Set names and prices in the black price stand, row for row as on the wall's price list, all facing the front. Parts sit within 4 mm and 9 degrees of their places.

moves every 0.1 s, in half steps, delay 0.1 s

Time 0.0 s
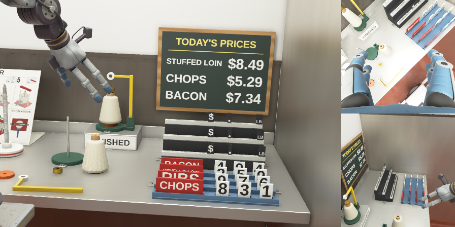C513 R445553559535580549569514429126t518426647i518574647m482574647r482426647e373462459

hold
B500496498
B500486491
B500472482
B501459474
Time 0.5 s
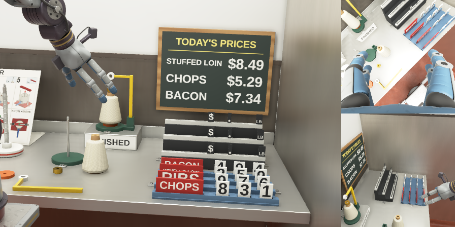C513 R458553557537579548566514426126t518426647i518574647m482574647r482426647e380462459

B502449468
B503442464
B505439462
B507440462
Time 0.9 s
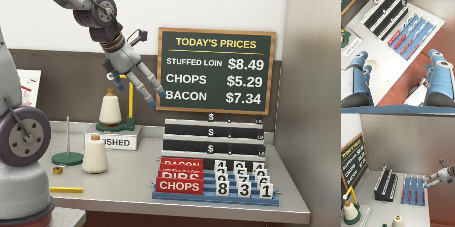C513 R493553549541580544559514420126t518426647i518574647m482574647r482426647e408462458

B508445464
B508453469
B507463475
B505475483
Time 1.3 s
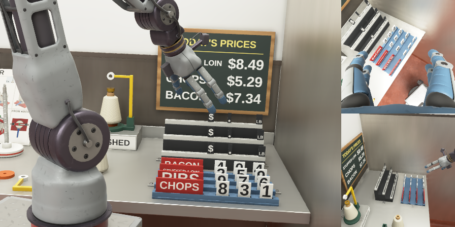C513 R528553539546580540551514415126t518426647i518574647m482574647r482426647e433462457

B503488492
hold
hold
hold
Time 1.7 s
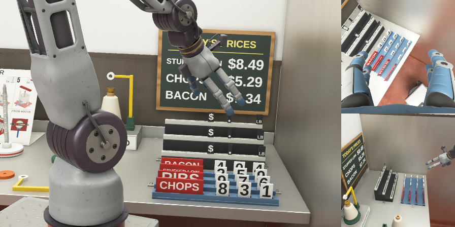C513 R531553538546580539550514414126t518426647i518574647m482574647r482426647e437462457

hold
hold
R497504512492490495500t500502500i500498500m500498500r500502500
R492510523485482491500t500506500i500494500m500494500r500506500
R492514531481476489500t500509500i500491500m500491500r500509500
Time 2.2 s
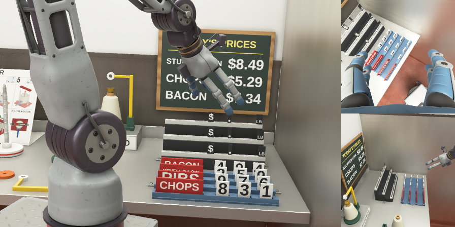C513 R530553539546580539554509416126t518428647i518572647m482572647r482428647e440461458

R492516533479474488500t500510500i500490500m500490500r500510500
R489516535479474490500t500509500i500490500m500490500r500510500
R490516533479472490500t500507500i500490500m500490500r500510500
R492518533479472488500t500506500i500490500m500490500r500510500
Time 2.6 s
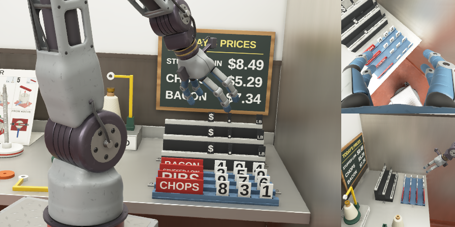C513 R528557546546582535569492428103t518440647i518559647m482559647r482441647e447459461

R492518533479472488500t500505500i500489500m500489500r500511500
R490518533479472490500t500506500i500489500m500489500r500511500
R490520531478472492500t500507500i500489500m500489500r500511500
R492520531478472492500t500508500i500489500m500489500r500511500
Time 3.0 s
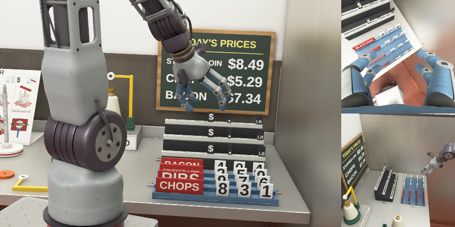C513 R526561554545584530583474450080t518449647i518545647m482545647r482455647e454458468

R492520531479472490500t500508500i500489500m500489500r500511500
R490520531479472490500t500508500i500489500m500489500r500511500
R490520531478472492500t500509500i500488500m500488500r500512500
R492522531478472492500t500509500i500488500m500488500r500512500
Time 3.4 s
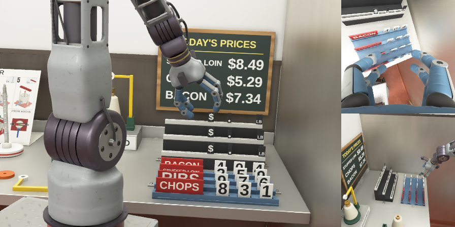C513 R524565560545585526588463471060t518458647i518533647m482533647r482467647e459458476

R492522531478472492500t500510500i500488500m500488500r500512500
R490522529480470495500t500510500i500488500m500488500r500512500
R492522529480470495500t500511499i500494499m500494499r500506499
R492522529478472494500t500511499i500495499m500495499r500505499
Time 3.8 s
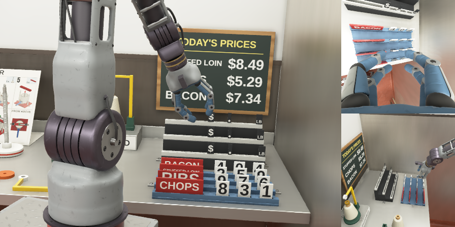C513 R522570567544587522589455500030t518472647i518518647m482518647r482482647e463458485

R492524529478472494500t500511500
R492524529480470495500t500501500i500496499m500496499r500504499
R492524529480470495500t500503498i500491497m500491497r500509497
R492524529480470497500t500502500i500500501m500500501r500500501
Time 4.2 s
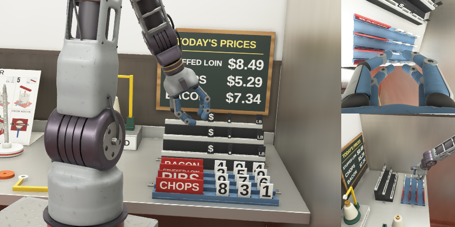C513 R520576574543588517584453527018t518479646i518514645m482514645r482487645e466460495

R492524529478470496500t500502500i500501500m500501500r500500501
R492524527478470496500t500504499i500497499m500497499r500503499
R492524527480470497500t500501501i500503501m500503501r500497501
R492524527480470497500t500500501i500501500m500501500r500499500
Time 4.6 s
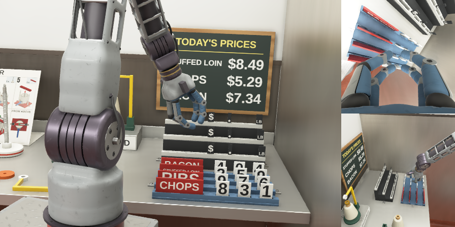C513 R518580579542590513575457550013t518483645i518512645m482512645r482488645e469462504

R492526527480470499500t500500501i500504501m500504501r500496501
R492526527480470499500
R492526527480470499500
R492526525480470499500
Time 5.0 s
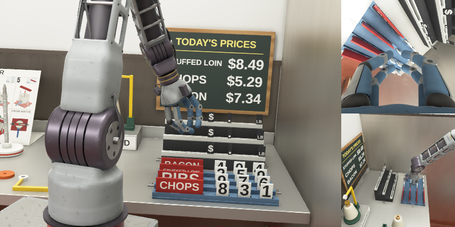C513 R516587586541591508559467574016t518483647i518516646m482516646r482485646e471465514

R492528525480470499500
R492528525480470499500
R494528526480470501500
R494528526482470501500
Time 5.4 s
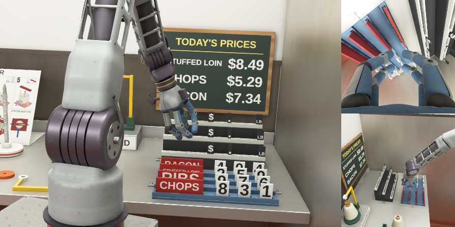C513 R515593591540591504540479589016t518484647i518516646m482516646r482484646e472469523

R492530523482470501500
R492528523480468501500
R494528524480468501500
R495528520482472501500
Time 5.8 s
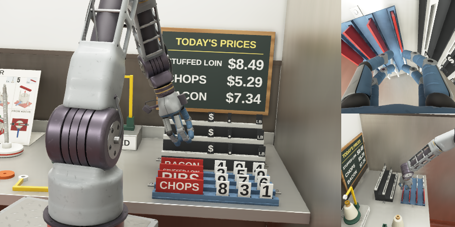C513 R513598596539592500520491598016t518484647i518516646m482516646r482484646e473474532

R495524516486476503500
R497516510492486501500
hold
hold
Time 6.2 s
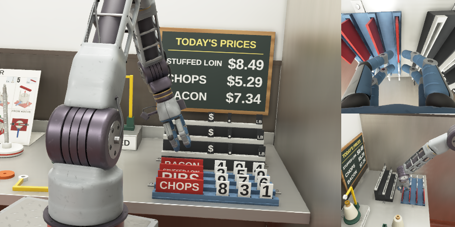C513 R513603598539592497506500600016t518484647i518516646m482516646r482484646e473477536

hold
R502512500
R506528498500500502500
R504538498
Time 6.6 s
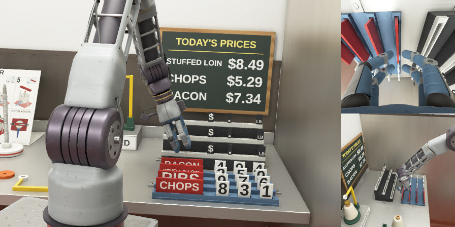C513 R513606598538592497506500600016t518484647i518516646m482516646r482484646e474478537

R502540500
R500544500
R500546500t500502500i500499500m500499500r500501500
R500534500t500505500i500496500m500496500r500505500
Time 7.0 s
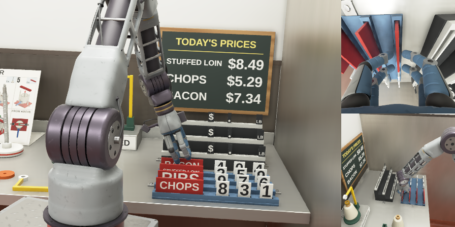C513 R513615598538592497506500600016t518484647i518516646m482516646r482484646e476482543

R500518500t500505500
Rt500505500i500496500m500496500r500505500
R500502500t500505500i500496500m500496500r500505500
Rt500505500i500496500m500496500r500505500
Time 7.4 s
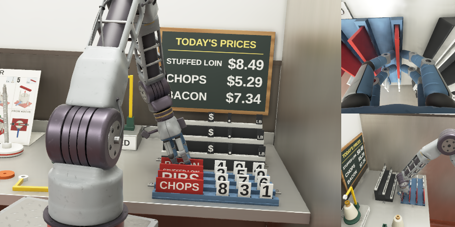C513 R513617598538592497506500600005t518490647i518511646m482511646r482490647e476484544

Rt500501500i500496500m500496500r500505500
R500498500t500503498i500496498m500496498r500504498
R500484500t500508496i500489495m500489495r500511494
R500466502t500514493i500483491m500482491r500518490
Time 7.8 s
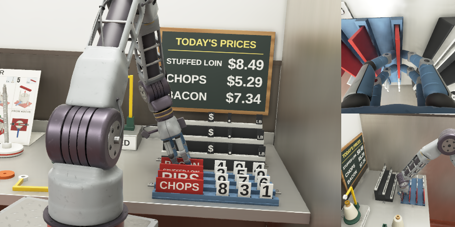C513 R513615598538592497506500600001t518492646i518510646m482510646r482492646e476483543

R501454512i500482491m500481491r500519490
R504448526
R508442549m500482491
R511440565
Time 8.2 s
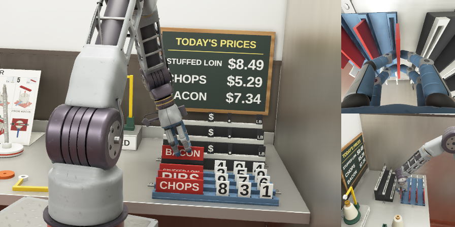C513 R515603606538592497506500600001t518493646i518509646m482509646r482493646e475480540

R511446571
R511456567
R508474555
R505488538
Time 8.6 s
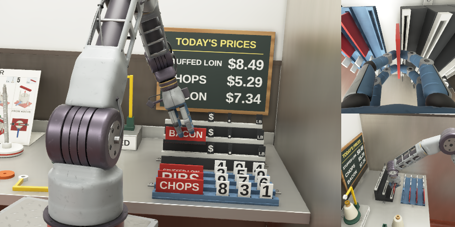C513 R516596618538593497506501600001t518493646i518509646m482509646r482493646e475483544

R503496520
R502498506
hold
hold
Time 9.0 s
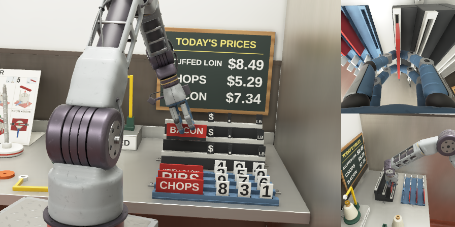C513 R517595620538592497506500600001t518493646i518509646m482509646r482493646e475484545

R498518500
R498534498500498500500
R498542498
R500540500
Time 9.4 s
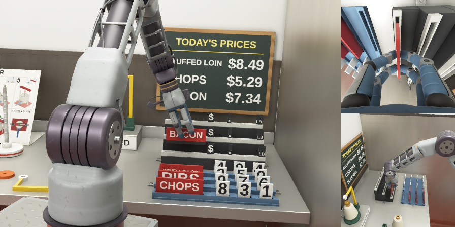C513 R517601620538592498505500600001t518493646i518509646m482509646r482493646e476486547

R500536502
R500530500t500509496i500486494m500486494r500514494
R500526498t500503499i500495498m500495498r500505498
R500522500t500499500i500501500m500501500r500499500
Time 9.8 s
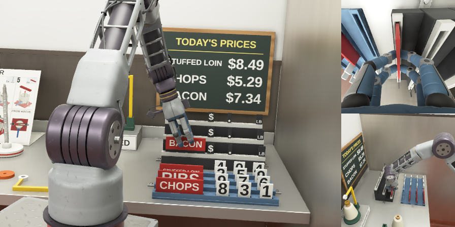C513 R516608620538592498505500600001t518492646i518510646m482509646r482492646e476489550

hold
R500504500i500501500
Rt500499500m500501500r500499500
Rt500497500i500503500m500503500r500497500
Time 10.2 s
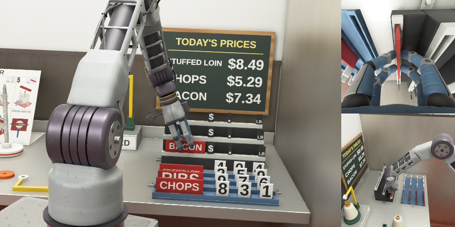C513 R517609620538592498505500600005t518490646i518512646m482512646r482490646e476490551

Rt500493500i500506500m500506500r500493500
Ri500505500m500505500
Ri500503500m500502500r500496500
R498500500t500499500
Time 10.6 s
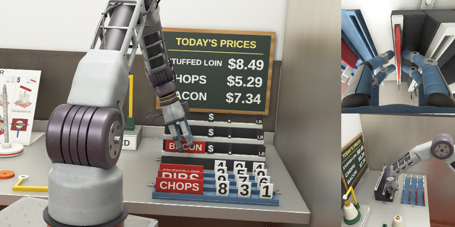C513 R517609620538592498505500600016t518484646i518516646m482516646r482484646e476490551

hold
hold
hold
R500484500
R500464498
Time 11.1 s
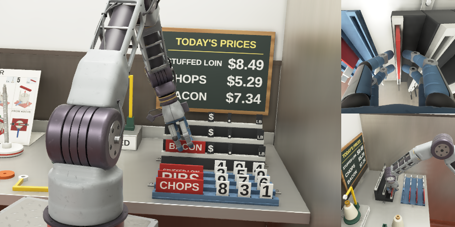C513 R516609620538592498505500600017t518484646i518517646m482516646r482484646e476489550

R507444492500500498500
R515436481
R529446458500500498500
R545468437498500496500
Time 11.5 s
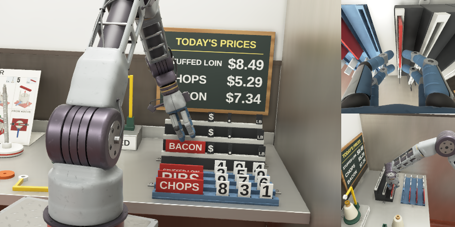C513 R520596616539592498505500600017t518484646i518517646m482516646r482484646e476482543

R554492426
R556510422498502496500
R558520420
R558526420500500496500
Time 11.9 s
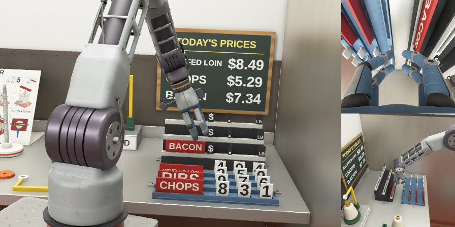C513 R532597599542591497506501600017t518484646i518517646m482516646r482484646e481477534

R556528420500500496500
R556530422498500496500
R556530422498500496500
R556528422
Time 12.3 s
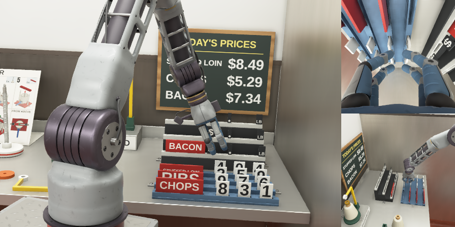C513 R544603582544590497506501600017t518484646i518517646m482516646r482484646e487475528

R554522426498500496500
R547518433
R536512448
R525506466500502498500
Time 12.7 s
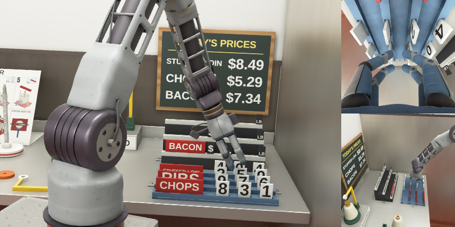C513 R554607568545589496506501600017t518484646i518517646m482516646r482484646e493475524

R511502485
R502500494
hold
R500500500
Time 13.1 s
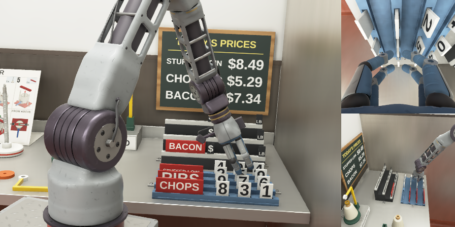C513 R556607565546589496506501600017t518484646i518517646m482516646r482484646e494475523

R500502502
R500516502
R498532502
R498540500
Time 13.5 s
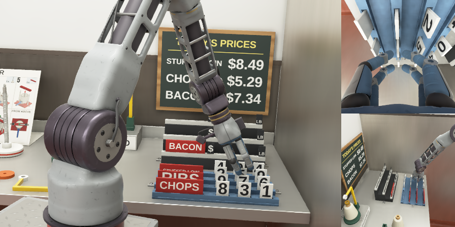C513 R556610565546589496506501600017t518484646i518517646m482516646r482484646e495477525

R498538500t500501500i500499500r500501500
R500528500t500505500i500496500m500496500r500504500
R500516500
Rt500505500i500496500m500496500r500505500
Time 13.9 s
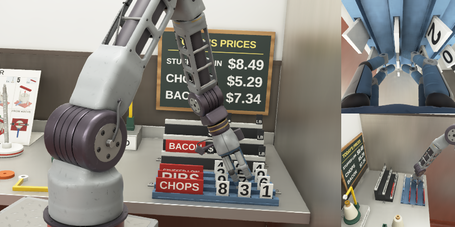C513 R556617565546589496506501600012t518487646i518515646m482514646r482486646e498480529

R500502500t500505500i500496500m500496500r500505500
Rt500505500i500496500m500496500r500505500
Rt500505500i500496500m500496500r500505500
R500496500t500501499i500499499m500499499r500501499
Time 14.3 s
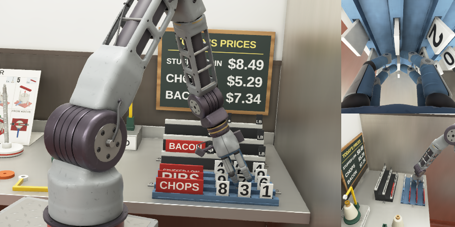C513 R556617565546589496506501600003t518492647i518511647m482511647r482491647e498480529

R500482500t500504497i500494497m500494497r500506497
R500462504t500507496i500490495m500490495r500510495
R496448522
R491444543i500491497
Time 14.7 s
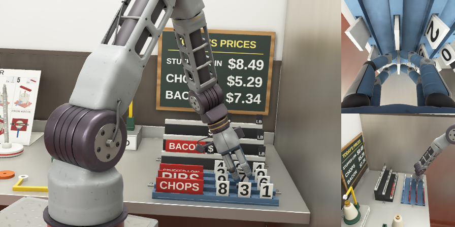C513 R556612566546589496506501600002t518492646i518510646m482510646r482492646e495476526

R487446567m500491497
R486448587
R483458599
R480466603
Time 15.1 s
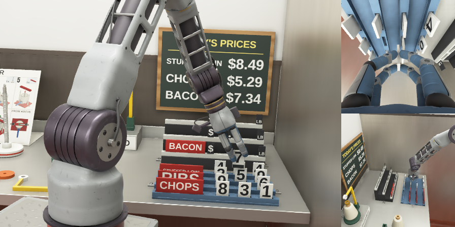C513 R552599585546589496506501600002t518492646i518510646m482510646r482492646e490477529

R480476607
R480484607
R482496603
R485506593
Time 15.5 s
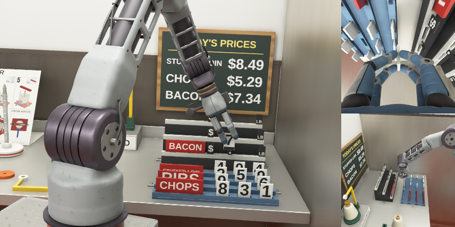C513 R548596608546589496506501600002t518492646i518510646m482510646r482492646e488484540

R489512569
R491512545
R496506522
hold
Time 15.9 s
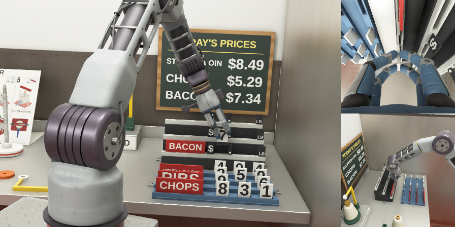C513 R546598619546589496506501600002t518492646i518510646m482510646r482492646e488490548

hold
R500502500
R500504500
R500518498502498500500
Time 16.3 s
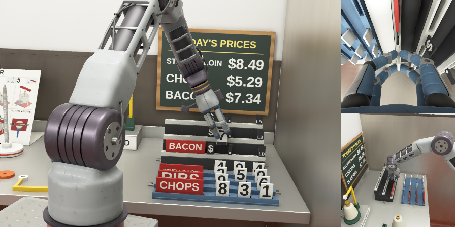C513 R546598619546589496506501600002t518492646i518510646m482510646r482492646e488490548

R500534496502496500500
R500542498
R500540500t500504498i500493497m500493497r500506497
R500532500t500501499i500498499m500498499r500502499
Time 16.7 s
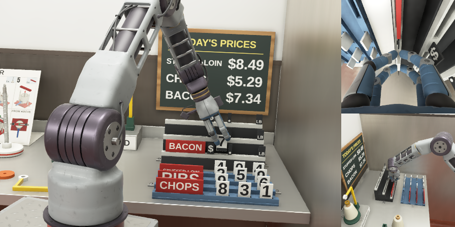C513 R546605618546589498505500600002t518492646i518510646m482510646r482492646e489493550

R500526500t500499500i500501500m500501500r500499500
R500514500
Ri500501500m500501500
Rt500499500i500501500m500501500r500499500
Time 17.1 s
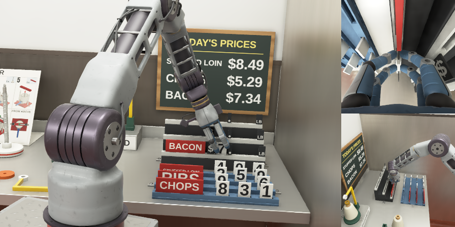C513 R546609618546589498505500600004t518491646i518512646m482511646r482490646e489494551

Rt500497500i500503500m500503500r500497500
Rt500494500i500505500m500505500r500494500
Rm500504500
Rt500496500i500502500
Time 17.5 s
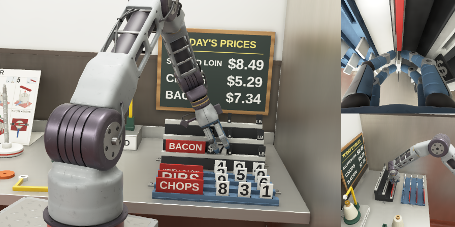C513 R546609618546589498505500600014t518486646i518516646m482515646r482486646e489494551

R500494500
R500478500
R500456498
R501436488
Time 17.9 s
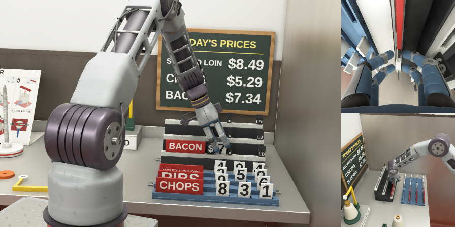C513 R546606618546589498505500600016t518484646i518516646m482516646r482484646e489492549

R504428472
R508440446
R510464422
R513488407500502500500
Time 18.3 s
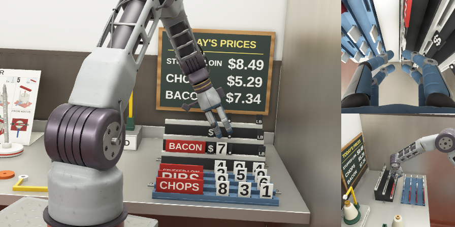C513 R547593610546589498504500600016t518484646i518516646m482516646r482484646e487482538

R513508401
R513524399
R513530401
R513534403
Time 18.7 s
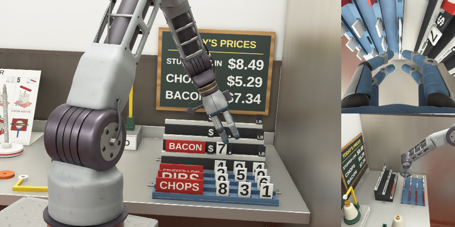C513 R550596586546589498505500600016t518484646i518516646m482516646r482484646e488475527

R513536403
R513536403
R511534405
R511530409498502500500
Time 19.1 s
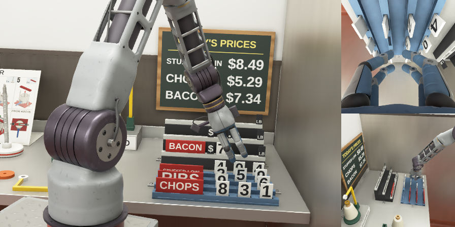C513 R553603567546589498505500600016t518484646i518516646m482516646r482484646e491472520

R510524421
R508518440
R505510460
hold
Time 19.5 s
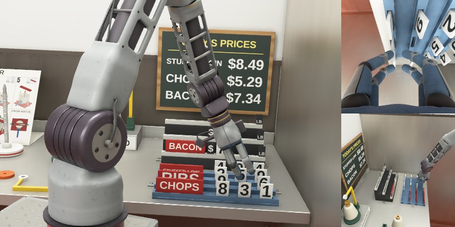C513 R555608551546589497506500600016t518484646i518516646m482516646r482484646e493471515

R500500496
hold
hold
R500514500
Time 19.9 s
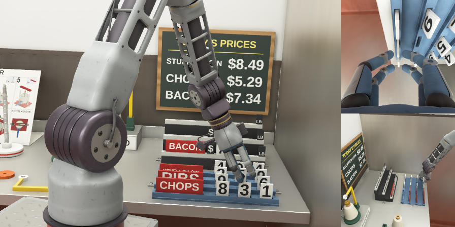C513 R555608550546589497506500600016t518484646i518516646m482516646r482484646e493471515

R500530500500500498500
R500540502
R500538502t500501500i500499500m500499500r500501500
R500528500t500504500i500496500m500496500r500504500
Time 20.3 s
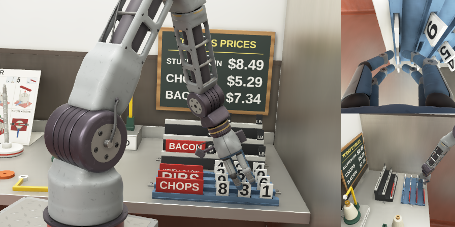C513 R555615550547588497506500600016t518484646i518516646m482516646r482484646e497475520

R500514498i500496500
R500506500t500504500i500496500m500496500r500504500
Rt500504500i500496500m500496500r500504500
R500500500t500504500i500496500m500496500r500504500
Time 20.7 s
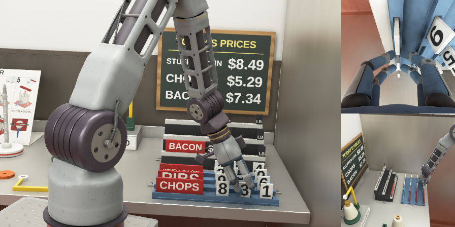C513 R555617550547588497506500600006t518489646i518512646m482511646r482489646e499476522

Rt500504500i500495500m500495500r500504500
R500496500t500499500i500499500m500499500r500501500
R500482500t500503499i500495498m500495498r500505498
R500466504t500507497i500490495m500490495r500510495
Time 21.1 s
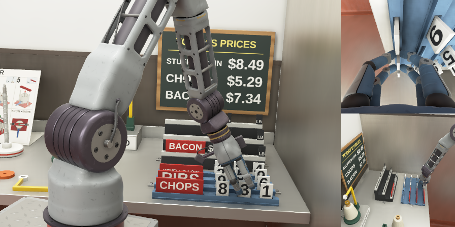C513 R555616550547588497506500600004t518490647i518510647m482510647r482490647e498475521

R501460520
R503462542t500506497m500491496
R505464569
R507464593
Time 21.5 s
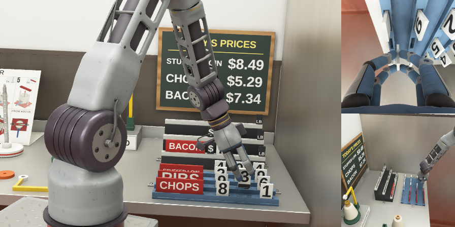C513 R556606562547588497506500600002t518491646i518509646m482509646r482491646e493473520

R508468605
R508474607
R510476609
R510478609
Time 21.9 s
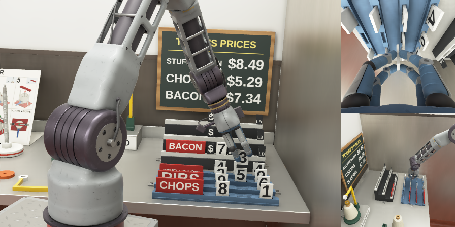C513 R557601582547588497506501600002t518491646i518509646m482509646r482491646e492477529

R508482609
R508486609
R508490605
R509494597
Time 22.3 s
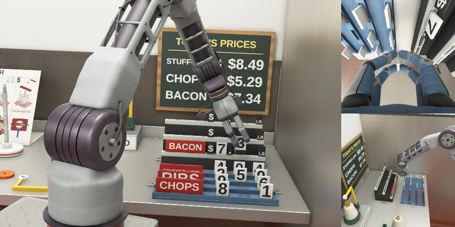C513 R559598608547588496506501600002t518491646i518509646m482509646r482491646e494486541

R507498575
R504500548
R502498524
hold
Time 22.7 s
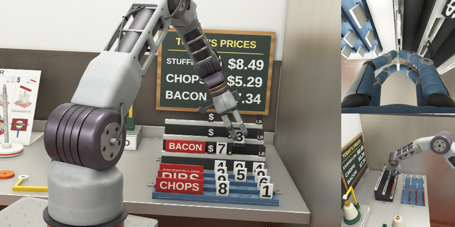C513 R560598618547588497506501600002t518491646i518509646m482509646r482491646e494493547

hold
hold
R502520498
R502538498500500498500
R502546498
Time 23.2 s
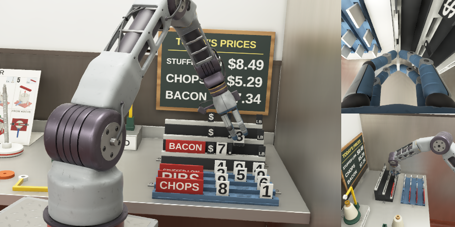C513 R560600618547588497506500600002t518491646i518509646m482509646r482491646e495494549

R500540500t500504498i500494497m500494497r500507497
R500534500t500501499i500498499m500498499r500502499
R500524500t500499500i500501500m500501500r500499500
R500512500
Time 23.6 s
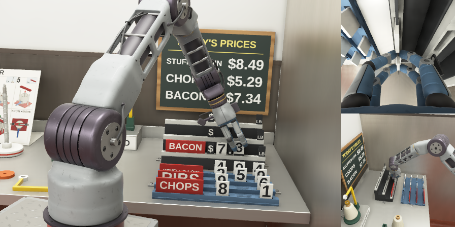C513 R560608617548588497506500600003t518491646i518510646m482510646r482491646e496498551

Rt500499500i500501500m500501500r500499500
Rt500499500i500501500m500501500
Rt500497500i500503500m500503500r500497500
Rt500495500i500505500m500505500r500495500
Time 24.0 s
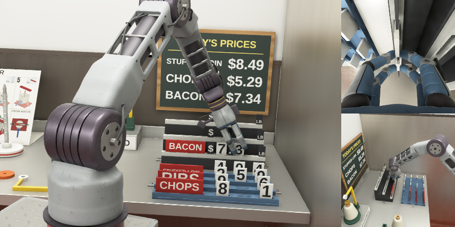C513 R560609617548588497506500600006t518489646i518511646m482511646r482489646e496498551

hold
R500498500
R500486500
R500470500r500499500
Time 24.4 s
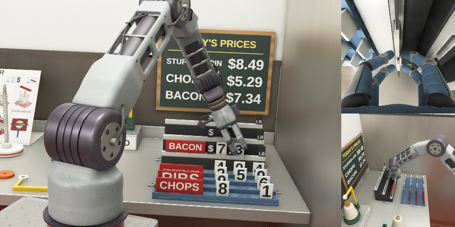C513 R560608617548588497506500600015t518484646i518516646m482516646r482485646e496497551

R502454494
R505446488
R514460475
R521486461
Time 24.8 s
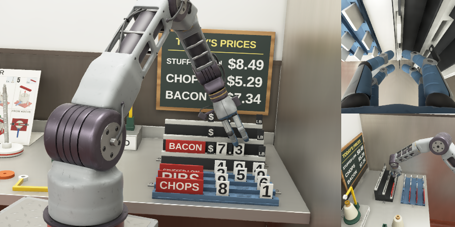C513 R561599616548588497506500600015t518484646i518516646m482516646r482484646e495492546

R528514444
R535530434
R535540434
R530538440
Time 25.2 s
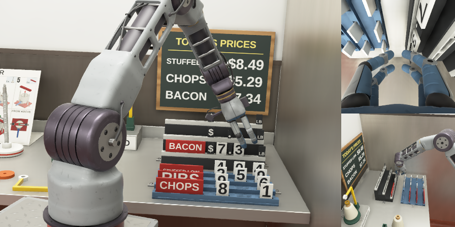C513 R569604602548588497506500600015t518484646i518516646m482516646r482484646e500489541

R523526454
R516514467
R509504483
hold
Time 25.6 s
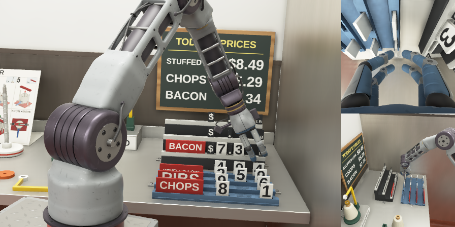C513 R572608594548588497506500600015t518484646i518516646m482516646r482484646e502489538

R500500500
hold
R500502500
R500516502500502502500
R502532502498502502500
R502540502498500502500
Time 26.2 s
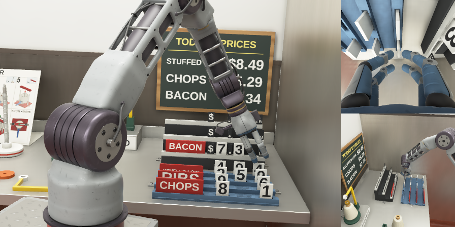C513 R573610594547588496507500600015t518484646i518516646m482516646r482484646e504491540

R500538500i500499500m500499500r500501500
R500528500t500504500i500496500m500496500r500504500
R498518500r500505500
Ri500496500m500495500r500505500
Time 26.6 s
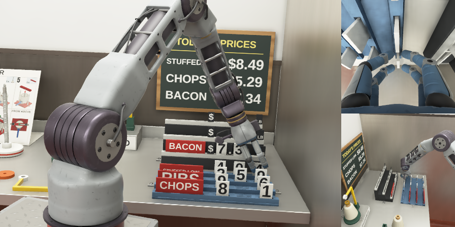C513 R573617594546588496507501600011t518486646i518514646m482514646r482486646e505494542

R500502500t500504500i500496500m500495500r500505500
Ri500496500m500495500r500505500
Rt500504500i500496500m500495500r500505500
Rt499500500i500499499m500498499r500502499
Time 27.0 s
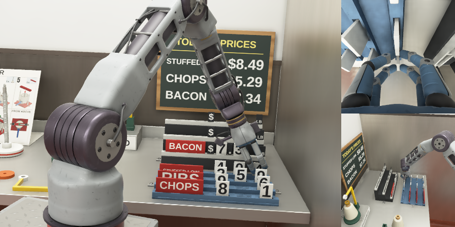C513 R573618594547588496507501600004t518490646i518510647m482510647r482490647e505494542

R500486500t500503498i500494497m500493496r500507496
R500470500t500506497i500490495m500489495r500511495
R499456510i500491496
R498452524m500490496r500510496
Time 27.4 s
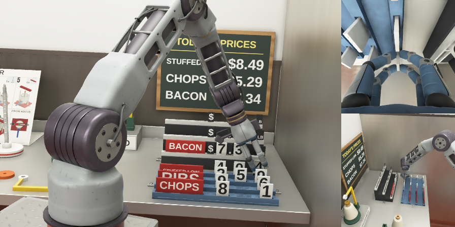C513 R573613594547588496507501600002t518491646i518509646m482509646r482491646e504492541

R497448548i500492497
R495448566
R493454574
R493462570
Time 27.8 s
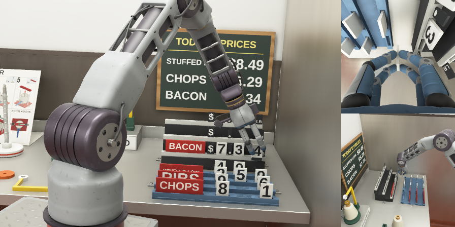C513 R572602606546588496507501600002t518491646i518509646m482509646r482491646e501492543

R496478556
R497490540
R498496522
hold
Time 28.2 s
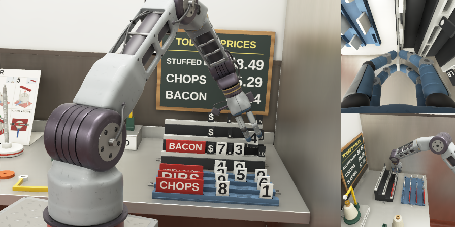C513 R571598617546588496507501600002t518491646i518509646m482509646r482491646e500496548

hold
hold
R500518500502500498500
R500536500
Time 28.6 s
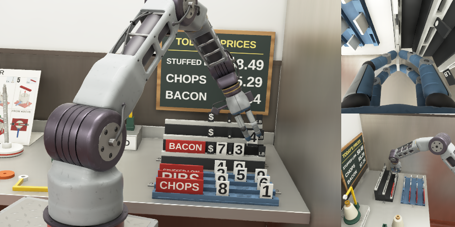C513 R571599617547588496507501600002t518491646i518509646m482509646r482491646e500497548

R500544500
R500540500t500504499i500494498m500493497r500507497
R500534500t500501499i500498499m500497499r500503499
R500524500t500499500i500501500m500501500r500499500
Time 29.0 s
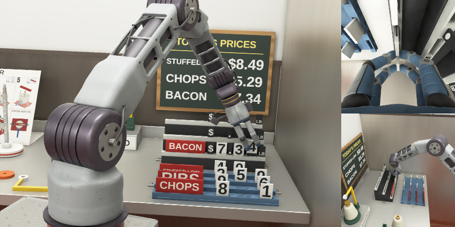C513 R571608617547588497507500600002t518491646i518509646m482509646r482491647e502500550

R500514500
Rt500499500i500501500m500501500r500499500
Rt500499500i500501500m500501500r500499500
Rt500497500i500503500m500503500r500497500
Rt500495500i500505500m500505500r500495500
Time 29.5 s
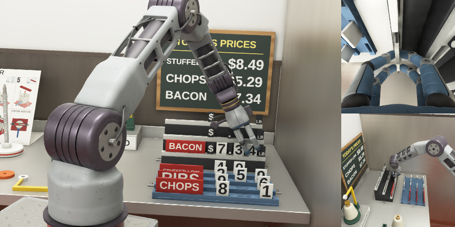C513 R571609617547588497507500600006t518489646i518511646m482511647r482489647e502501551

Rt500496500r500495500
hold
R500484500
R500464498m500501500
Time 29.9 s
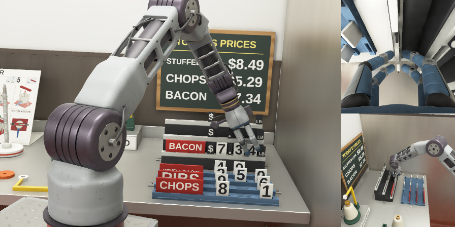C513 R571609617547588496507500600015t518484646i518515646m482515647r482484647e502500551

R493442491
R483430481
R463434461500500502500
R444456442
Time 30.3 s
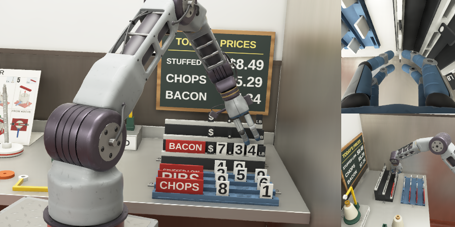C513 R568596614547588497506500600015t518484646i518516646m482516647r482484647e497491544

R431480429500500504500
R425500424
R426514420
R426522420500500504500
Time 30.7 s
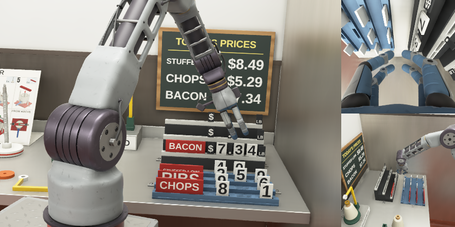C513 R553593598546589497506500600015t518484646i518516646m482516647r482484647e488478532

R425528422
R425530424500502504500
R427530425
R427530423500500504500
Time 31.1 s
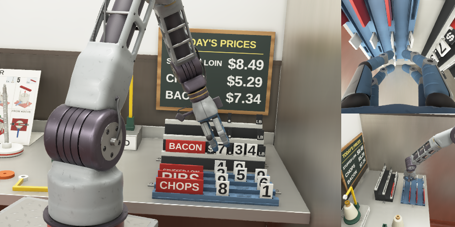C513 R537599581544590497507500600015t518484646i518516646m482516647r482484647e481472524

R427530423
R427528425500500504500
R429524427498500504500
R435520429498500504500
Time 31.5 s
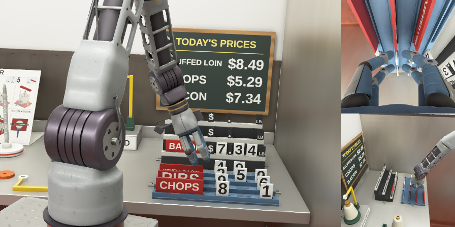C513 R521605565542591498506500600015t518484646i518516646m482516647r482484647e475467518

R446514444500500504500
R461508461
R480504478
hold
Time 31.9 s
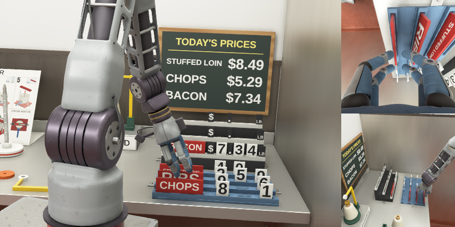C513 R510607553541591497506500600015t518484646i518516646m482516647r482484647e472465514

hold
R500516500498500502500
R500534500
R500542500
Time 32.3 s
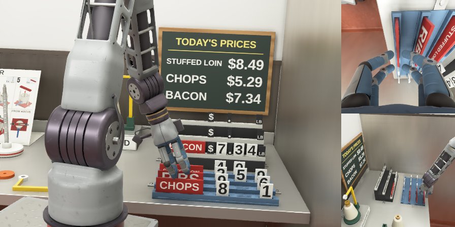C513 R510610553540592497506501600015t518484646i518516646m482516647r482484647e473467518

R500536498i500499501m500498500r500502500
R500526500t500504501i500496501m500495500r500505500
R500516500i500495500m500495500r500505500
Rt500504501i500494500m500494500r500506500
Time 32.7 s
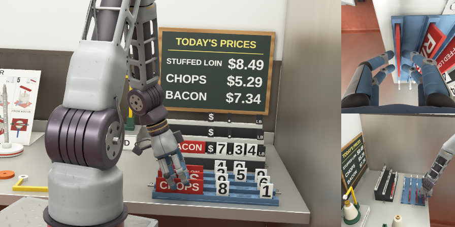C513 R510617553540592496506501600011t518486647i518514647m482513647r482486647e475470524

Rt500506500i500494500m500494500r500506500
Rt500506500i500494500m500494500r500506500
Ri500499499m500499499r500501499
R500498500t500506497i500491496m500491496r500509496
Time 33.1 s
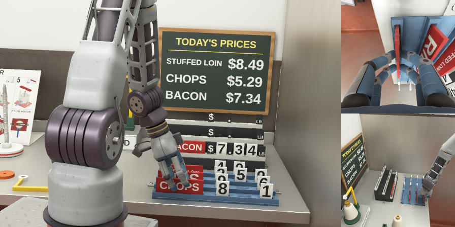C513 R510617553540592496506501600003t518491648i518510648m482510648r482491648e475470524

R500484500t500510494i500483491m500483491r500516492
R500464504t500514492i500477488m500478488r500521489
R503448518m500479489
R503442538i500479490m500480490r500520490
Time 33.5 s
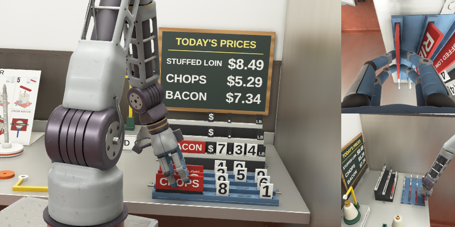C513 R510610555540592497506501600000t518492646i518508646m482508646r482492646e473467518

R505446563
R506454583
R509464595
R509470599
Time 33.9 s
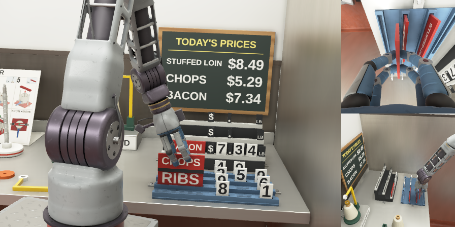C513 R512600571540592496506501600000t518492646i518508647m482508646r482492646e471467518

R509476599
R509478599
R509480601
R509484601
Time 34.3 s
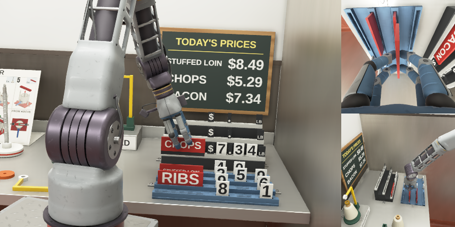C513 R513596590540592496506502600000t518492646i518508647m482508646r482492646e472472529

R509486601
R509488601
R509488601502500500500
R509490601
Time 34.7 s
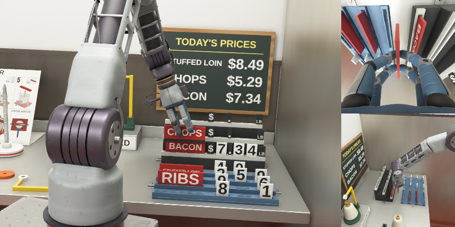C513 R515593615539592496506501600000t518492646i518508647m482508646r482492646e474481541

R509494595
R508496585
R505498563
R503500542
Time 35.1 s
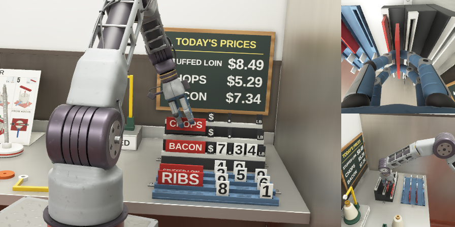C513 R517592633539592496507501600000t518492646i518508647m482508646r482492646e475491552

R503500520
hold
R500500500
hold
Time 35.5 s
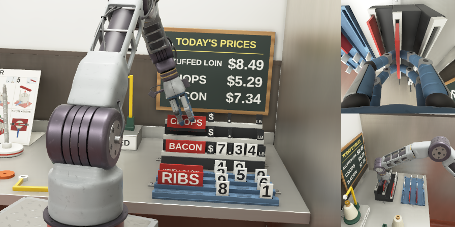C513 R517592636539592497506501600000t518492646i518508647m482508646r482492646e475493554

R500502500
R502512500
R502522502500498500500
R502526502
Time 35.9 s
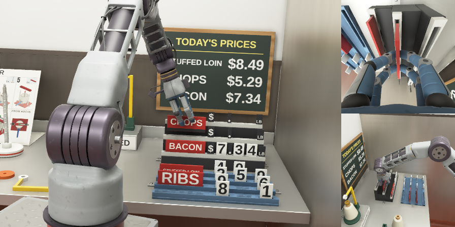C513 R517594636539592497506501600000t518492646i518508647m482508646r482492646e476494555

R502526500t500510495i500484492m500485493r500515493
R500524500t500503499i500494498m500495498r500505498
R500520500t500499500i500501500m500501500r500499500
hold
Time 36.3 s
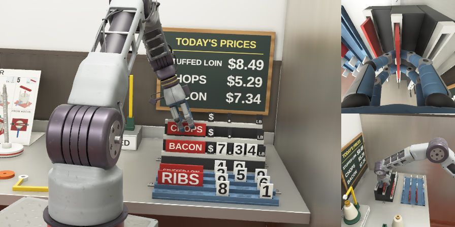C513 R517599636540592497505501600003t518491647i518509647m482509647r482491647e476496557

Ri500501500
R500502500t500499500m500501500r500499500
Rt500497500i500503500m500503500r500497500
Rt500493499i500507499m500507499r500493499
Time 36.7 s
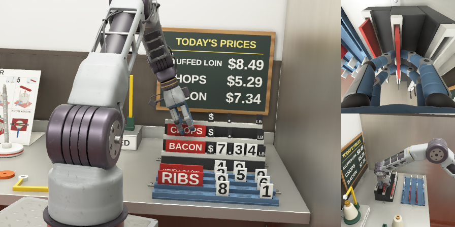C513 R517600636540592497505501600006t518489647i518511647m482511647r482489647e476496557

Ri500506500m500505500r500494500
Rt500497500r500496500
R500488500i500501500
R500470498
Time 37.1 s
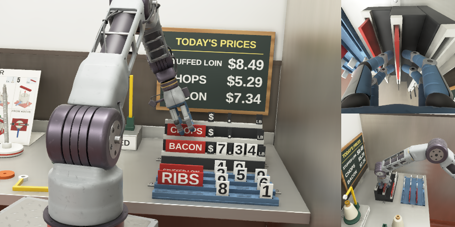C513 R518600636539592497505501600017t518483646i518516647m482516647r482484646e476496556

R502450494
R509434487498500498500
R520438469
R536464448500500498500
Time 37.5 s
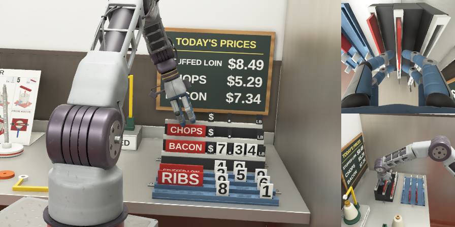C513 R520587633540591497505501600016t518484647i518516647m482516647r482483646e476490551

R549494431500500496500
R554518424
R556536420500502496500
R556544420498502496500
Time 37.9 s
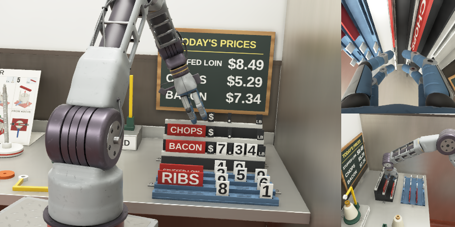C513 R530588619542591497506501600016t518484647i518516647m482516647r482483646e480483542

R556548420498500496500
R556550422
R554548422500500496500
R554546422
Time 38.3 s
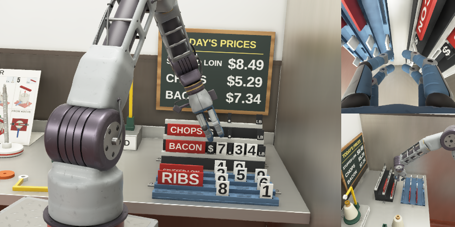C513 R542599602544590497506501600016t518484647i518516647m482516647r482483646e486481537

R554540422500500496500
R554534426
R545524437500502498500
R531514454498502498500
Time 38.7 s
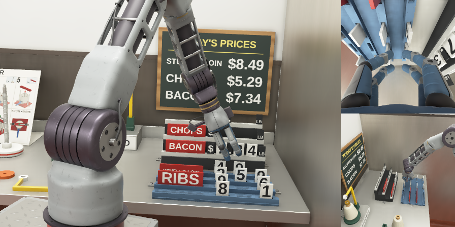C513 R553607585546589497506500600016t518484647i518516647m482516647r482483646e493480532

R518506473498500498500
R509500489
hold
hold
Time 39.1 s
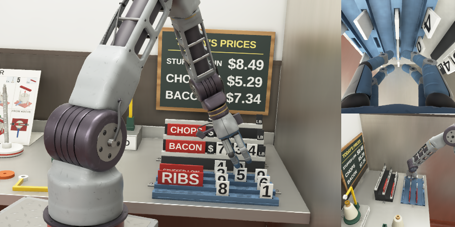C513 R557608580547588496506501600016t518484647i518516647m482516647r482483646e494480531

R498516502
R496532502
R498540502
R498538500t500502500i500498500m500498500r500501500
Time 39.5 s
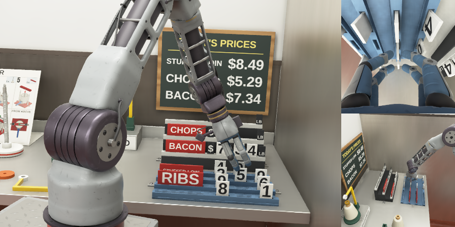C513 R556612580547588496506501600016t518484647i518516647m482516647r482483646e496483534

R500528500t500505500i500495500m500495500r500505500
R500516500t500505500m500495500
R500506500t500505500i500495500m500495500r500505500
R500502500t500505500i500495500m500495500r500505500
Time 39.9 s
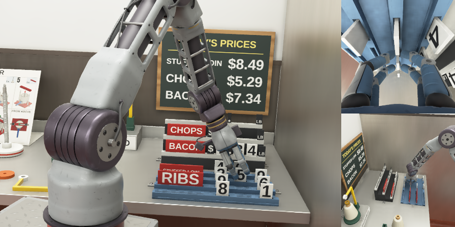C513 R556618580547588496506501600006t518489647i518512647m482511647r482488647e497485536

Rt500505500i500495500m500495500r500505500
Rt500500499i500499500m500494500r500505500
R500498500t500503498i500495498m500495498r500504498
R500484500t500507496i500490495m500491495r500509495
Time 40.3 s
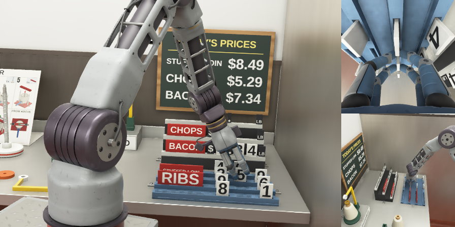C513 R556617580547588496506501600003t518490647i518510647m482509648r482490647e497485536

R500468502t500508497i500489495m500490494r500510495
R497458512
R494456528
R492450550
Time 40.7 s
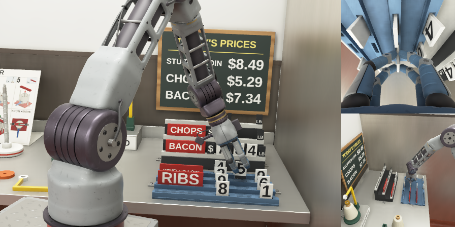C513 R556611582547588496506501600001t518491646i518509646m482508646r482491646e494481533

R489446569
R484446583
R484446585
R486450587
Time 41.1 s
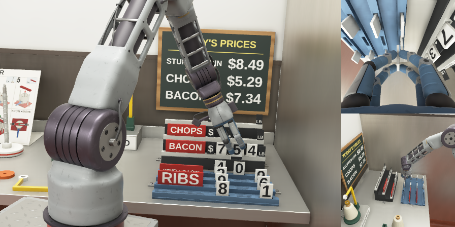C513 R553598600547588496506501600001t518491646i518509646m482508646r482491646e490482537

R485454589
R483460593
R483464593
R485474589
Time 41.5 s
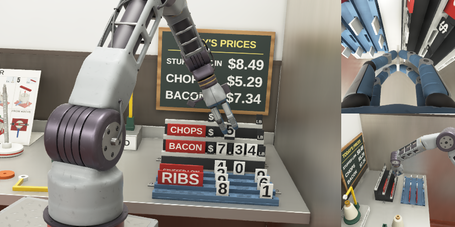C513 R550589617547588496506501600001t518491646i518509646m482508646r482491646e488488545

R486486581502500498500
R489500561
R493508540
R497508520
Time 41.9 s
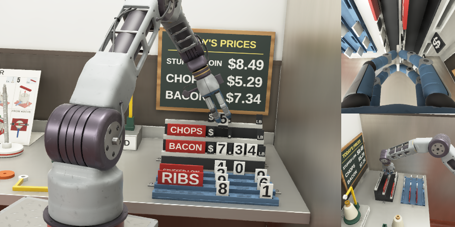C513 R547587633548588496507501600001t518491646i518509646m482508646r482491646e487496553

hold
hold
hold
R502518498498496502500
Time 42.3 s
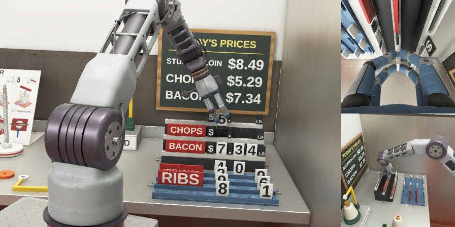C513 R547588634548588497506500600001t518491646i518509646m482508646r482491646e487496554

R504538498
R502546500498498502500
R500540500t500505498i500493497m500493497r500507497
R500532500t500502499i500497499m500498499r500503499
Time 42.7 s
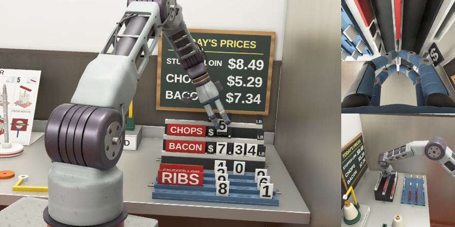C513 R547596634547588496504502600002t518491646i518509646m482508646r482491646e488500556

R500524498t500499500i500501500m500501500r500499500
R500514500
Rt500499500i500501500r500499500
Rt500499500m500501500r500499500
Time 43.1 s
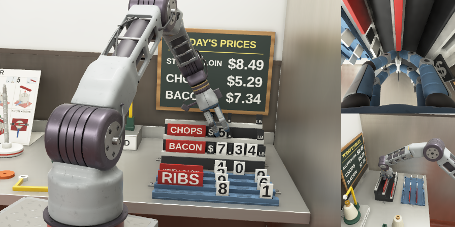C513 R547600634547588496504502600005t518490647i518511647m482510647r482489647e489501557

Rt500497500i500503500m500503500r500497500
Rt500495500i500505500m500506500r500494500
Rt500495500r500495500
Rr500497500
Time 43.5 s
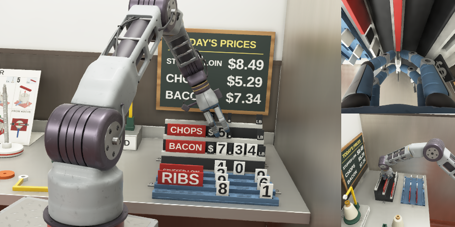C513 R547600634547588496504502600013t518485647i518515647m482514646r482485647e489501557

hold
R500494500i500501500
R500478500
R498456498
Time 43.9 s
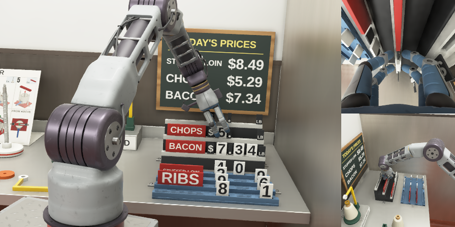C513 R547598634547588496504502600016t518484647i518516647m482516647r482484647e489500556

R499438490
R498434476
R495456454
R493486433
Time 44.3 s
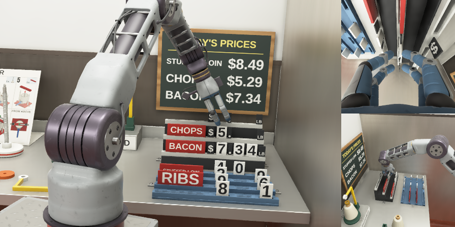C513 R546586629547588497504502600016t518484647i518516647m482516647r482484647e487492550

R494518417
R493542409500502500500
R491554409
R491558409
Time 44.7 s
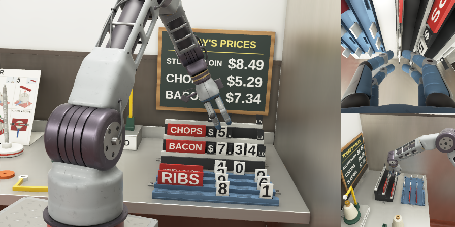C513 R545591612547588496505501600016t518484647i518516647m482516647r482484647e486483540

R493558409500500500500
R492554411
R490548415500502498500
R492538423
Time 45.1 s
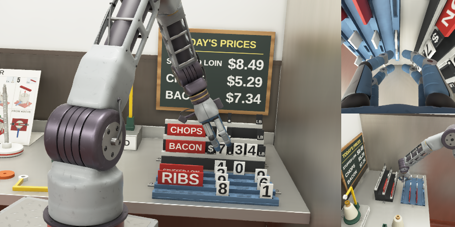C513 R543603593547588497505501600016t518484647i518516647m482516647r482484647e486479535

R494522439
R497510460
R497504482
hold
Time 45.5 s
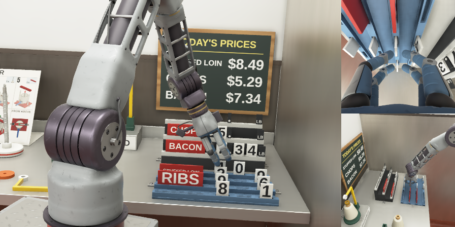C513 R542608581548588497506501600016t518484647i518516647m482516647r482484647e486477531

hold
R500516502
R498532502500502502500
R498540502
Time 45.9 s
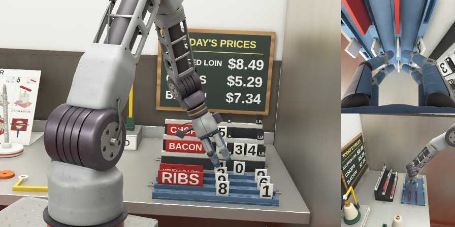C513 R542610581548588496506501600016t518484647i518516647m482516647r482484647e488479534

R500536500502500500500t500502500i500498500m500498500r500502500
R500528500t500505500i500495500m500495500r500505500
R500516498t500505500i500495500
Rt500505500i500494500m500495500r500505500
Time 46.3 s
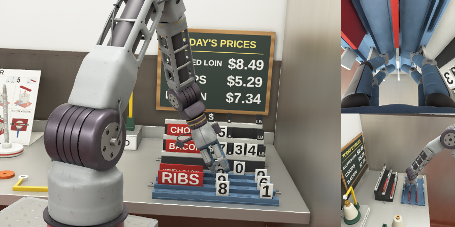C513 R542617581547588497506500600010t518487647i518514647m482513647r482486647e489482537

Rt500505500i500494500m500495500r500505500
Rt500505500i500494500m500495500r500505500
Rt500500499i500499500m500497500r500503500
R500498500t500504498i500493497m500495498r500505498
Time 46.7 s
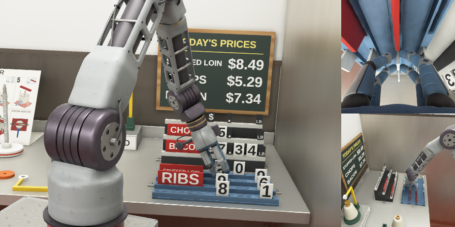C513 R542617581547588497506500600003t518491647i518510648m482510647r482490647e489482537

R500484500t500508496i500488494m500490495r500510495
R500468502
R505458512m500490495
R510456529
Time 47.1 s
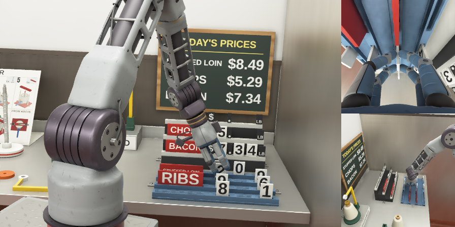C513 R542613582547588497506500600001t518491647i518508647m482509647r482491647e488479534

R518450549
R525446566m500491496
R531446576
R532446583
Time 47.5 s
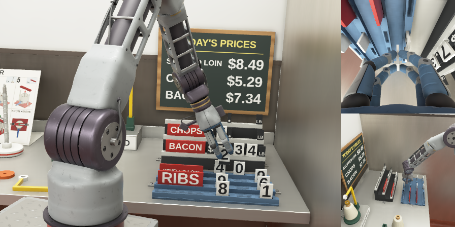C513 R546602593547588497506500600001t518491647i518508647m482509646r482491646e488480535

R532450585
R532454587500500498500
R534458589
R534464589
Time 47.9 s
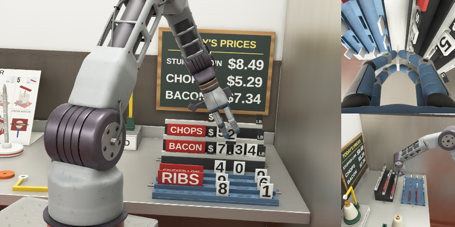C513 R553591612547588496506501600001t518491647i518508647m482509646r482491646e490486543

R534474585
R530486578
R524500558
R515510537
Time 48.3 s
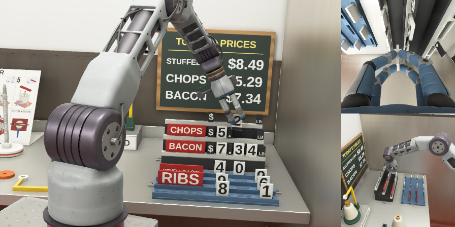C513 R560587631547588496506501600001t518491647i518508647m482509646r482491646e494498552

R507508519
R502502506
hold
hold
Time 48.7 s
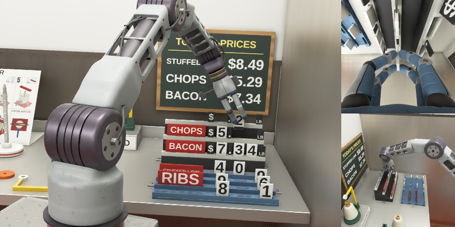C513 R561588633548588497506500600001t518491647i518508647m482509646r482491646e495500554

R500520500
R500538500498500500500
R500544500
R498538500t500505498i500492497m500493497r500507497
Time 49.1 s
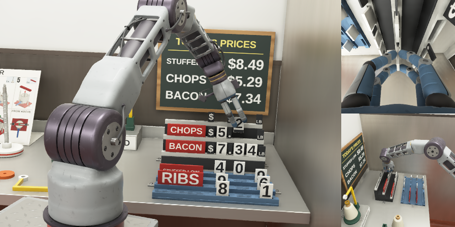C513 R561593633548588496506501600001t518491647i518508647m482509646r482491646e495503556

R500532500t500502499i500497499m500498499r500502499
R500526500t500499500i500501500m500501500r500499500
R500512500
Rt500499500i500501500m500501500r500499500
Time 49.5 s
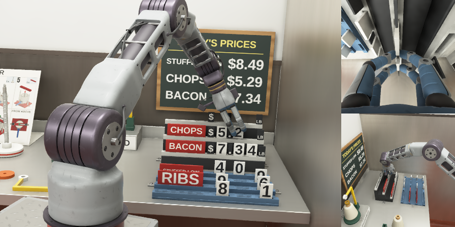C513 R561599633548588496506501600004t518490647i518510647m482510647r482489647e496505557

R500500500t500499500
Rt500497500i500503500m500503500r500497500
Rt500495500i500506500m500505500r500495500
Rm500505500
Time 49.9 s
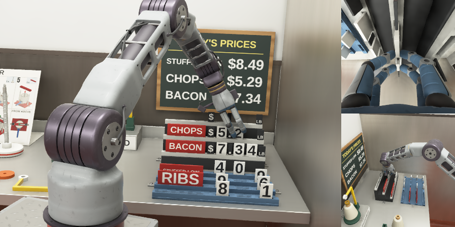C513 R561599633548588496506501600010t518486647i518513647m482513647r482487647e496505557

hold
hold
hold
Ri500500499
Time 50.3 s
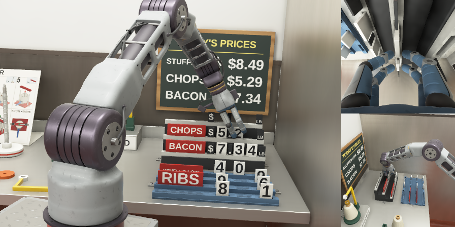C513 R561599633548588496506501600016t518484647i518516647m482516647r482484647e496505557

hold
R500488500
R500468500
R496444494
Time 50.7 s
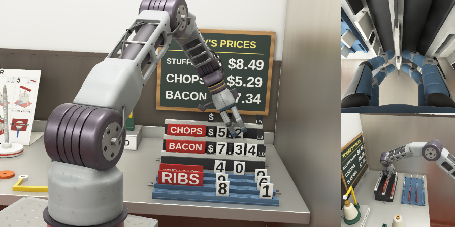C513 R561596633548588496506501600016t518484647i518516646m482516647r482484647e495504556

R495428484
R489434461
R481460434
R474492414
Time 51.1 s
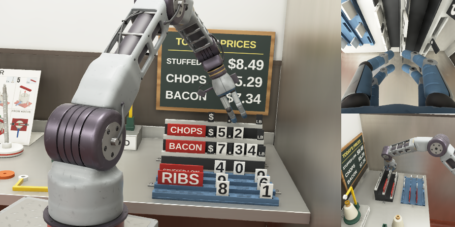C513 R559584625548588496506501600016t518484647i518516646m482516647r482484647e492492548

R471518406
R469536403
R469544403500500500500
R471550406
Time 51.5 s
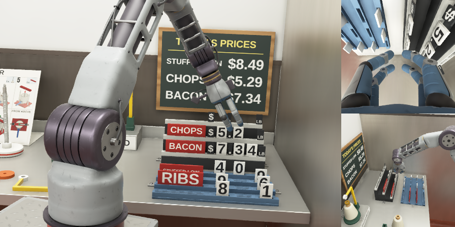C513 R551591601548587497506501600016t518484647i518516646m482516647r482484647e488481536

R471550408
R473550408
R473550406
R473546408
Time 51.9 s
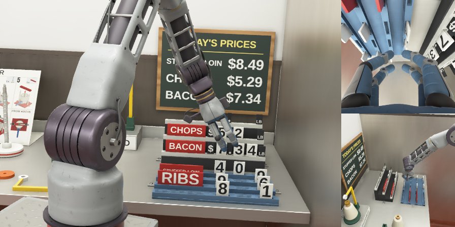C513 R545602581548588497506501600016t518484647i518516646m482516647r482484647e487476529

R472538412
R477528426
R484518447
R490508469
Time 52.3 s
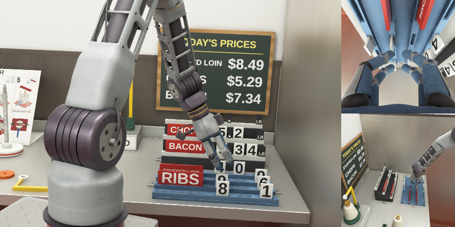C513 R541607568548588497506501600016t518484647i518516646m482516647r482484647e486473524

hold
R498500498
hold
hold
R500512502
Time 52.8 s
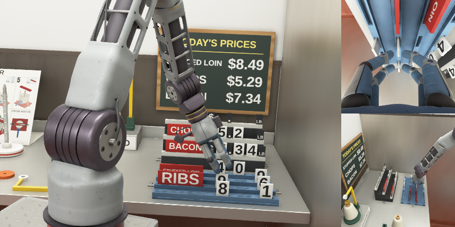C513 R541608566548588496506501600016t518484647i518516646m482516647r482484647e486472524

R500528502
R500538502500500498500
R500538500t500501500m500499500r500501500
R500532500t500504500i500497500m500496500r500504500
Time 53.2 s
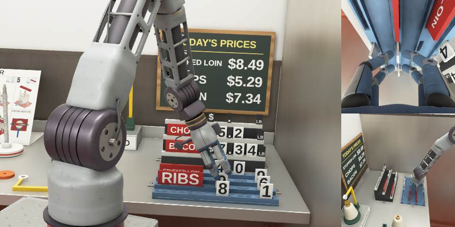C513 R541615566549587496506501600015t518485647i518516646m482515647r482484647e488476529

R500520500t500506500i500496500m500495500r500506500
R500510500t500506500i500496500m500495500r500506500
R500504500t500506500i500496500m500495500r500506500
Rt500506500i500496500m500495500r500506500
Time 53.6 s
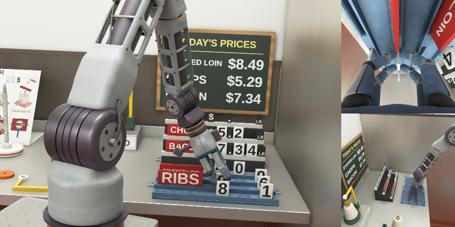C513 R541617566549587496506501600005t518491647i518512646m482511647r482490647e489478531

Rt500501499i500496500m500499499r500503499
Rt500503498i500498499m500496498r500504498
R500490500t500506497i500493497m500490496r500509496
R500472500t500509496i500490495m500487495r500511495
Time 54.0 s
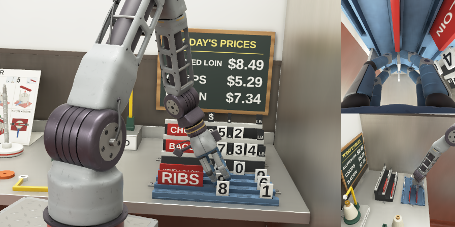C513 R541616566549587496506501600002t518492647i518511646m482510647r482492647e489477531

R505462510t500508497m500488495
R512462525
R523462546r500511495
R533458569
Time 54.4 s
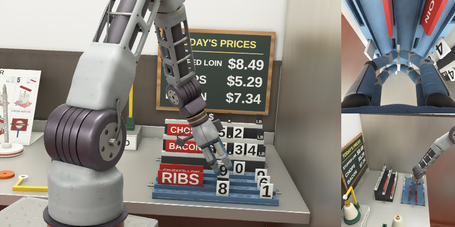C513 R543608572549587496506501600001t518493647i518510646m482509647r482492647e487475527

R538460583
R542460589
R543462591
R543464591
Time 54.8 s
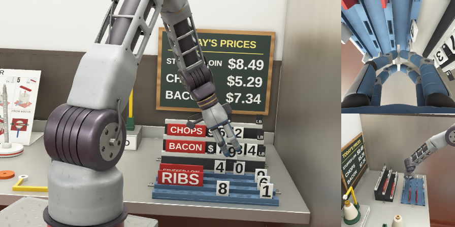C513 R552600591548587496506501600001t518493647i518510646m482509647r482492647e489479533

R543466591
R545468592
R545468592
R543470593
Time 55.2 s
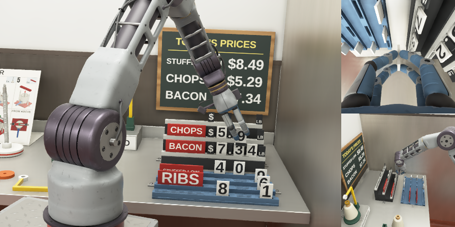C513 R562593611548587496506501600001t518493647i518510646m482509647r482492647e494488542

R541474591
R542480585
R535486569
R524494550
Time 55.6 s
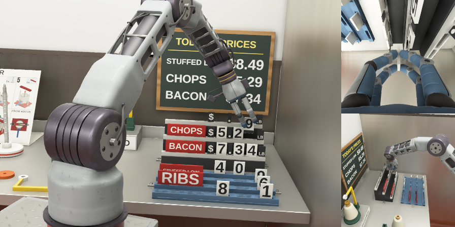C513 R570588629548587496506501600001t518493647i518510646m482509647r482492647e499500552

R514496529
R505498512
hold
hold
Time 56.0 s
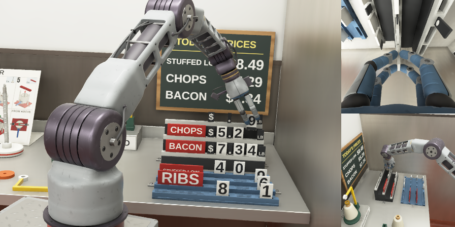C513 R572588633549587496506501600001t518493647i518510646m482509647r482492647e500504555

R500504500
R500520498500498500500
R500536498500494502500
R500542498
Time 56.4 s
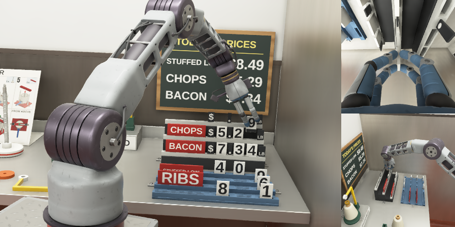C513 R572592632548588497504501600001t518493647i518510646m482509647r482492647e500505555

R500540500t500505498i500493497m500492497r500508497
R500534500t500502499i500497499m500497499r500503499
R500524500t500499500i500501500m500501500r500499500
R500512500
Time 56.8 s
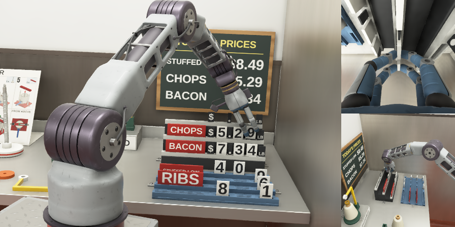C513 R572599632548588498504501600004t518492647i518512646m482511647r482491647e501507556

Rt500499500i500501500m500501500r500499500
Rt500499500i500501500
Rt500497500i500503500m500503500r500497500
Rt500493500i500506500m500506500r500493500
hold
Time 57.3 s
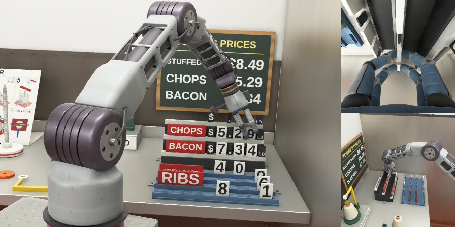C513 R572600632548588498504501600011t518488647i518515646m482514647r482488647e501508556

Ri500503500m500503499
Ri500500501
R500494500i500499500
R500478500
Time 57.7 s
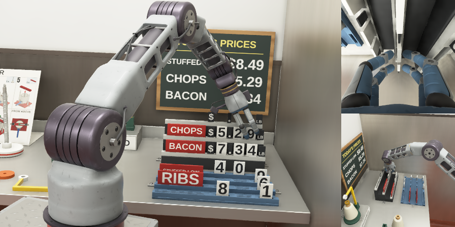C513 R572599632548588498504501600017t518484647i518517647m482517646r482483647e501507556

R496460498
R489446491
R475446480500500502500
R455462463
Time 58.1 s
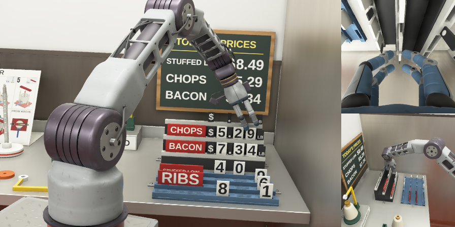C513 R568588629548588498503501600017t518484647i518517647m482517646r482483647e499501553

R438486449500502502500
R428506443500502504500
R426522438
R426532438500502504500
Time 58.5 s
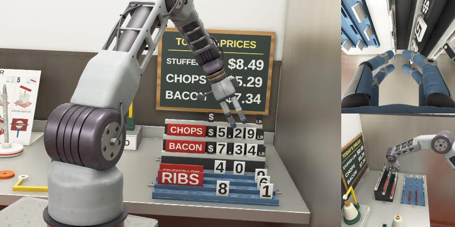C513 R554589618546589498504501600017t518484647i518517647m482517646r482483647e491488544

R426536440
R428538441
R426538440500500504500
R428538441500502504500
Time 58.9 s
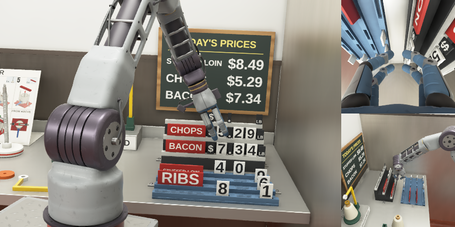C513 R538597605545589498505500600017t518484647i518517647m482517646r482483647e484481538

R428536441500502504500
R426536440
R426532440500502504500
R432526443
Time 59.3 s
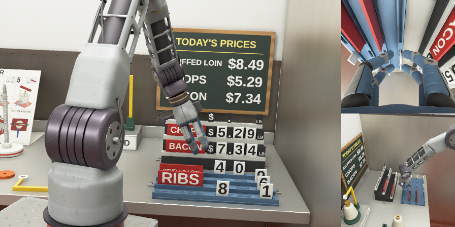C513 R522605592543590497506500600017t518484647i518517647m482517646r482483647e477476534

R442518450
R454510465500500504500
R472506476
R487502489
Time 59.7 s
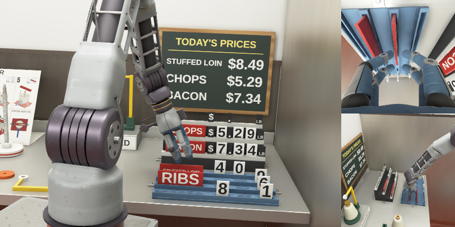C513 R512607583541591497506500600017t518484647i518517647m482517646r482483647e473474531

hold
hold
R500518500
R500534502498500500500
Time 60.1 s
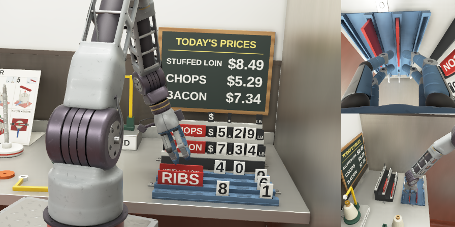C513 R512609583541591497506500600017t518484647i518517647m482517646r482483647e473474532

R502542502
R502538500t500503499i500498500r500503499
R500528500t500506499i500495500m500496500r500507499
R500516500
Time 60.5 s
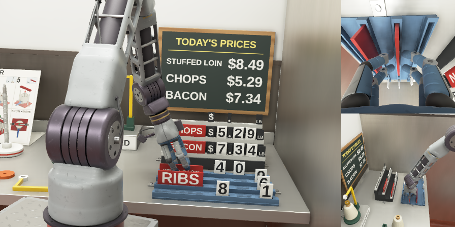C513 R512617583541591496506501600012t518487646i518515647m482516646r482486647e474478538

R500506500t500504500i500495500r500505500
Rt500504500i500495500m500496500r500505500
Ri500495500m500496500r500505500
Rt500499500i500499500r500505500
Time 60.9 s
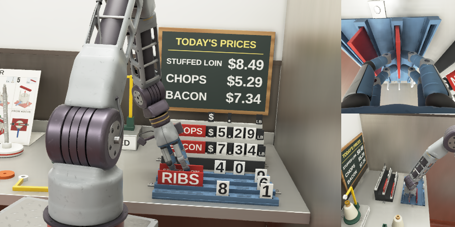C513 R512617583541591496506501600003t518491647i518511647m482512646r482492647e475479538

R500496500t500502499i500495498m500497499r500504498
R500482500t500508496i500488494m500490495r500511494
R500466502t500513494i500481490m500483491r500518490
R501456514t500513494i500479490m500482491r500519490
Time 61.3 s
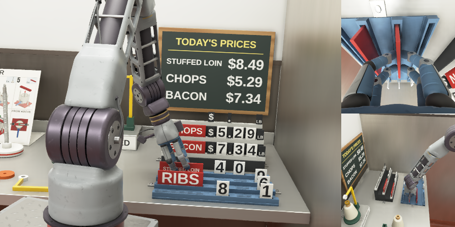C513 R512614583541591496506501600001t518492646i518509646m482510646r482493646e474477536

R504452532
R506446555
R507440573i500481490
R508442585
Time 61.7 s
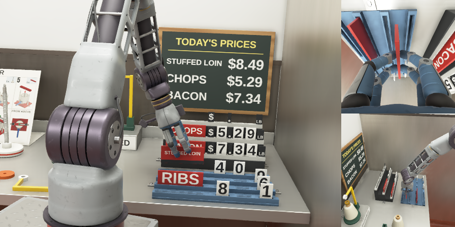C513 R513600597541591496506501600000t518492646i518509646m482510645r482493646e473475534

R508444589
R507448591
R507450593
R509456595
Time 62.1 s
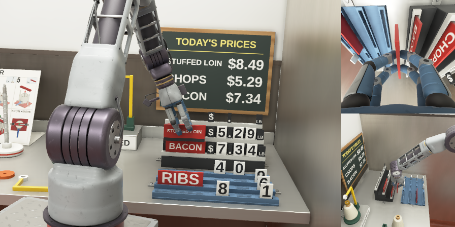C513 R515591614541591496506501600000t518492646i518509646m482510645r482493646e473480540

R511458597
R511464599
R509470599
R509480595
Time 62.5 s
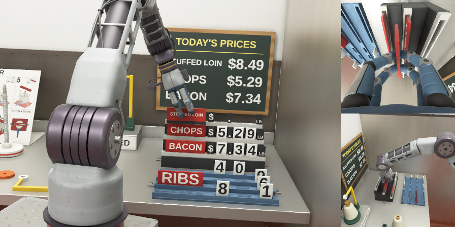C513 R517582638541591496506502600000t518492646i518509646m482510645r482493646e474490552

R510486587502500500500
R507496569
R505500546
R502500522
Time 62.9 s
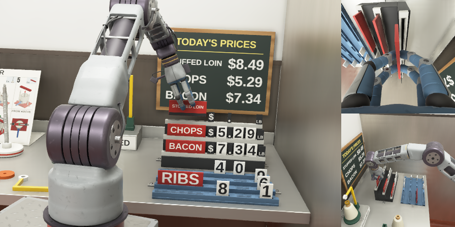C513 R518581650541591496507501600000t518492646i518509646m482510645r482493646e476503562

hold
R500500500
hold
R500502500
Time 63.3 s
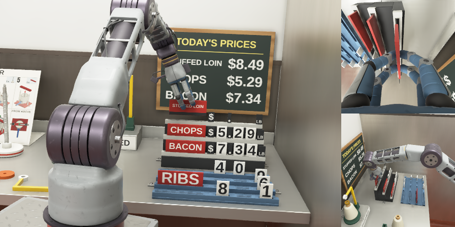C513 R518581651541591496506501600000t518492646i518509646m482510645r482493646e476504563

R500514500502502500500
R500528502504504502500
R500532502
R500526500t500510496i500485494m500487495r500513494
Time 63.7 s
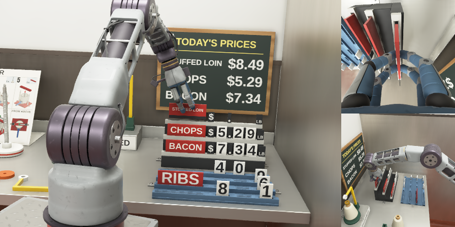C513 R518586652540592497508499600000t518492646i518509646m482510645r482493646e476505563

R500522500t500503498i500495498m500496498r500505498
R500518500t500499500i500501500m500501500r500499500
R500512500
Rt500499500r500499500
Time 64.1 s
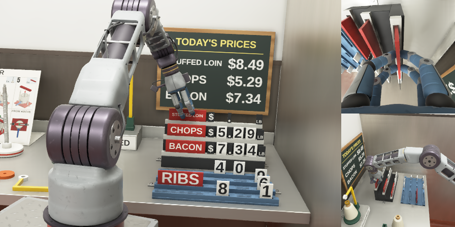C513 R518590651540592497508499600004t518491646i518511647m482512646r482492646e476505564

Ri500501500m500501500
Rt500497500i500503500m500503500r500497500
Rt500494500i500506500m500506500r500493500
Ri500505500r500493500
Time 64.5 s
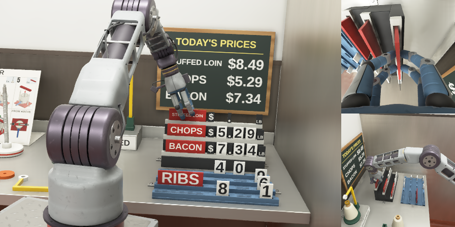C513 R518590651540592497508499600010t518487646i518513647m482514646r482489646e476506564

Ri500503500m500503501
R500494500m500500501
R500476500
R500454496
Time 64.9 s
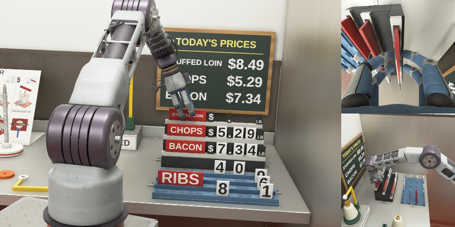C513 R518588651540592497508499600016t518484646i518516647m482517647r482484646e476505563

R501430488500500498500
R506422472
R510440445498500498500
R518466421498500498500
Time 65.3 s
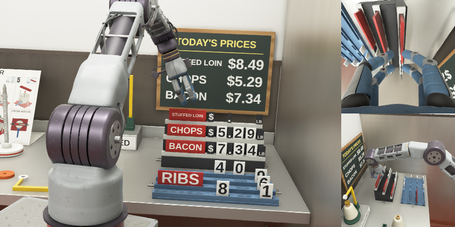C513 R520574645541591497508499600016t518484646i518516647m482517647r482484646e475495556

R519496405
R521518399500500498500
R521532399498500496500
R521540401
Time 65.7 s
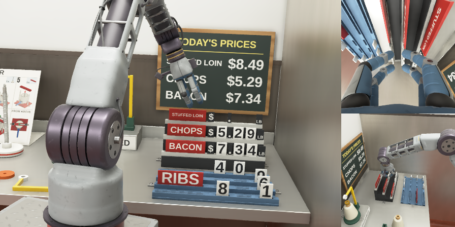C513 R525577621543590497508500600016t518484646i518516647m482517647r482484646e476481541

R521546403498500498500
R521546405
R521548405498500498500
R519550405
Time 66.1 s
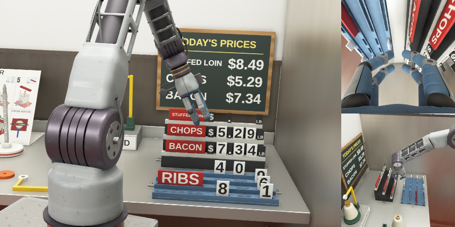C513 R529586603545589497507500600016t518484646i518516647m482517647r482484646e477475531

R519550405498500498500
R521548405500500496500
R521548405
R519546405498498498500
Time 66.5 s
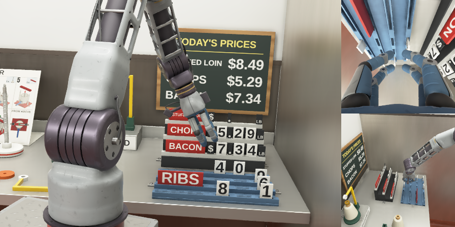C513 R534598579547588497507500600016t518484646i518516647m482517647r482484646e479471525

R519544403498498498500
R521540403498500498500
R521532407498500498500
R518526419
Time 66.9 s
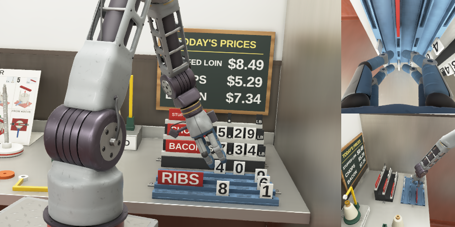C513 R538605561548588497506501600016t518484646i518516647m482517647r482484646e483470519

R513516437500500498500
R509510459
R503502480
hold
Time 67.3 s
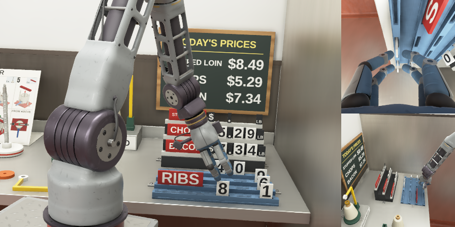C513 R540608551548587497506500600016t518484646i518516647m482517647r482484646e485469516

hold
hold
R500516500
R502532498498502498500
R502540498
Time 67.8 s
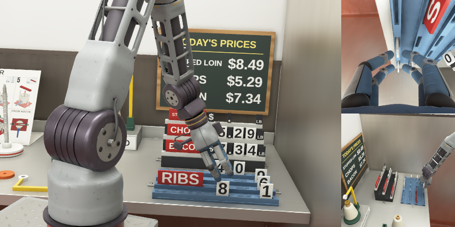C513 R540610551549587496506501600016t518484646i518516647m482517647r482484646e487471519

R500536500500500500500t500501500i500498500m500498500r500501500
R500528500t500504500i500495500m500495500r500504500
R500516500i500495500m500495500
R500508500t500504500i500495500m500495500r500505500
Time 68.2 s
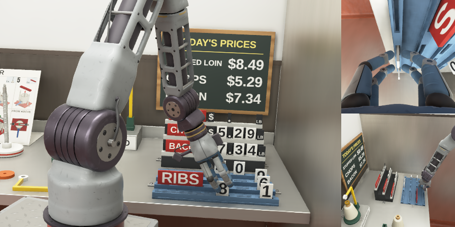C513 R540617551549587496507501600009t518487646i518513647m482513647r482487646e490474524

Rt500504500i500495500m500495500r500505500
Rt500504500i500495500m500495500r500505500
Rt500504500i500494500m500494500r500505500
R500496500t500501499i500496498m500496498r500503498
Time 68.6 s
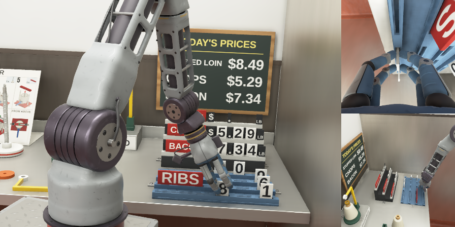C513 R540617551549587496507501600003t518490647i518509647m482510647r482490647e490474525

R500482500t500505497i500491495m500491495r500508496
R500466504t500506496i500489494m500490494r500510494
R501460518i500491496m500491496r500510496
R503460540
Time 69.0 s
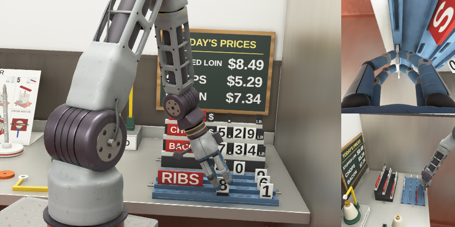C513 R540612552549587496507501600002t518490646i518508646m482508646r482491646e487471521

R505460567t500506498
R508456587
R509456599
R509458601
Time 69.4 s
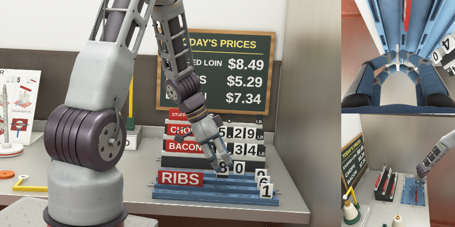C513 R541602570549587496507501600002t518490646i518508646m482508646r482491646e484471523

R509462603
R509462603
R511462603
R510462605
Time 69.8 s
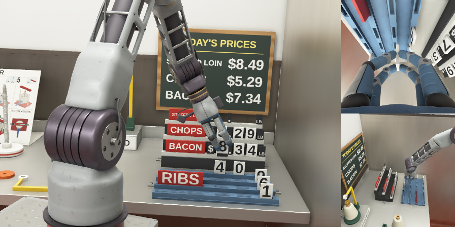C513 R543594593549587496507501600002t518490646i518508646m482508646r482491646e484476531

R510464605
R509466603
R509466603
R508468605
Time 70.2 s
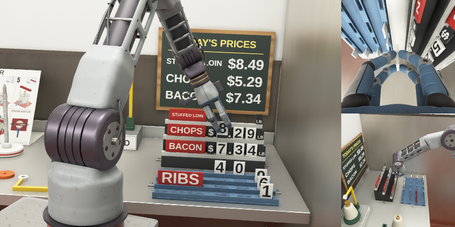C513 R545586616549587495507501600002t518490646i518508646m482508646r482491646e485484542

R510470607
R510472605
R509474601
R509480593
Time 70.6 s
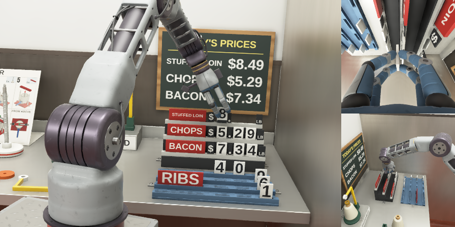C513 R547580638549587495507502600002t518490646i518508646m482508646r482491646e487498555

R507488571
R504494548
R502496524
R501500508
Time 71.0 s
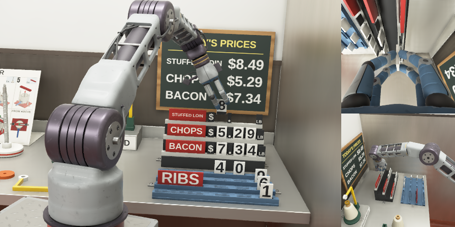C513 R548578649549587495507501600002t518490646i518508646m482508646r482491646e488510563

hold
hold
R502516502
R502534502502502500500
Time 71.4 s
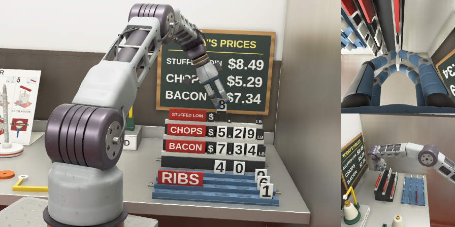C513 R548579650549587496506501600002t518490646i518508646m482508646r482491646e488510564

R500542502
R500538500t500505498i500493497m500493497r500507497
R500534500t500502499i500498499m500498499r500502499
R500526498t500499500i500501500m500501500r500499500
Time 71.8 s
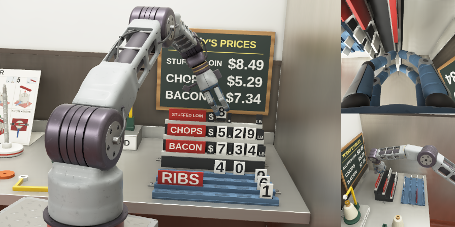C513 R548588650549587496507500600002t518490646i518508647m482509646r482491646e489512565

R500512500
Rt500499500m500501500r500499500
Rt500499500i500501500r500499500
Rt500497500i500503500m500503500r500497500
Rt500495500i500507500m500506500r500495500
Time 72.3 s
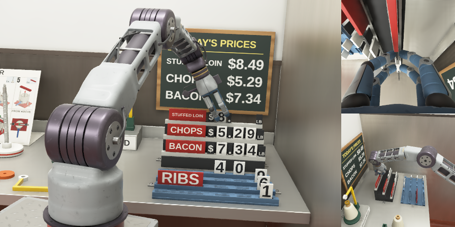C513 R548590650549587496507500600006t518488646i518510647m482510647r482489646e489513565

Ri500506500
R500498500t500498500
R500482500
R500462498
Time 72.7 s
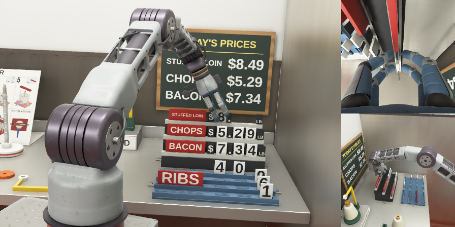C513 R548589650549587496507500600016t518484646i518516647m482516647r482484646e489512565

R499446490
R498444476
R496466452
R491498429
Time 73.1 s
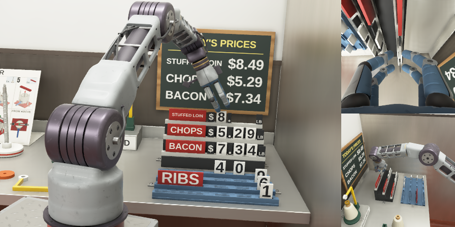C513 R548578644549587496507500600016t518484646i518516647m482516647r482484646e487503559

R490530415
R491550409498500500500
R491562409
R490564411
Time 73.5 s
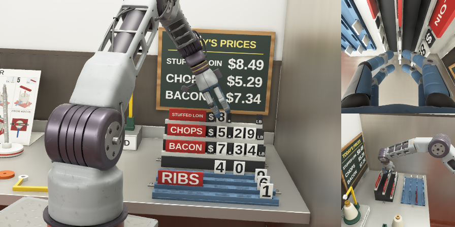C513 R546586628549587496507501600016t518484646i518516647m482516647r482484646e486490548

R490566413500498500500
R490566415
R490562417
R492556421
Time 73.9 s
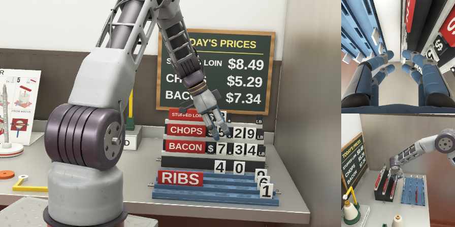C513 R544600609550587497506500600016t518484646i518516647m482516647r482484646e486485542

R493540437
R495524456
R498512478
R501504492
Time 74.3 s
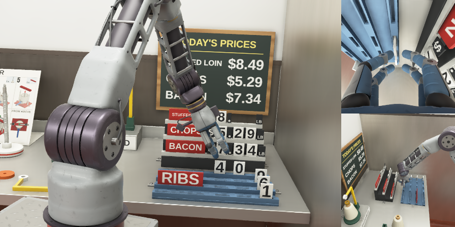C513 R543608596549587497506500600016t518484646i518516647m482516647r482484646e486483540

hold
R500500500
R500502502
R500516500
R502532500498500500500
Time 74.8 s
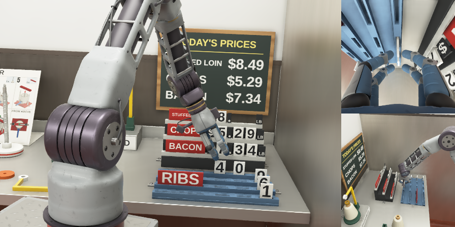C513 R543608596549587496506501600016t518484646i518516647m482516647r482484646e487484540

R502540500
R500536502i500498500m500498500r500501500
R498528500t500504500i500495500m500495500r500505500
R500516500i500495500m500495500
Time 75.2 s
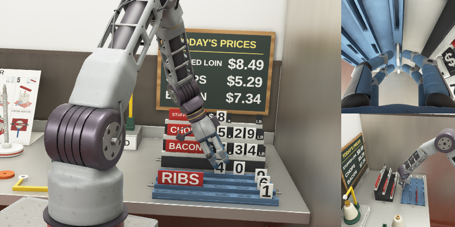C513 R543617596549587496506502600014t518485646i518515647m482515647r482485647e489488545

R500508500t500504500i500495500m500495500r500505500
Rt500504500i500495500m500494500r500505500
R500500500t500504500i500495500m500495500r500505500
Rt500504501i500494500m500497500r500501500
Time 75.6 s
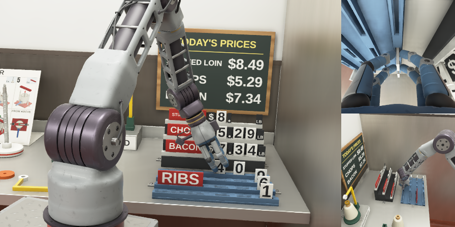C513 R543618596549587496506501600004t518490646i518510647m482510647r482490647e489488545

R500498500t500501499i500496498m500495498r500504498
R500484500t500505497i500491495m500490495r500509495
R500466500t500506496i500490494m500489494r500512494
R505454512m500490495r500511495
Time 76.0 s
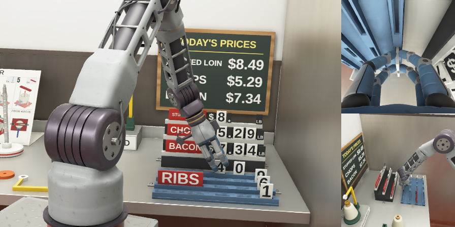C513 R543615596549587496506501600002t518490646i518508646m482508647r482491646e488486543

R512448531i500491496r500510496
R518440551
R523432566
R529432576
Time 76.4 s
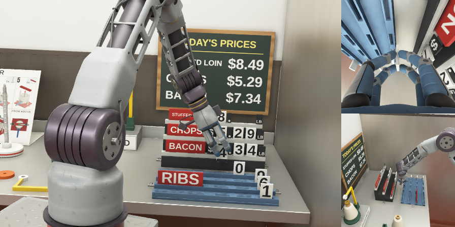C513 R546601606549587496506501600002t518490646i518508646m482508646r482491646e487485542

R530432578
R530436580
R530438582
R532444587
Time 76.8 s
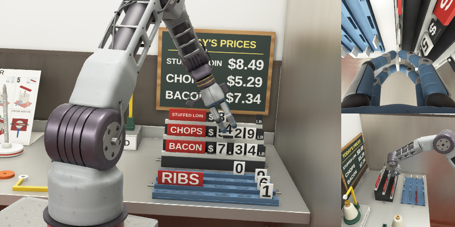C513 R552589622549587495506502600002t518490646i518508646m482508646r482491646e489491548

R534446587
R534458587
R532470583
R523488566
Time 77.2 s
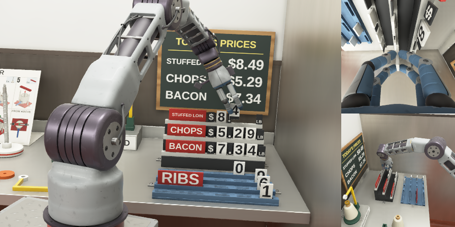C513 R560578643549587495506502600002t518490646i518508646m482508646r482491646e494507559

R517502545
R508504523
hold
hold
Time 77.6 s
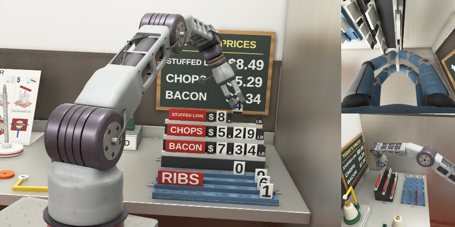C513 R562578649549587495506502600002t518490646i518508646m482508646r482491646e495516564

hold
R502518502502502500500
R504538504
R504546504500502502500
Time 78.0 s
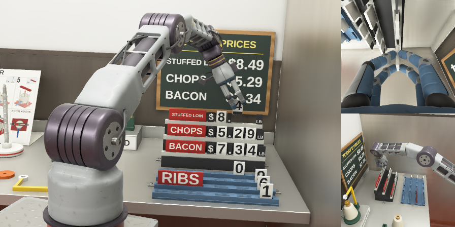C513 R562581649549587496507501600002t518490646i518508646m482508646r482491646e496517565

R502540500t500504498i500494497m500493497r500508497
R500534500t500502499i500498499m500497499r500503499
R500524500t500499500i500501500m500501500r500499500
hold
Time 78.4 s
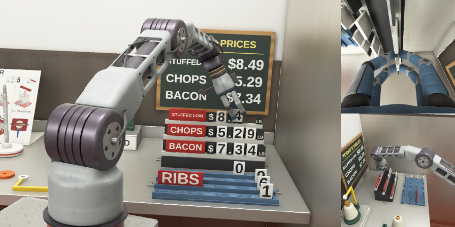C513 R562589649549587495508501600003t518490646i518509646m482509647r482490646e496519566

R500504500t500499500i500501500r500499500
Rt500499500m500501500r500499500
Rt500497500i500503500m500503500r500497500
Rt500496500i500504500m500504500r500496500
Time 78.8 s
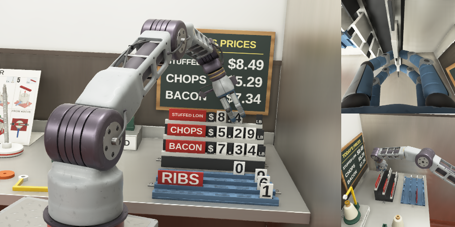C513 R562590649549587495508501600007t518487646i518510646m482511647r482488646e496519566

Ri500505500m500505500r500496500
R500498500i500504500
R500486500
R500468498i500502500r500499500
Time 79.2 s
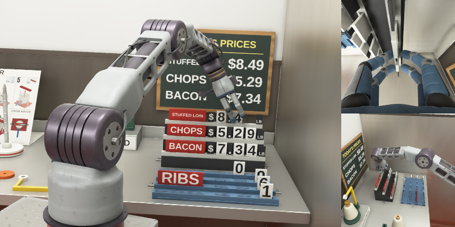C513 R562589649548587495508501600015t518484646i518515646m482515647r482485647e496519566

R501448492m500501500
R501434484
R505448464
R508474442
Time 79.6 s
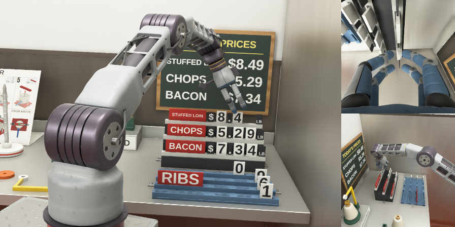C513 R563577645549587496508501600016t518484646i518516646m482516647r482484647e496511561

R512504423
R510528413500500498500
R513544411
R512550413500498500500
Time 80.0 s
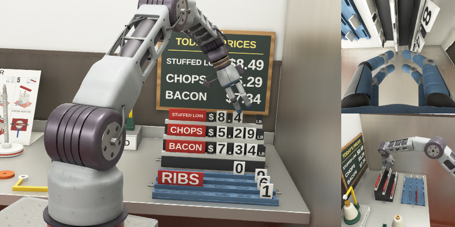C513 R565581630550587496507501600016t518484646i518516646m482516647r482484647e495496550

R512554415
R510554415
R510556415
R510554415
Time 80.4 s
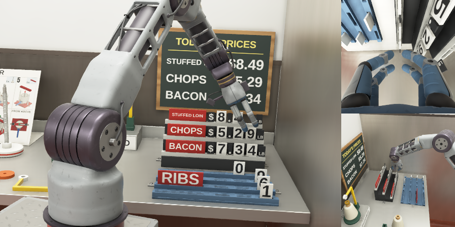C513 R568592611549587496507500600016t518484646i518516646m482516647r482484647e497488541

R512552415
R512550413
R512544417
R510536422
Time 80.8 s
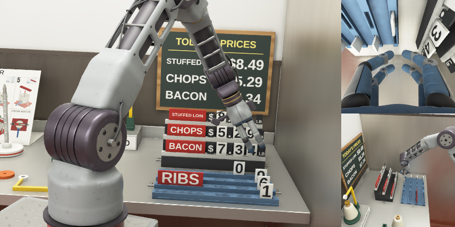C513 R571604590549587496507500600016t518484646i518516646m482516647r482484647e500485535

R509524436500500498500
R505512454
R502506476
hold
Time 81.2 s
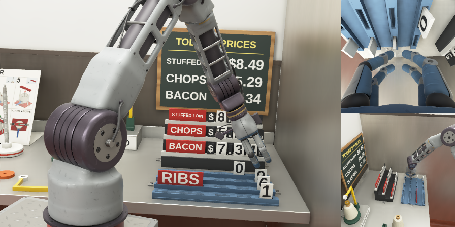C513 R572608580550586497506500600016t518484646i518516646m482516647r482484647e502483531

hold
hold
R500514500498500502500
R500530500498498502500
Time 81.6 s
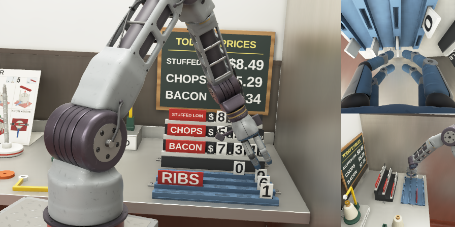C513 R572610579549587496506501600016t518484646i518516646m482516647r482484647e502484532

R500540500
R498536498t500500501i500499500m500498500r500502500
R500528500t500504501i500496500m500495500r500505500
R500514500m500495500
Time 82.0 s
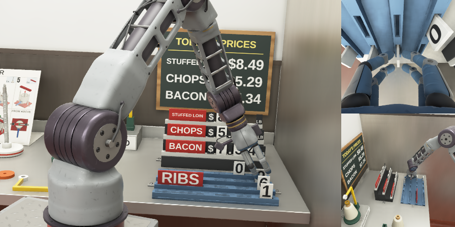C513 R572617579549587496506501600012t518486647i518514646m482514647r482487647e505488535

R500506500t500505500i500496500m500495500r500505500
Rt500506500i500496500m500494500r500505500
Rt500506500i500496500m500494500r500505500
Rt500506500i500495500m500499500r500501500
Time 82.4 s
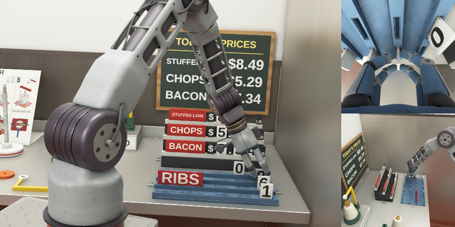C513 R572617579549587496506501600004t518491647i518511647m482510648r482490647e505488535

R500498500t500503498i500497499m500495498r500504498
R500484500t500506496i500492496m500490495r500509496
R500468504t500507496i500490495m500487494r500511495
R501458516m500488495
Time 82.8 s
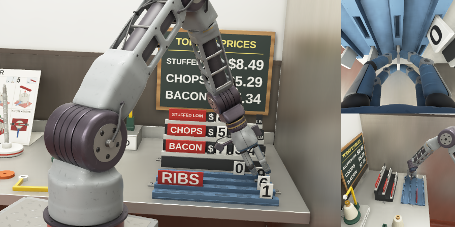C513 R572613580549587496506501600002t518492647i518510646m482509647r482491647e504486534

R502456534m500489495
R502452556
R500448578
R501446590
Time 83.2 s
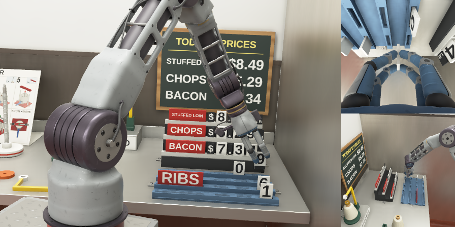C513 R572603591549587496506501600001t518492647i518510646m482508647r482491647e500486535

R501448592
R501450592
R501452594500500500500
R503452596
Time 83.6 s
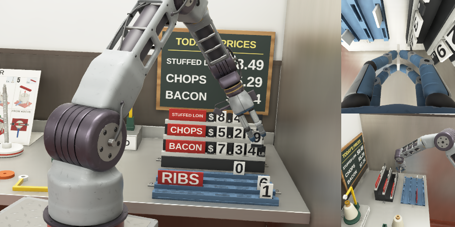C513 R572591614549587496506502600001t518492647i518510646m482508647r482491647e499491543

R503454596
R503456596
R501460596
R501466594
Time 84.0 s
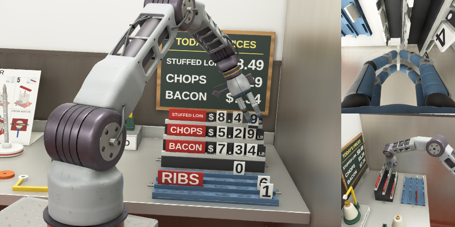C513 R572582635549587496506502600001t518492647i518510646m482508647r482491647e500503554

R504470587500500498500
R503482568
R503490546
R500496522
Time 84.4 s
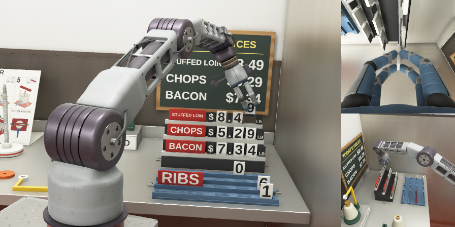C513 R573579647549587495506502600001t518492647i518510646m482508647r482491647e501522565

hold
R502498500
R502500502
hold
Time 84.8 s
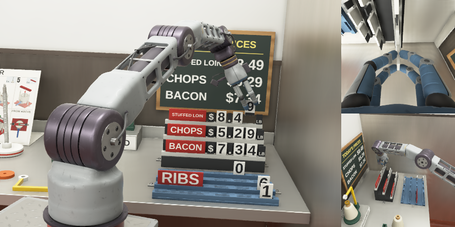C513 R573579648550587496506502600001t518492647i518510646m482508647r482491647e501524566

R500502500
R500516498500498500500
R500532498498496500500
R500540498498496500500
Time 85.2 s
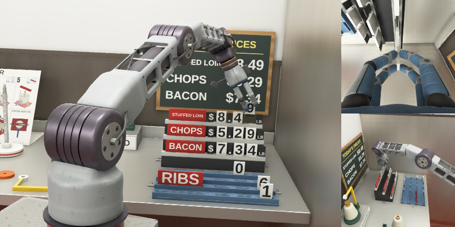C513 R573582648550587496505502600001t518492647i518510646m482508647r482491647e501523565

R500540500t500505498i500493497m500492497r500508497
R500532500t500502499i500498499m500497499r500503499
R500526500t500499500i500501500m500501500r500499500
hold
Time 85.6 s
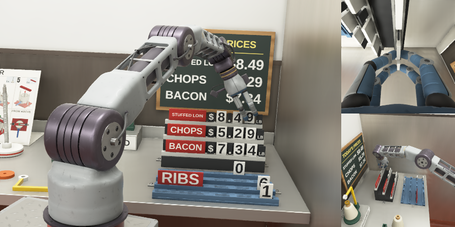C513 R573589648550587496504503600003t518491647i518511646m482510647r482490647e501524565

R500504500t500499500i500501500m500501500r500499500
Rt500499500r500499500
Rt500497500i500503500m500503500r500497500
Rt500493500i500506500m500506500r500494500
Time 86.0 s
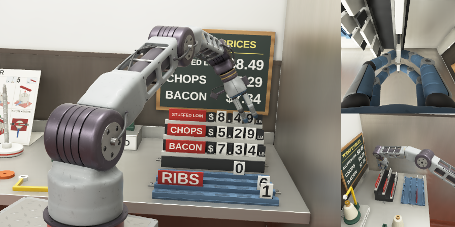C513 R573590648550587496504502600007t518490647i518512646m482511647r482488647e502524566

Rt500494500i500505500r500495500
Ri500503500
R500496500i500500501
R500480500i500499500
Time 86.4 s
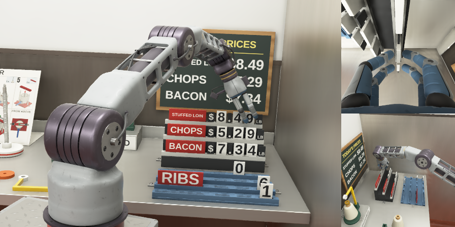C513 R573590648550587496504502600017t518484647i518517647m482516647r482484647e502524565

R498458498t500499500i500501500m500501500r500499500
R489434489t500495500i500504500m500505500r500495500
R478418478t500492500i500508500m500508500r500492500
R465412463t500490500i500510500m500510500r500490500
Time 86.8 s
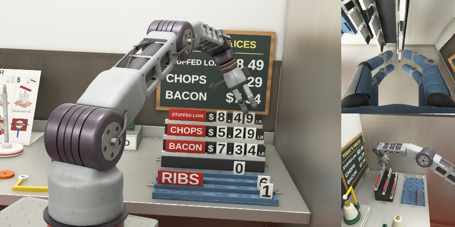C513 R571576646550587496504502600025t518479647i518520647m482520647r482480647e499516562

R453420450
R444426442
R438434437
R435440435
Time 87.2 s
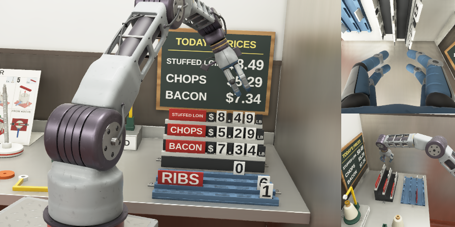C513 R557559632550586497503502600039t518472647i518527647m482527647r482473647e491493550

R433444433
R433450431
R431454431
R429458431
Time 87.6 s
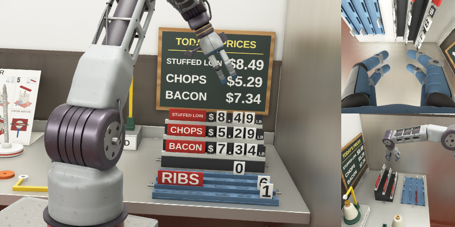C513 R544549619550586497503502600039t518472647i518528647m482527647r482472647e480477534

R429460429
R431466431
R438476437
R451486452
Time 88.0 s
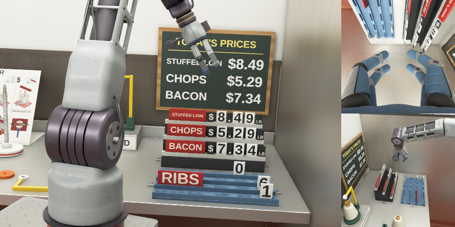C513 R530542604550586497503502600039t518472647i518528647m482527647r482472647e472467517

R466494467
R483498483
hold
hold
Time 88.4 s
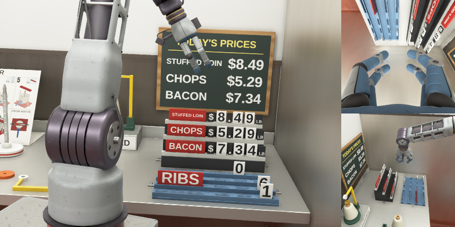C513 R525541599550587496504502600039t518472647i518528647m482527647r482472647e469464513

hold
hold
hold
hold
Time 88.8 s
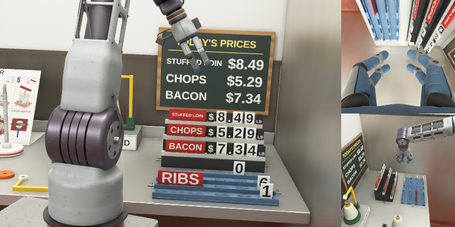C513 R525541599550587496504502600039t518472647i518528647m482527647r482472647e469465513

hold
hold
hold
hold
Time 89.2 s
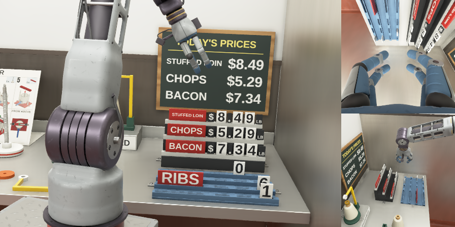C513 R525541599550587496504503600039t518472647i518528647m482527647r482472647e469465513

done
